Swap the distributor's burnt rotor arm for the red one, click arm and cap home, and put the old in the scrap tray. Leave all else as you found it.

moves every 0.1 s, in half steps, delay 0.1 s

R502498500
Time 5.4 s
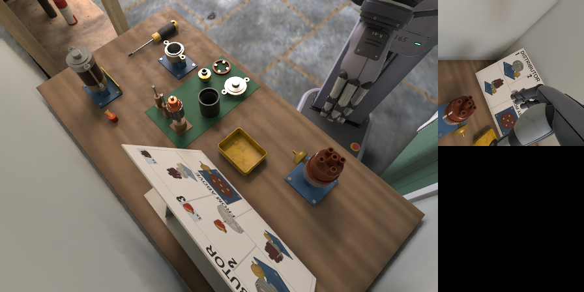C566 R552595313500600500453500412081t513490603i518589604m503590605r489590602e583551406

B500496505
B501485518
B503469535
B506456550
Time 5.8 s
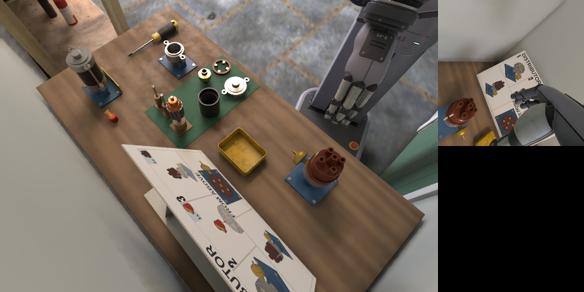C566 R553595311500600500457500410081t513490603i518589604m503590605r489590602e577551405

B507446560
B508442566
B508442567
B508446563
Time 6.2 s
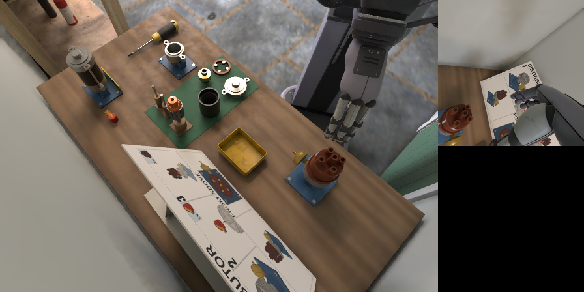C566 R549595304500600500475500403081t513490603i518589604m503590605r489590602e558551401

B506454553
B504467539
B502482521
hold
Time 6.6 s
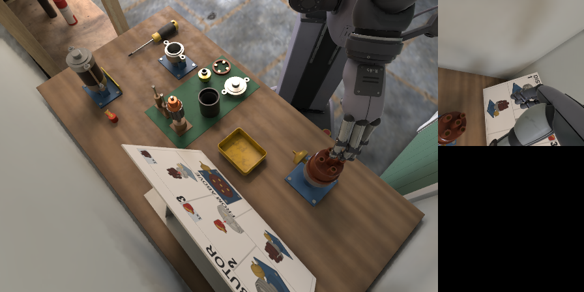C566 R549595298501600500487500401081t513490603i518589604m503590605r489590602e546551396

hold
hold
hold
hold
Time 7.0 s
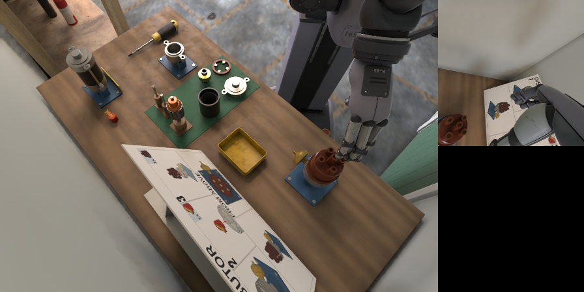C566 R550595298500600500487500401081t513490603i518589604m503590605r489590602e546551396

hold
hold
R508518502500502500500t500504501i500496501m500496500r500496500
R510540502500506500500t500505501i500497501m500498500
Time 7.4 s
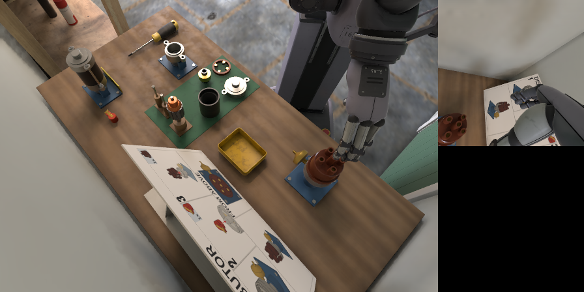C566 R550596298500600500487500401081t513490604i518588605m503589605r489589602e546551396

R516572501500516500500t500517504i500491503m500495501e528498495
R522594501500526500500t500501500i500499500m500498500e550498488
R528614503500534502500e575500479
R528622503500536502500
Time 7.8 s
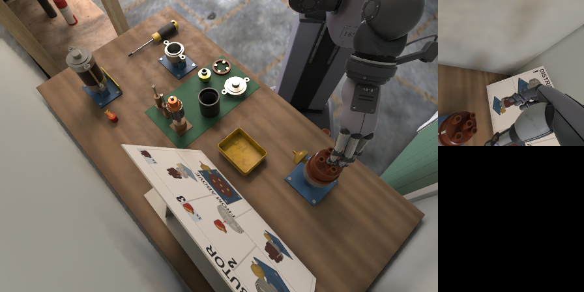C566 R553610298500600500474500403075t512496605i518583606m503585605r490586602e554550394

R526616503500534500500
R520604503500528500500
R514588503500518500500
R508574504t500499500
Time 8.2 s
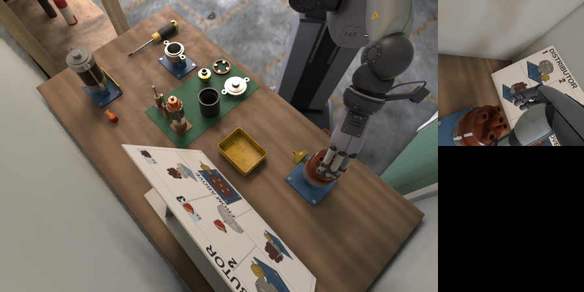C566 R556629299500600500457500410078t513494604i518585605m503585605r490586602e568553388

R504560502
R502546502
R500526500
hold
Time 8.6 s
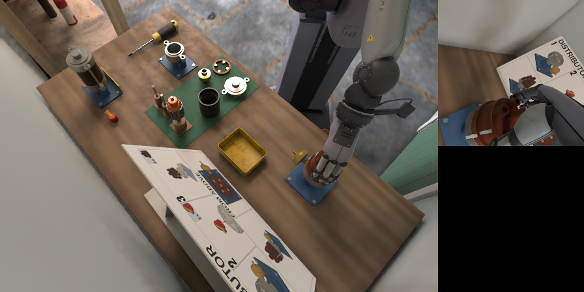C566 R557638299500600500456500410079t513493604i518585605m503585605r490586602e571555384

hold
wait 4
R504498500
hold
hold
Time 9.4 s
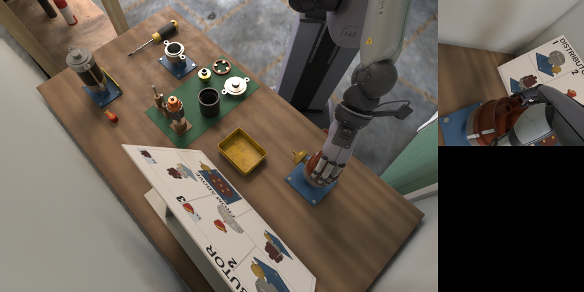C566 R557639299500600500456500410079t513493604i518585605m503585605r490586602e571556384

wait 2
R500498502t500505500i500494500m500495500r500495500
hold
Ri500495500m500495500r500495500
Rt500504500i500495500m500495500r500495500
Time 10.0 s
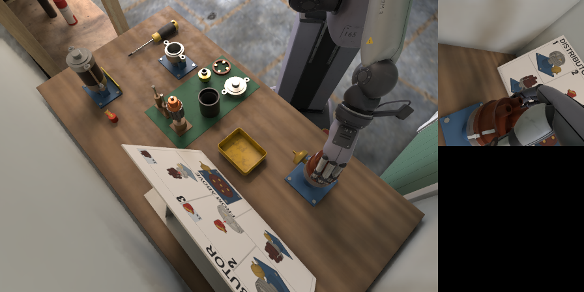C566 R557638299500600500456500410070t513498605i518579605m503581605r490582602e571556384

Rt500504500i500495500m500495500r500495500
Rt500505500i500499500m500495500r500495500
Rt500504500m500501500r500495500
Rt500504500i500501500m500501500r500495500
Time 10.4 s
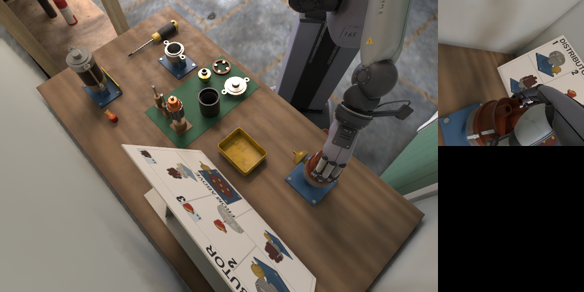C566 R557638299500600500456500410062t513503605i518578605m503577605r490575602e571556384

Rt500504500r500495500
Rt500504500r500495500
Rt500506500i500495501m500498500r500501500
Rt501520498i500487500m500494499r500499500
Rt502534494i499479499m500489499r500497500
Rt502537491i499477498m500489499r500494500
R502492500t502538491i499476498m500487499
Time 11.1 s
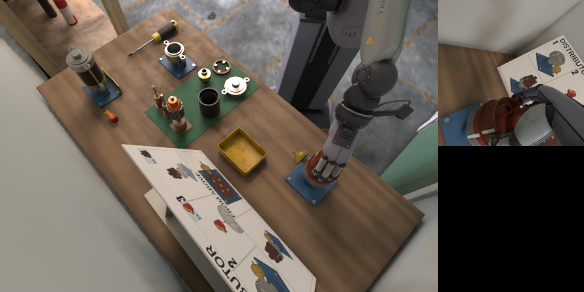C566 R557638299500600500456500410057t513507605i518576605m503577605r489571602e571556384

R502480500r501494499
R500462500
R500438502t502538490
R504430500
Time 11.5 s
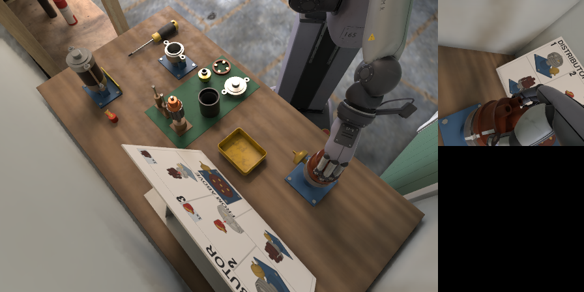C566 R557633299500600500456500410057t513507605i517576605m503576605r489571602e570554386

R510434490
R525450469
R540468444
R555496424e512532438
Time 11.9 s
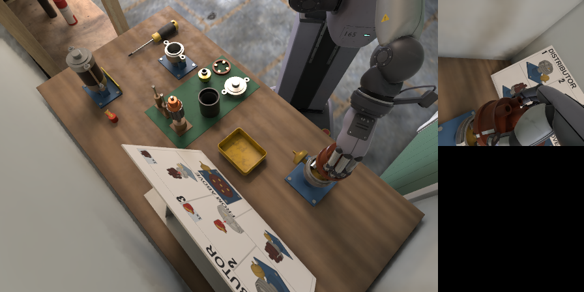C566 R560624294500600500456500410057t513507605i517576605m503576605r489571602e569554386

R561526414e509546420
R559556418e505554416
R549580430e505558418
R540594444e505558428
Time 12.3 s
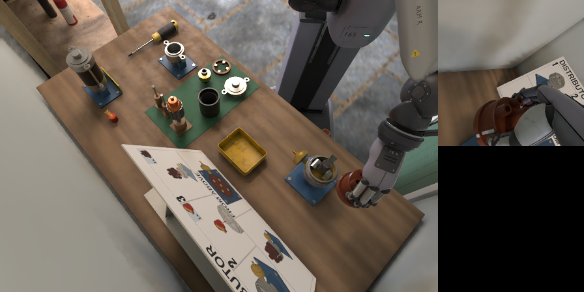C566 R570632280500600501456501410057t514507605i517576605m503576605r489571602e570563372

R531602461e500556436
R521600473t500538490m501488499r500494500e496552448
R513590485e496544458
R508576492e497536468
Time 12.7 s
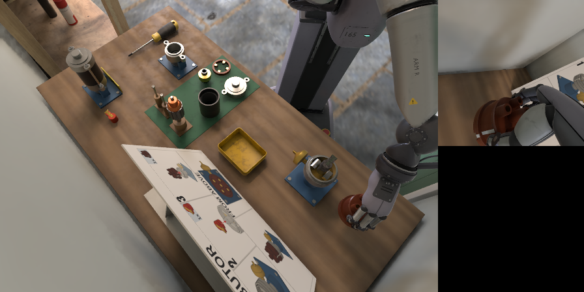C566 R574649274500600501456501410057t513507605i518576605m503576605r489571602e570572362

R506566498e499530476
R504554500e501524482
R502540502e501518486
R500524502e500512492
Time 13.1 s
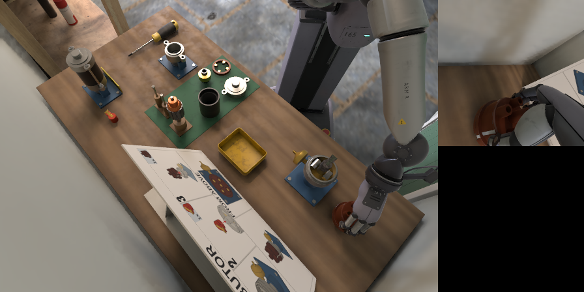C566 R575659273500600500457500410057t512507605i518576605m503576605r489571602e570577358

Re500506496
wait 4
Rt501520498i500488500m500494500r501497500
Rt500499500i500499500m500499500r500499500
R502496502t500499500i500502500m500501500r500502500
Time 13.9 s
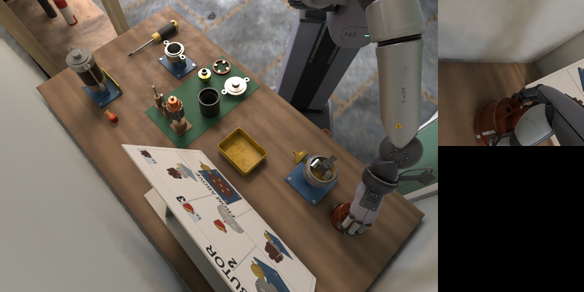C566 R574661273500600500456500410057t512506605i518576605m503577605r489571602e570577357

R502494502t500498500i500503500m500503500r500503500
R502484502t500498500i500504500m500504500r500505500
R500472502t500491499i500508500m500508500r500509500
R500452502t500488499i500509499m500510500r500511500
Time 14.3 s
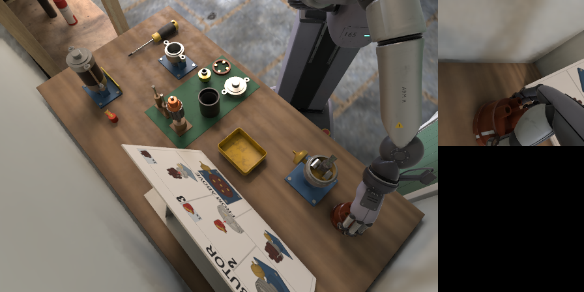C566 R575660273500600500456500410065t512502605i518580606m503580606r489575602e569576358

R496434508500504500500t500491500i500505500m500506500r500509500
R487420525500512500500i500499500m500500499
R474414545500524500500t501500500
R462416563500532500500m500498500e494438562
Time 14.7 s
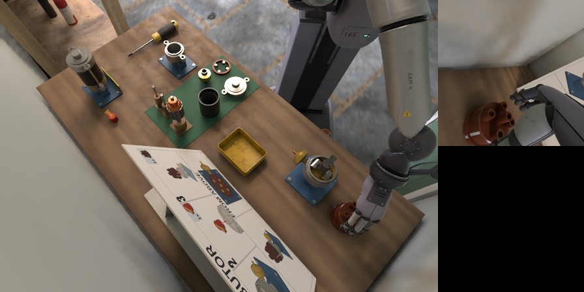C566 R573649276500600500453500412081t512492604i518585605m503586605r489585603e568569364

R455422576500536500500t500501500e495438570
R453434580500536500500e497444570
R453444578500534500500e499452568
R459454570502530500500
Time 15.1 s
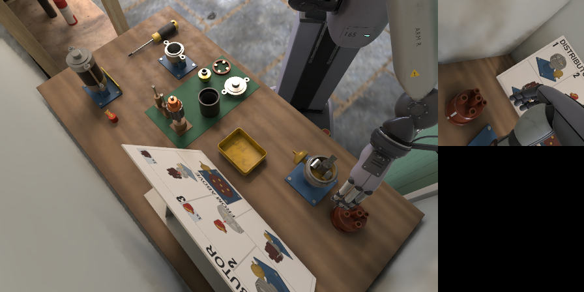C566 R565636288500600500436500423079t512493604i518585605m503585605r489585603e567559376

R464464559502522500500
R474474545502514502500
R479482533500508502500
R489488520
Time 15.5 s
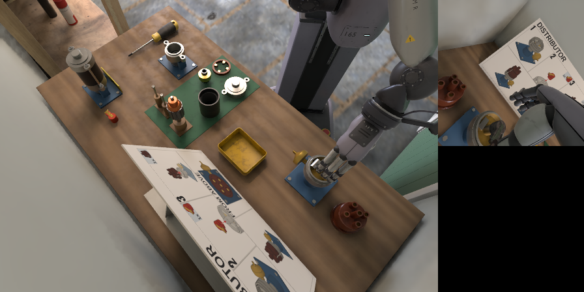C566 R559630298500600500427500432079t512493604i518585605m503585605r489585603e567555383

hold
hold
hold
R502500500
R502502500t500506501i500496500m500496500r501497500
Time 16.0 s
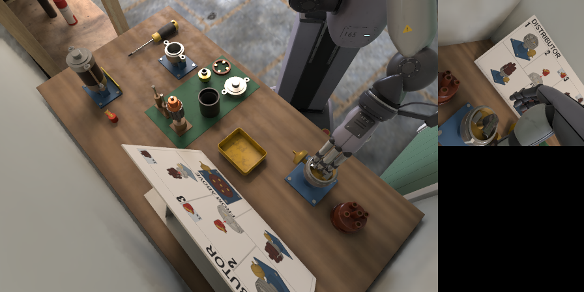C566 R558629299500600500426500433079t512493604i518585605m503585605r489585603e567554385

R502512500t500514501i500488500m500488500r501489500
R500524500t500513500i500488500
R500534500t500510500i500489500m500489500r500489500
R500538500t500502500i500498500m500498500r500493500
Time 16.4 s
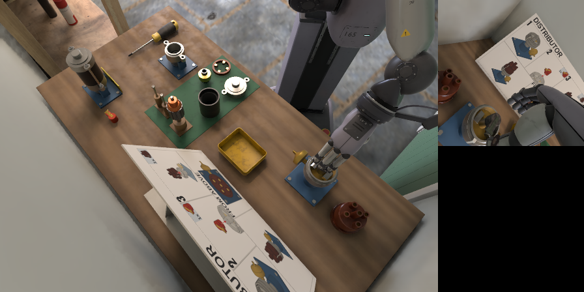C566 R558631299500600500426500433055t512506605i518573605m503574605r490575603e568555384

R502536500t501516498i500490499m500494499e501508484
R502530500t500505500i500498500m500498500e495506484
R502522502t501516498i500491499m500494499e490504488
R500514502t500494500i500503500m500500501e490502492
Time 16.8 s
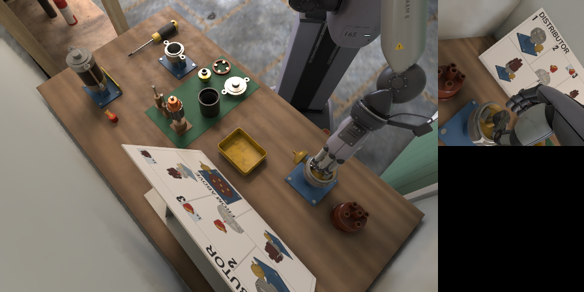C566 R558638299500600500426500433039t513516604i518566605m503569605r490570603e568556381

Rm500501500
R500502500t500490500
Rt500495500
Rt500499500
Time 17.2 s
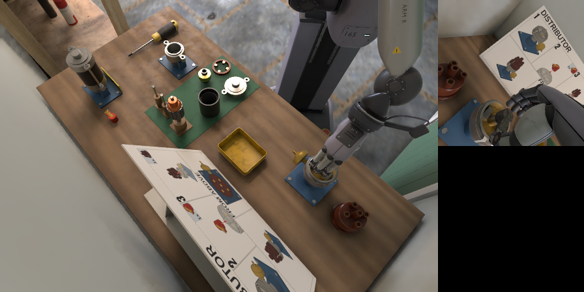C566 R558639299500600500426500433047t513509604i518569605m503570605r490570603e567557380

hold
Rt500505500i500496500m500496500r500496500
Rt500506500i500495500m500495500r500495500
Ri500495500r500495500
Rt500504500i500495500m500495500r500495500
Rt500504500i500495500m500495500r500494500
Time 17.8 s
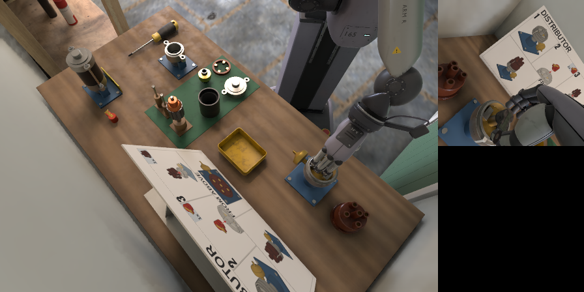C566 R558639299500600500426500433037t513514604i518564605m503565605r490565603e567557380

Ri500495500m500495500r500494499
Rt500503500i500496500m500495500r500494499
Rt500503500i500501500m501500500r500494500
Rt500504500i500498500m500499500r500497500
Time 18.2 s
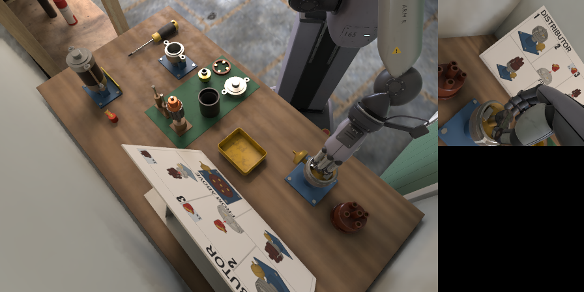C566 R558639299500600500426500433031t513517604i518560605m503561606r490558602e567557380

Rt501514497i499492498m500496498
Rt502523493i499485496m500492497
Rt502525491i499484495m501490497
R502496502t502526491i499483495m501489497r500498500
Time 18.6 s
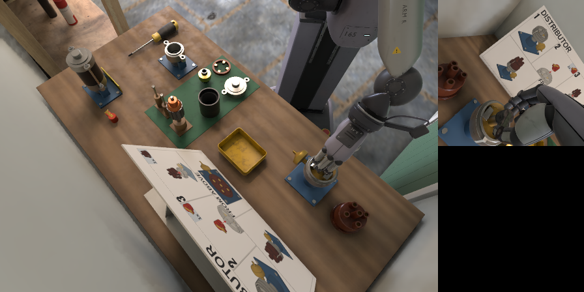C566 R558639299500600500426500433026t513521604i518559605m503560605r490555602e567557380

R500484502t502525491
R498472502
R490464504
R476468513
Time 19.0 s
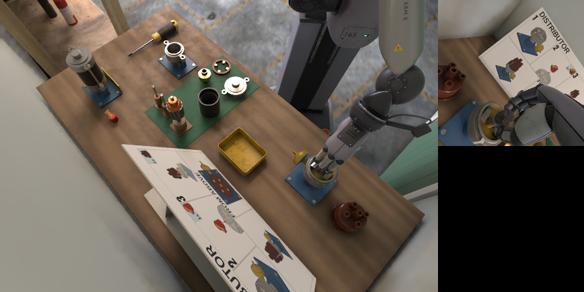C566 R558636299500600500426499433026t513521604i517559605m503560605r490554602e566556382

R451486522
R425504531
R403518542
R392528546e455490520
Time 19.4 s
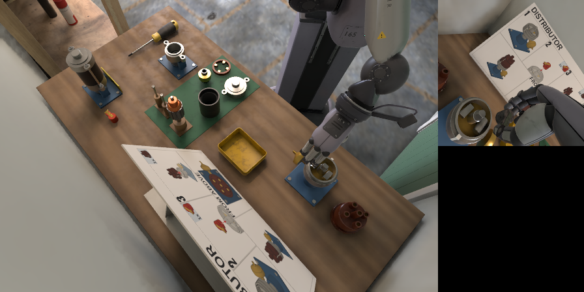C566 R546635304500600500426500433026t513521604i517559605m503560605r490553602e561553386

R388536548500502500500e454494514
R390542548
R396546544
R403550542
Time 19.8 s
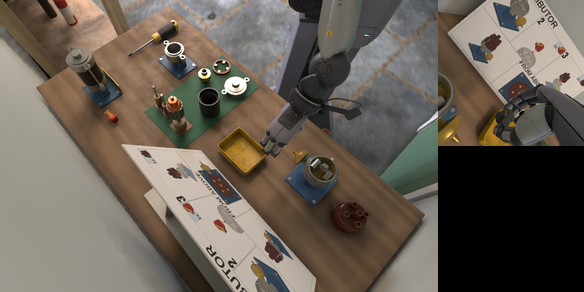C566 R527642312500600500425500433026t513521604i517559605m503560605r490553602e554553387

R419550535
R437548528
R461544517
R478536511
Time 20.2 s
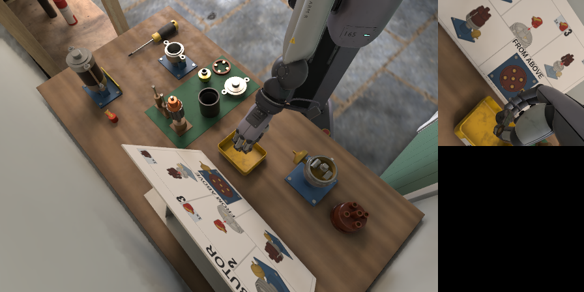C566 R514651317500600500425500433026t513521604i517559605m503560605r490553602e554555382

R492522504
hold
hold
hold
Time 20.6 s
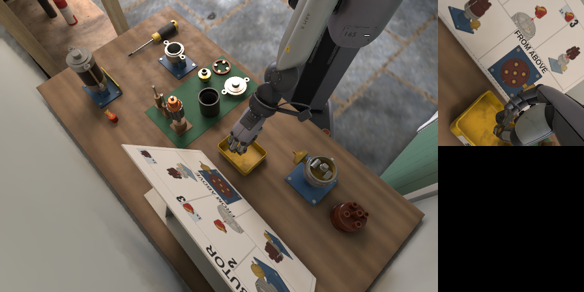C566 R513654317500600500425500433026t513521604i517559605m503560605r490553602e556557379

R502510502
R504522502
R504534502
R504538500
R502536500
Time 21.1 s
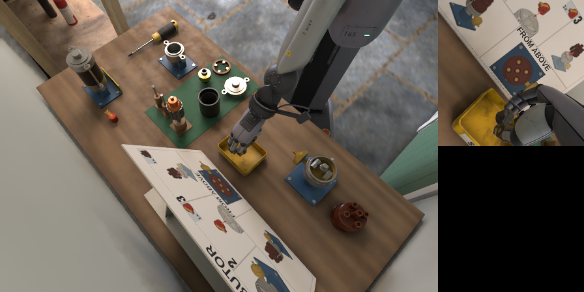C566 R513658318500600500425500433026t513521604i517559605m503560605r490553602e562560373

R502532500
R502522502
R502514502
hold
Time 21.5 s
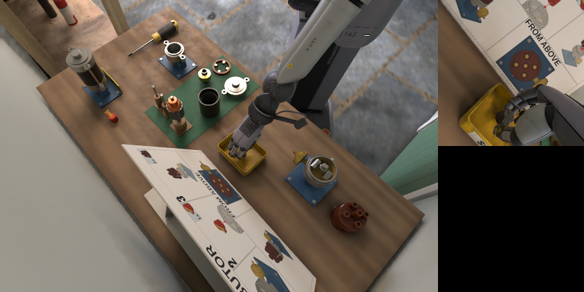C566 R513663318500600500425500433026t513521604i517559605m503560605r490553602e567565368

hold
hold
Rt501519495i500487497m500492498
R504496502t500506498i500496499m500497499
Rt500499500i500501500m500501500r500501500
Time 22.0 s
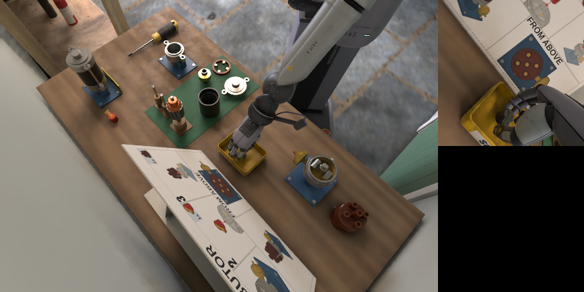C566 R513664318500600500425500433027t513521604i518559605m503560605r490553602e568565368

R504494502t500498500i499502500m500502500r500503500
R502484500t500497500i499503500m500503500r500504500
R500470500t500497500i500504500m500504500r500505500
R498444502t500492500i500507500m501506500r500510500
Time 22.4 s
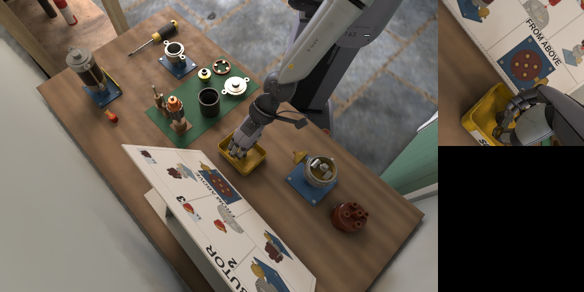C566 R514662318500600500425500434033t513517604i517563605m503564606r490557602e566563370

R492422502t500494500i500503500m501503500r500510500e393438594
R480400503t500496500e366442617
R464388501502500498500e364460621
R446390504e382482606
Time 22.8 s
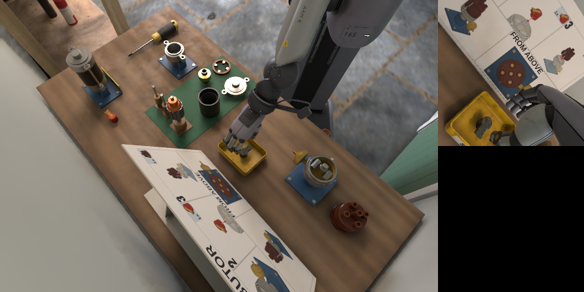C566 R510646318500600500425499434042t513512604i517566605m503567606r490567602e546553388

R432398507e431492575
R416410511502500498500e479494539
R404418514e505494516
R397430516502500500500e492500506
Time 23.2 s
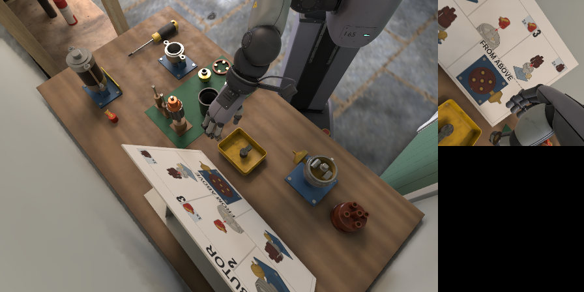C566 R497630320502600501425502434042t513512604i517566605m503567606r490567602e538552397

R389440520e470508507
R381454526502500500500e448516510
R379464531e434524514
R379474535502500500500e427530515
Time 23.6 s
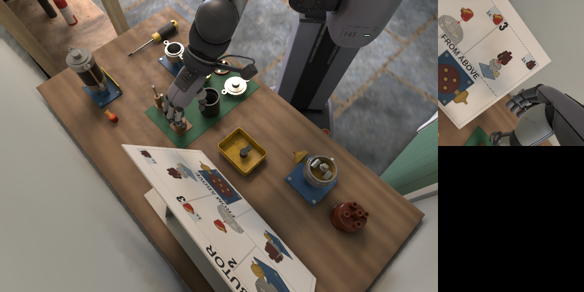C566 R476621323502600502425503434042t513512604i517566605m503567606r490567602e531554399

R379482537
R377494541502502500500
R378504543
R380516547502502498500
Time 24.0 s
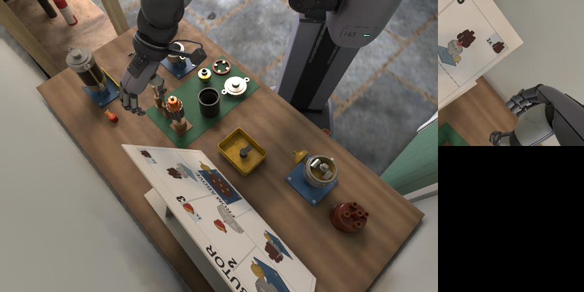C566 R455620330503600503425504434042t513512604i517566605m503567606r490567602e518561402

R384524548
R390538550
R396550550502500500500
R404564550
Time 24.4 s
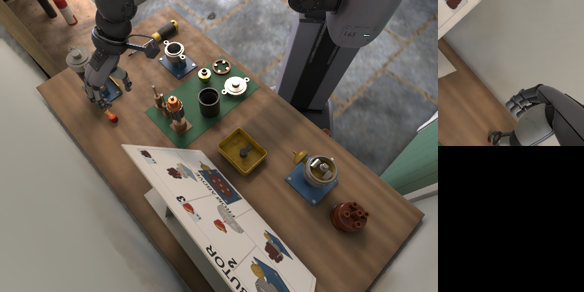C566 R435626339505600504425506435042t513512604i517566605m503567606r490567602e505572403

R412576547
R427588541
R445594534500500500500
R465590523
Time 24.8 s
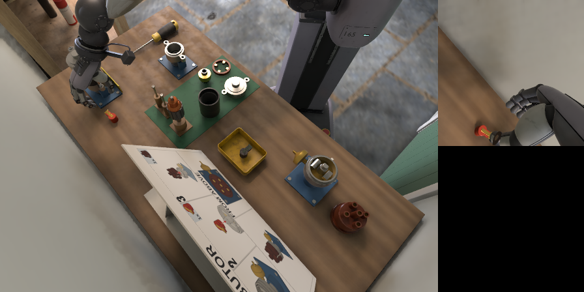C566 R422638345505600504425506435042t513512604i517566605m503567606r490567602e498582402

R479580517500502500500
R488562508
R496548504
R500528502
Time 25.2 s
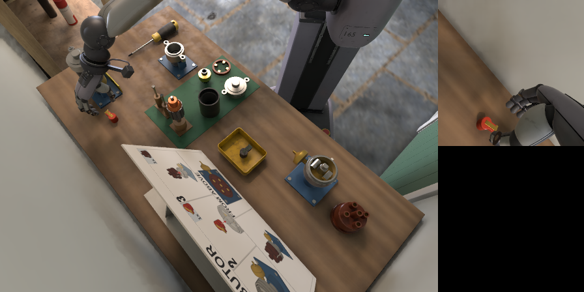C566 R418653348505600504424507435042t513512604i517566605m503567606r490567602e493592402

hold
hold
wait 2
Rt500498501i501503501m500501500r500499500
Rt500492501i501510501m500506500r500491498
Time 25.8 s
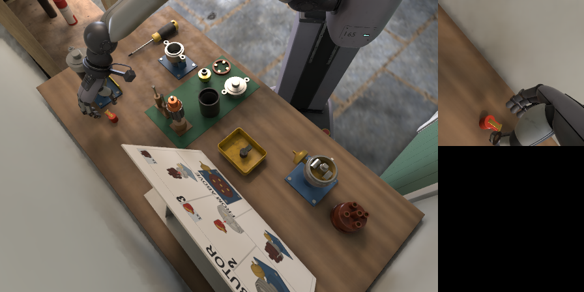C566 R418655348505600504424507435043t513511604i517567605m503567606r490567602e493592402

Rt500484501i502516501m501514501r501472482
Rt500481499i502516499m502519500r501468465
Rt500486498i502513498m502517500r501477461
Rm501510499r500493471
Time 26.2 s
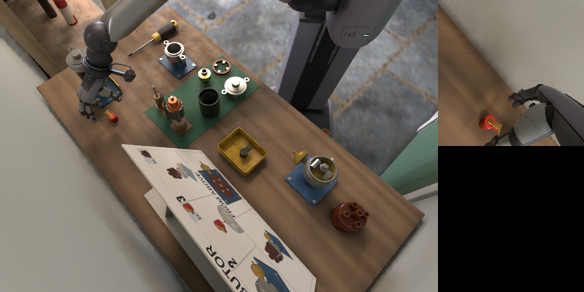C566 R418654348505600504424507435079t513493604i520584606m505585606r491534570e493592402

Rr501499486
Ri500503499r501501494
R502500500t500502501i500497501m500497500
R506514500500498500500t500511501i500488501m500488500
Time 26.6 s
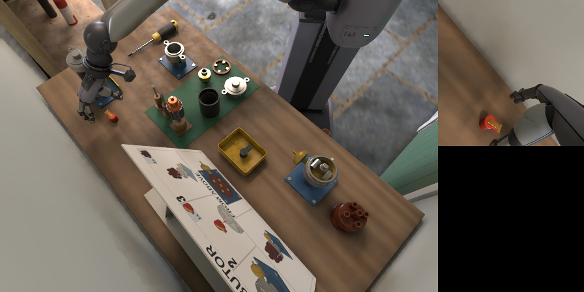C566 R418654348505600504424507435081t513490604i520588605m505589606r492534556e493592402

R508530502
R508542502t500511500i500491499m500489499
R504544502t500506500i500493499m500489500
R504538500t500504499i500491500m500488500
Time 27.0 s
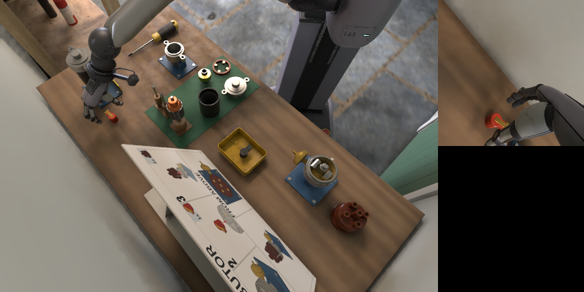C566 R419661348505600504425507434058t513504606i520574605m505575605r492534555e492594402

R502530500t500503498i500495500m500495500
R502520500t500509500i500495500m500495500
R502512500t500502500i500498500
Rt500511499i500493499m500492498r500500498
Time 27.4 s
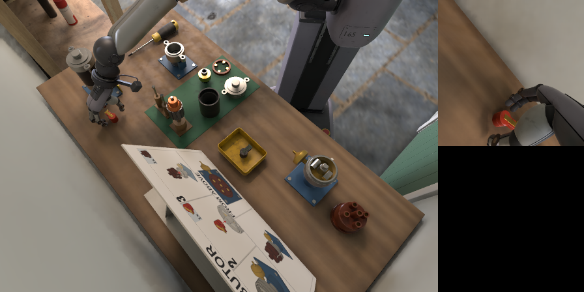C566 R419665348505600504425507434046t513509605i520567605m505567605r492534555e492596402

Rt500503500i500499500m500499500r499500500
Rt500501500i500499500m500499500
Rt500499500i500502500m500503501r500500501
hold
Rt500503500i500497500m500497500
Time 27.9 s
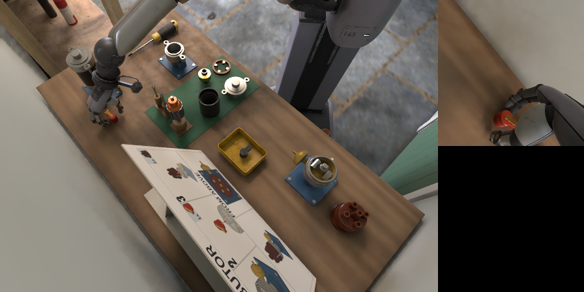C566 R419666348505600504425507434040t513512604i520565605m505565605r492534555e492597402

Rt500505500i500495500m500495500
Rt500505500m500495500
Rt500505500i500495500m500495500
Rt500504500i500495500m500495500
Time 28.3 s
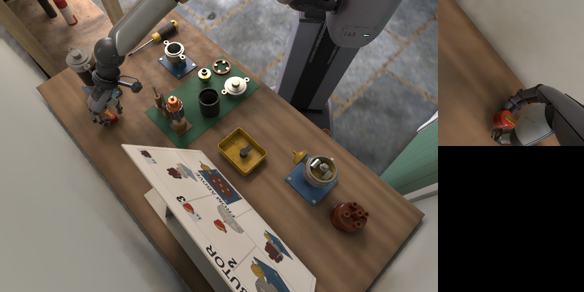C566 R419666348505600504425507434030t513517605i520560605m505560605r492534555e492597402

Rt500504500m500495500
Rt500504500i500495500m500495500
Rt500505500i500495500m500495500
Rt500505500i500495500m500495500
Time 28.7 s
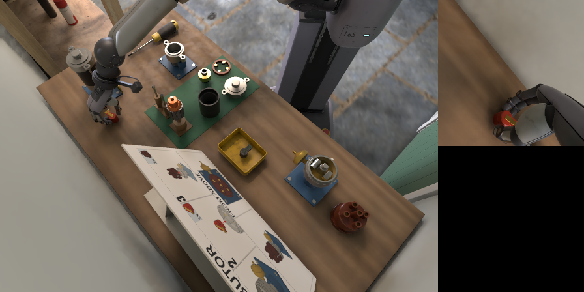C566 R419666348505600504425507434019t513522605i520554605m505554605r492534555e492597402

Rt500505500i500495500m500495500
Rt500504499i500498499m500498499
Rt501512496i499495498m500495497r500500499
Rt502521492i498492496m499491495r500500497
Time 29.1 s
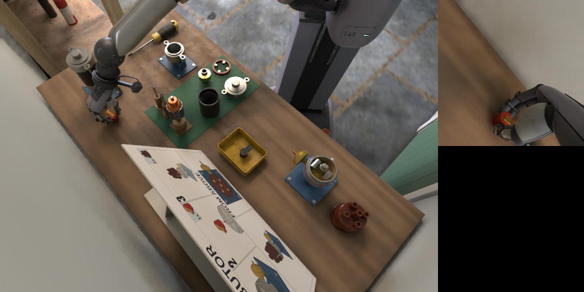C566 R419666348505600504425507434016t513523605i520552605m505552605r492534555e492597402

Rt502523491i498490496m499490495
Rt502522492i498489496m499489495
R504482502m500489495r500500498
R504460500t501520493r500500498e504486508
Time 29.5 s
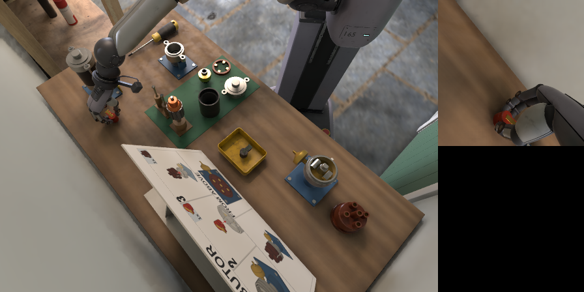C566 R419665348505600504425507435014t513525604i520552605m504552605r492534552e492596402

R512430494500502500500r500500498e512466508
R524408487500506500500e522446501
R541396478502514500500r500500498e538422493
R557390470500524500500
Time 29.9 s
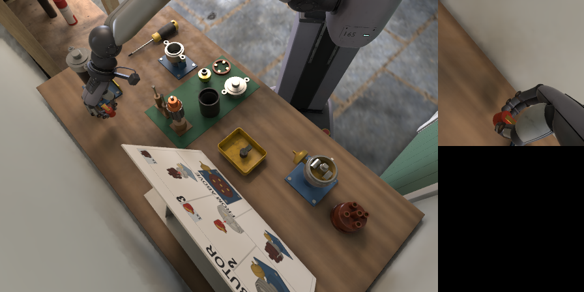C566 R421654347505600504423507436014t513525604i520552605m505552605r492534550e494591403

R571396463500532502500
R583402459500538502500r500501498
R590412457500540502500
R598420452500542500500
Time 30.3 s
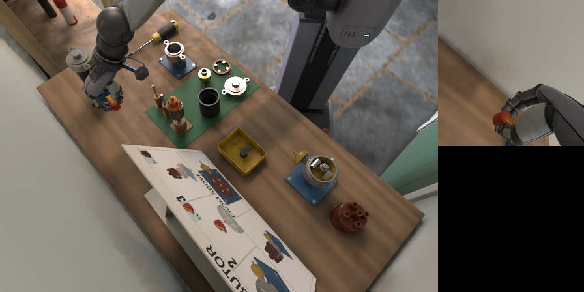C566 R435635339505600503411506454014t513525604i520552605m505552605r492535548e509570396

R602428452500542500500
R606434450500542500500r499501499
R610440450500542500500
R614446452500542500500
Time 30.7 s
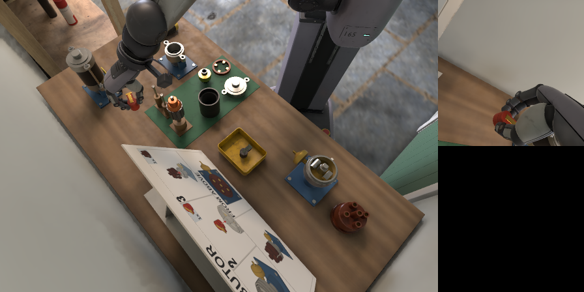C566 R452623331505600501403505478014t513525604i520552605m505552605r491536547e528561385

R616450452500542500500
R618456454500542502500e594494456
R618460454500542502500
R620464453500542500500
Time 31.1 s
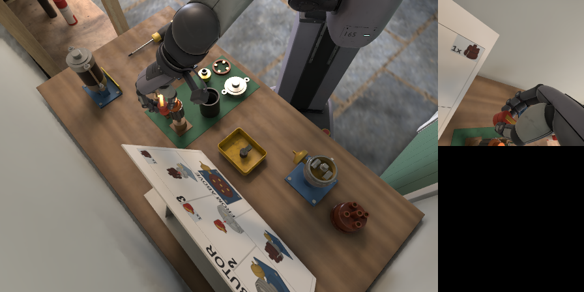C566 R472615322504600500400504503014t513525604i520552605m505552605r491536546e545559377

R622466455500544500500
R624472455500542500500
R626476457500542500500
R627482459502542500500
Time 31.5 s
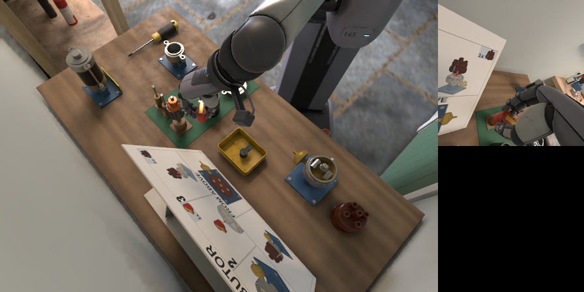C566 R493610314504600498404504529014t513525604i520552605m505552605r491536546e559562371

R629488461502542500500e547528468
R629492461502542500500e527524475
R629498463500542500500e509520478
R627504465500542502500e505526474
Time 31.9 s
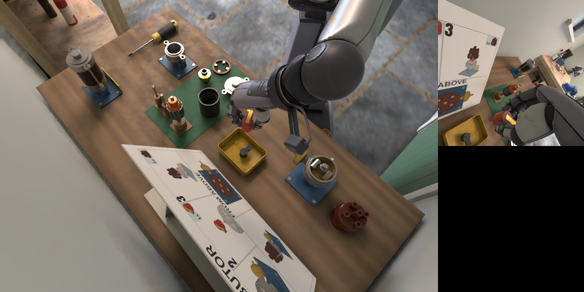C566 R516609308503600498415503552014t513525604i520552605m505552605r491536546e566567366

R627512467500542500500e511536466
R627522469502542500500e508544460
R625534471502542500500e508552460
R619548476502540500500e504554460
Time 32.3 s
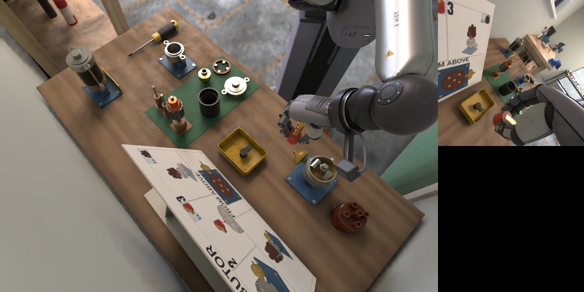C566 R538613302501600498430502572014t513525604i520552605m505552605r491536546e568573360

R603562480500534500500
R587574485500528500500
R564578490500520498500e507534480
R544576494500512498500e504524488
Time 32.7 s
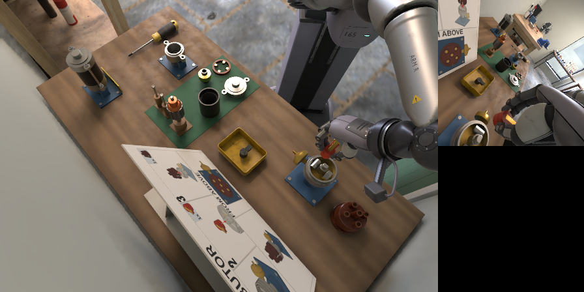C566 R554625299500600499444501583014t513525604i520552605m505552605r491536546e570582355

R524562499
R512548502
R506528502
hold
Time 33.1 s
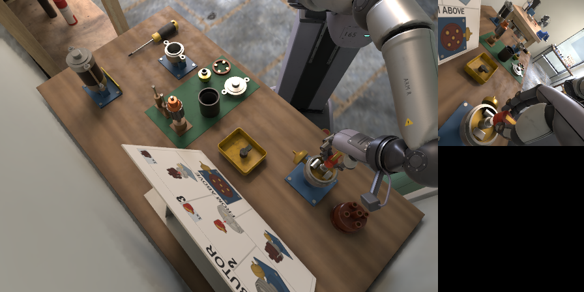C566 R557634298501600499446502584014t513525604i520552605m505552605r491536546e570583354

Rt500520493
hold
R500498502500502500500
hold
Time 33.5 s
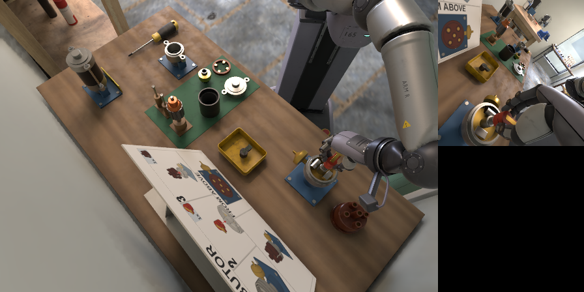C566 R557635298501600499447502584014t512525604i520552605m505552605r491536546e571584354

hold
R498504502498504498500
R496508502498508496500
R494512502
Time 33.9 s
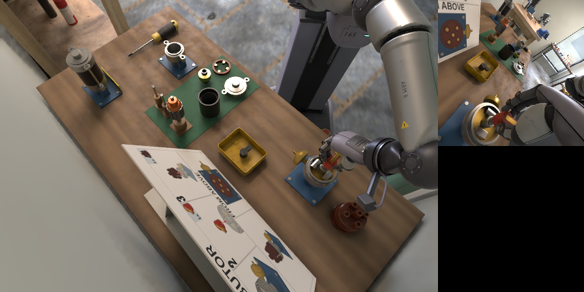C566 R556635298502600498449503586014t512525604i520552605m505552605r491536546e570584353

R496514502
R500514502500502500500
R502514502t503521493
R502514502
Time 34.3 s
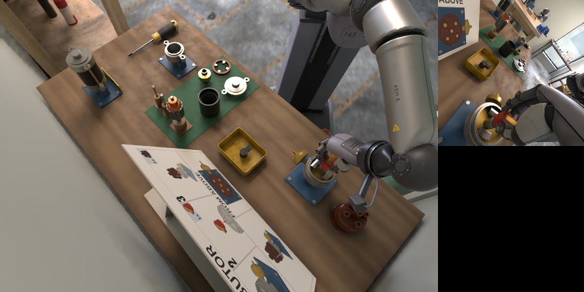C566 R556638298503600498451503587014t511525604i520552605m505552605r491536546e570584353

R500516502
R500514502
R500514502
hold
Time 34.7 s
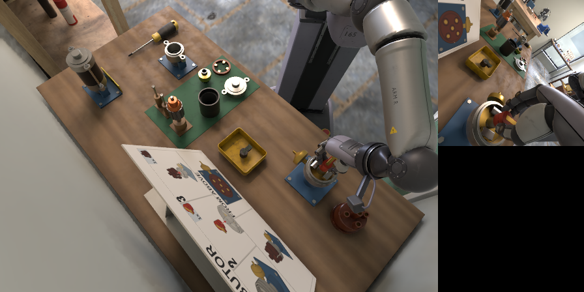C566 R556640299503600498451503587014t512525604i520551605m505551605r491536546e570585353

hold
R500500500
R500494500
R500492500
hold
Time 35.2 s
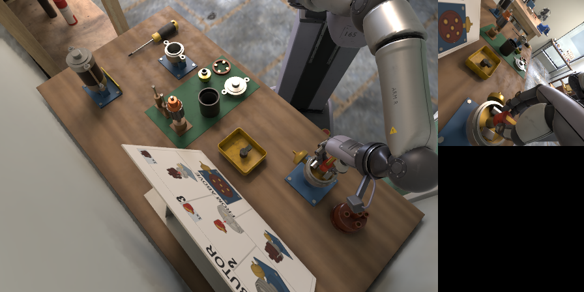C566 R556640299503600498451503587014t512525604i520552605m505552605r491536546e570585353

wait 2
R500496502t501511497i499495499m500494498
R500498502t500499500i500499500m500499500
Rt500498500i500501500m500501500
Rt500497500i500503500m500503500
R502486500t500497500i500504500m500504500
R502474500500498500500t501493500i500508500m500509500r500499502
R506458494500486500500t501486500i500516500m500516500r501498505
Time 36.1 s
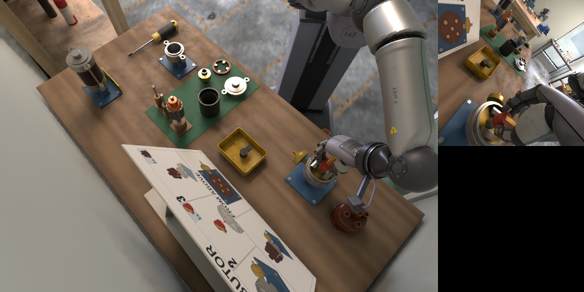C566 R556639298503600498450503587022t512521604i520556605m505556606r491536546e570584353

R512452488500470500500t501479500i500522500m500522500r501498506
R519460479502450500500t500478500i500522500m500523499r501499505e506498504
R523472473500436502500i500514500m500516499r500500504e510492504
R525486469500428502500i500508499r500500503e508488506
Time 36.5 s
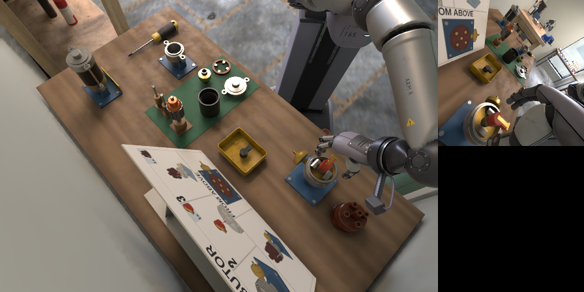C566 R558632296503600499434503575069t512498605i520580606m505580606r492534553e571584354

R527492467500426502500i500503500e506484510
R527498467500426502500i500502500e504480512
R527502467500426500500e501478516
R525504467500424500500e495474516
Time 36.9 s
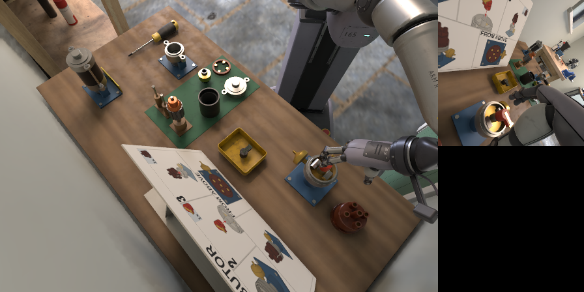C566 R562631290502600501408502540079t512494605i520585605m505585605r492534555e572581356

R525506469498424500500e484472513
R525508469498424502500e483472517
R525512469498426502500
R525514471498426500500
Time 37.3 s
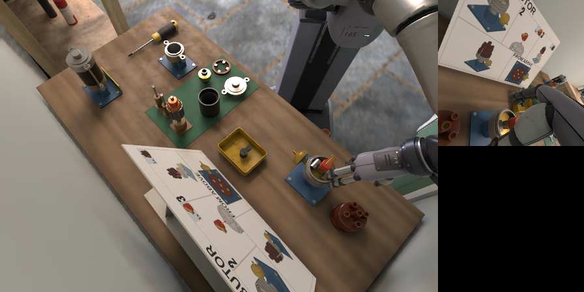C566 R566632284501600501400501495079t512494605i520585605m505585605r492534555e569576358

R525518471498426500500
R523518473498424500500
R521522475498424500500
R519524475498426500500e464486507
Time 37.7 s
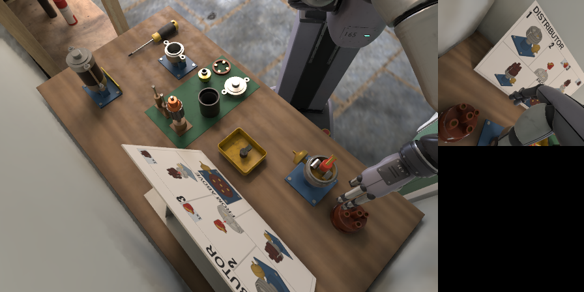C566 R570635279500600501412501452079t512494605i520585605m505585605r492534555e567573361

R517528477498426500500
R517534481498428500500
R513538483498432500500
R512538490500448500500
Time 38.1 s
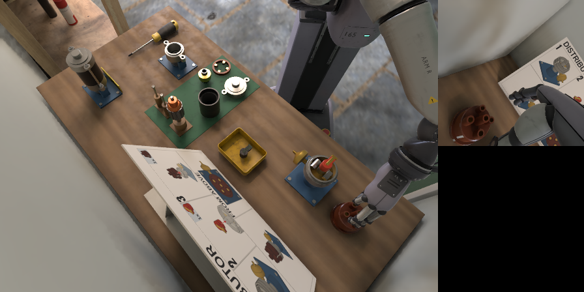C566 R573640275500600501437500422079t512494605i520585605m505585605r492534555e562572361

R508534494500468500500
R504522498500484500500
hold
hold
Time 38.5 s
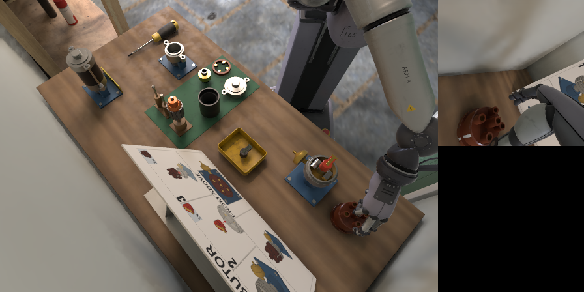C566 R574646273500600500458500409079t512494605i520585605m505585605r492534555e558573360

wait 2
Rt501499500i500501500r500500501
Rt501498499i499502499m500502500r500498511
Rt500497499i498503499m499503500r498509533
Rt500496499i498502499m499504500r497539545
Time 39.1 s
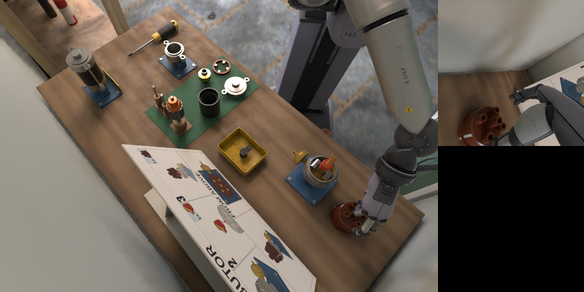C566 R574646274500600500459500409080t513493604i519586605m505586605r492532561e557573360

Rm499503500r496554535
Rm499502500r499542516
Rr501524501
Rr501511498
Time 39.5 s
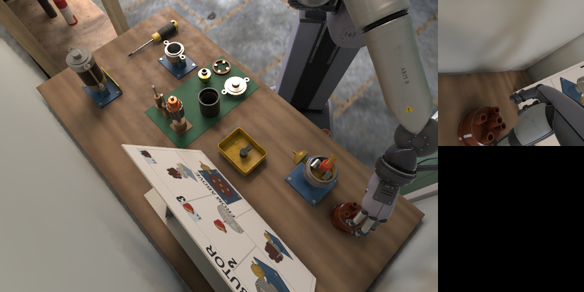C566 R574646274500600500459500409081t513489603i518586605m504589605r489582604e557573360

R502500502t500504501i500499500m500496500r501502498
R502512502m500498500r500499499
R502526502500502500500t500513503i500494501m500494500
R502542502t500501500i500503499m500498500
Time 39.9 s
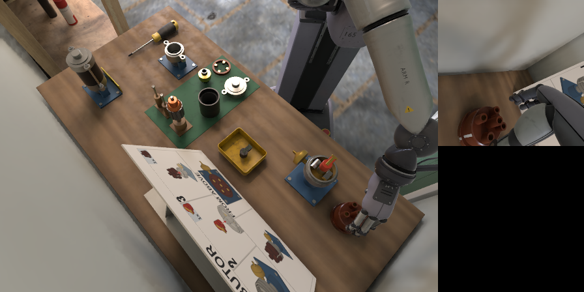C566 R574647274500600500459500409079t513493604i518582606m503587605r490586602e558573359

R502552502t500499500
R500554502
R500550502
R500540500
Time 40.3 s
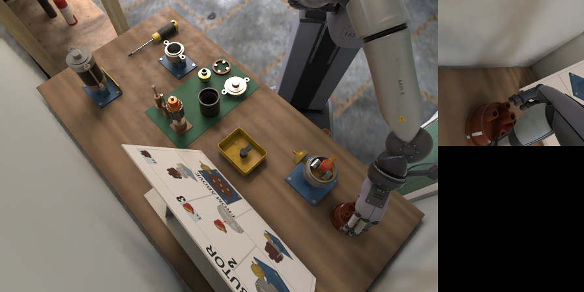C566 R574656274500600501458500409077t513494604i517582606m503585605r489586602e561577357

R500528502i500503499
R502514502
hold
R502502502i500503499
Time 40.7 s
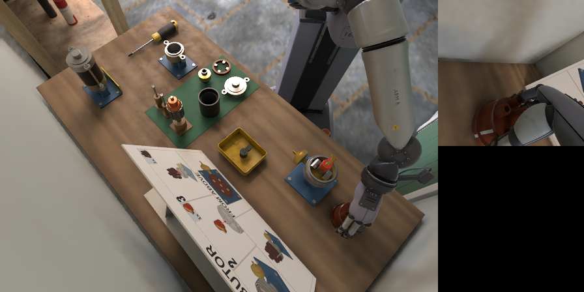C566 R574661274500600500458500409078t513493604i517583606m503585605r489586602e562578356

hold
Ri500504498
Rt500504500i500506498m500495500r500496500
Rt500505500i500505498r500495500
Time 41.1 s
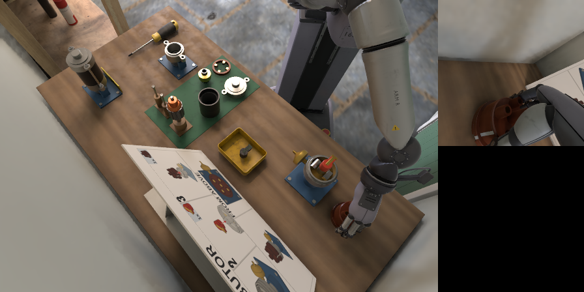C566 R574661274500600500458500409078t513494604i517583606m503585605r489586602e562578356

Rm500495500r500495500
Rt500504500m500495500r500495500
Rt500504500m500495500r500495500
Rt500504500m500495500r500495500
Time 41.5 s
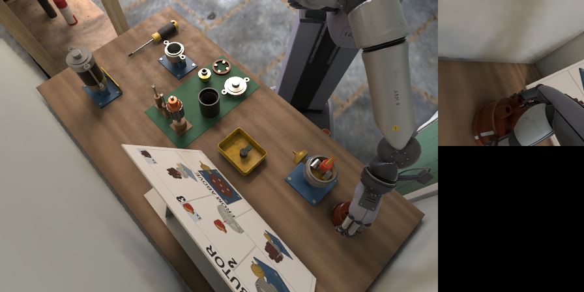C566 R574661274500600500458500409069t513499605i517584606m504578605r489579602e562578356

Rt500504500m500495500r500495500
Rt500501500m500495500r500495500
Rt500506500i500499500m500498500r500501500
Rt501521499i500491502m500495500
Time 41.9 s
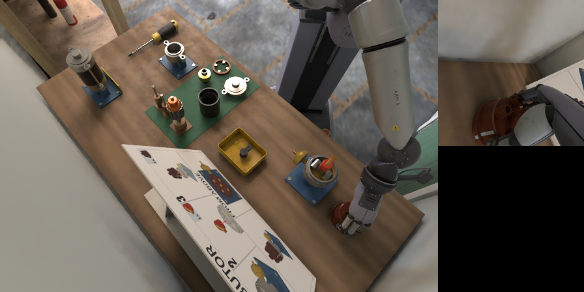C566 R574661274500600500458500409065t513501605i517584606m503574605r489573602e562578356

Rt502535495i500483503m500491499
Rt502538493i500484502m500489499
R500496502t503539492i500485501m500487498r500499500
R500480500r500498500
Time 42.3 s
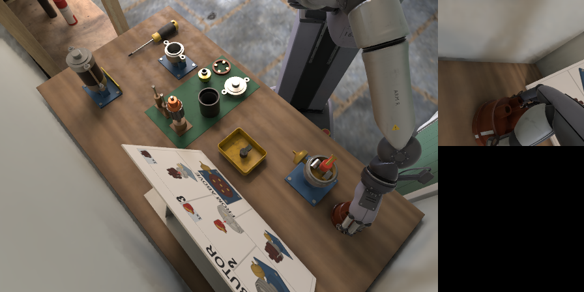C566 R574661274500600501458500409058t513505605i517577607m503574605r489576602e562578356

R500458502m500486498
R498424504
R496400510
R489382520
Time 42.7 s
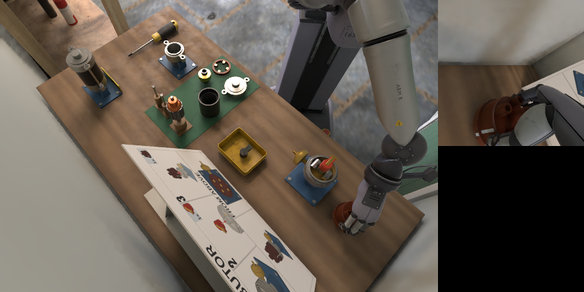C566 R574653274500600500458500409057t513506605i518577607m503575605r489574602e559574359

R481376531500502500500e462444551
R470380547e454440564
R460390562500504500500e451440572
R449414576
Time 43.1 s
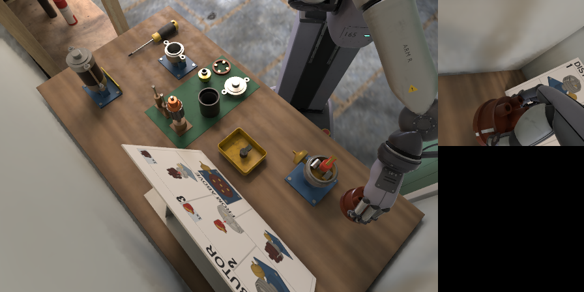C566 R570633279500600500457500410057t513506605i518577607m503575605r489574602e552563370

R445438584
R447470582
R453494572
R466514551t501536492i499487501m501484498
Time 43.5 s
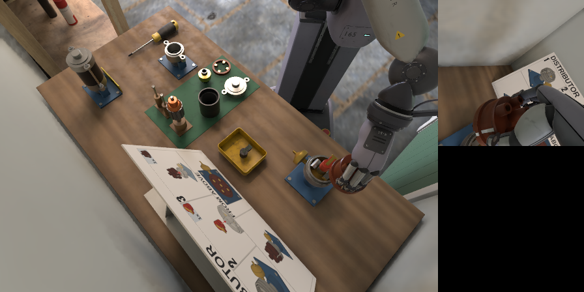C566 R561623293500600500456500410057t513506605i518577607m503575605r489574602e545556383

R479522533
R493518516
R498510506
R502502502500502500500
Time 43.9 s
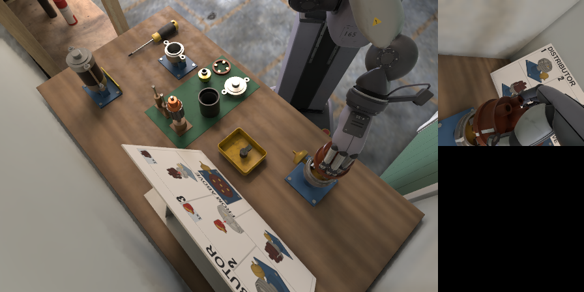C566 R557626298500600500456500410057t513506605i517577607m503575605r489574602e544554386

hold
hold
R502506502504500500500
R500516502506502500500
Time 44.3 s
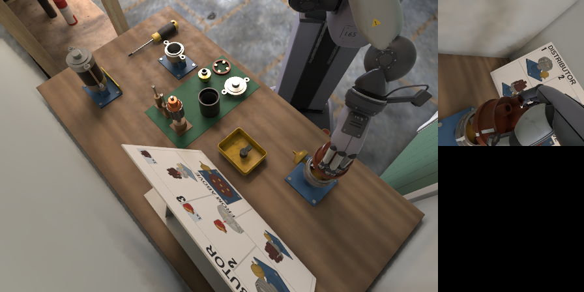C566 R557627299500600500455500411057t513506605i517577607m503575605r489574602e544554386

R500528502
R500536500e503508484
R502538500
R502536502
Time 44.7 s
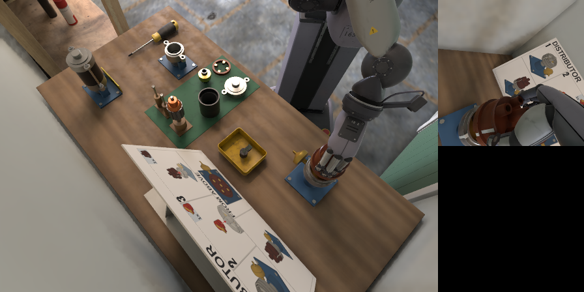C566 R557632299500600503455502411057t513506605i517577607m503575605r489574602e544556383

R502528502
R502522502
R502516500
R502514500
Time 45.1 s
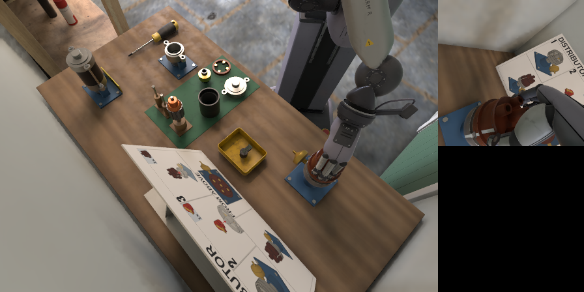C566 R557637299500600503454503411057t513506605i517577607m503575605r489574602e546556382

R502514500
R502516502
R502518502
R502522502
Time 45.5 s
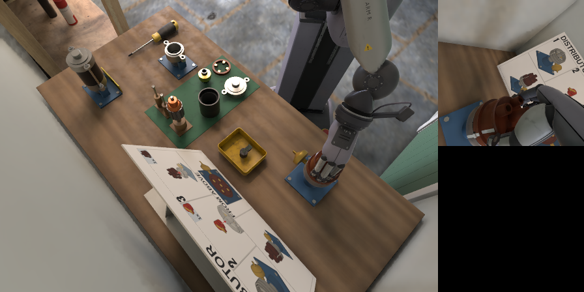C566 R557639299500600502455502411057t513506605i517577607m503575605r489574602e547556381

R500522502
hold
R500512502t503536492i500484501m501486498
R500502502
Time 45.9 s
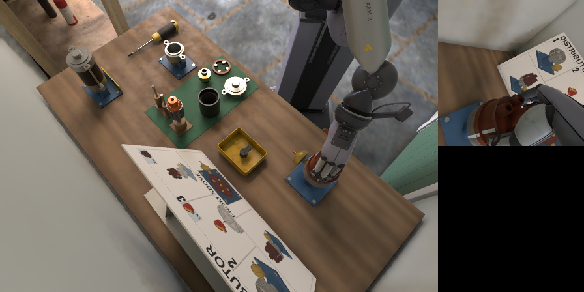C566 R557639299500600502455502411057t512506605i517577607m503575605r489574602e547556381

R500496500
R502492500
R502492500
hold
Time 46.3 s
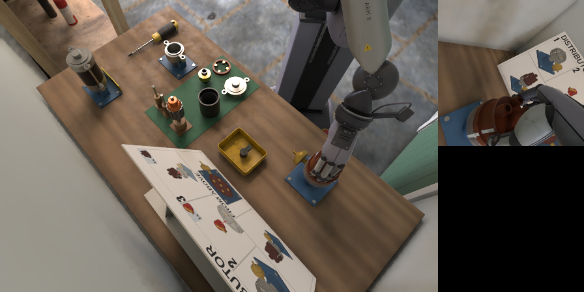C566 R557639299500600503454503411057t513506605i517577607m503575605r489574602e547557381

hold
R502496502t501528495i499489501m500490499
R502498502t500510500i500496501m500496500
Rt500499500i500501500m500501500r500501500
Rt500498500i500501500m500502500r500503500
R502486502t500498500i500501500m500504500r500504500
R502470504t500497500m500505500r500505500
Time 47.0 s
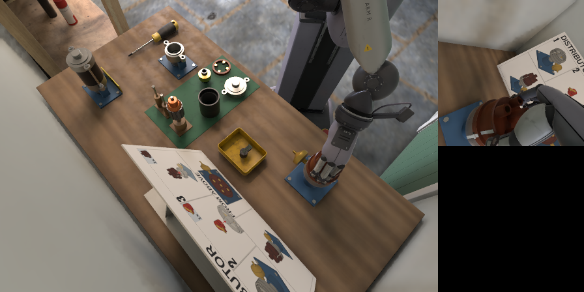C566 R556639298500600503454503411063t513503605i518580607m503577605r489576602e547556381

R502442504t500486498i500505499m500511500r500511500e475494521
R502420504t500485498i500506498m500510500r500512500
R504400512t500490498i500506498
R507392524i500505498
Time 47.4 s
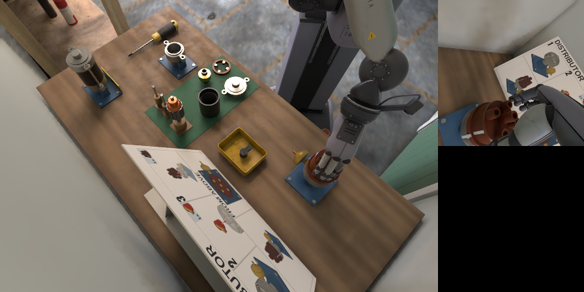C566 R557631299500600502454502411080t513492604i518583606m503587606r489586602e544555384

R512404542i500505498
R514424556e482484559
R512450556e478492551
R510468550t500501501e465500535
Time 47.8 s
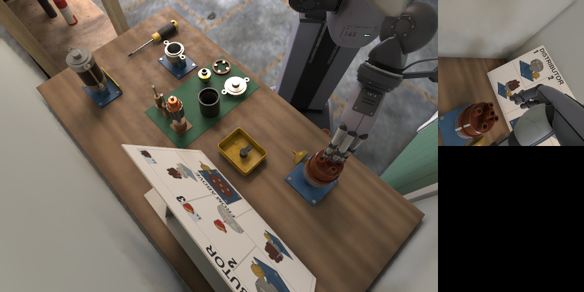C566 R558613306500600502455502411081t513489603i517585606m503589605r489590602e540552396

R507484530e471506519
R505492514i500504499
hold
hold
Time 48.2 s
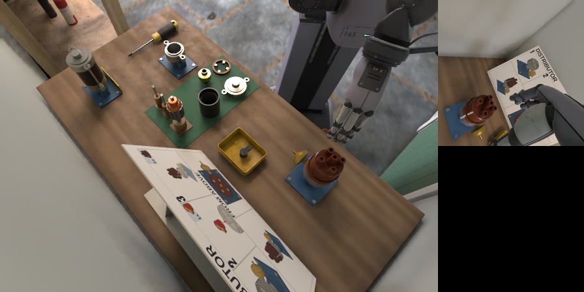C566 R559610311500600502455502411081t513490603i517586605m503589605r489590602e536553398

hold
hold
hold
hold
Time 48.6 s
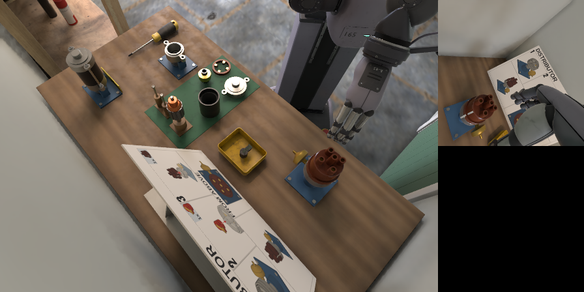C566 R559610311500600503455502411081t513490603i517588604m503589605r489590602e536553398

hold
hold
hold
hold
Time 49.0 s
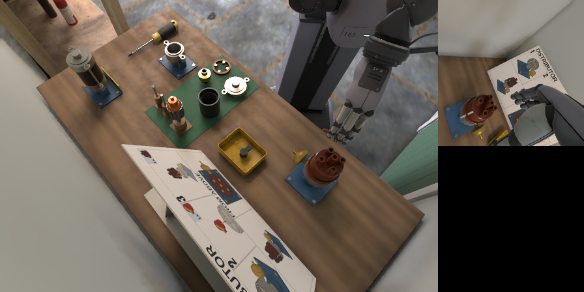C566 R559610311500600503455502411081t513490603i517588604m503589605r489590602e536553398

done
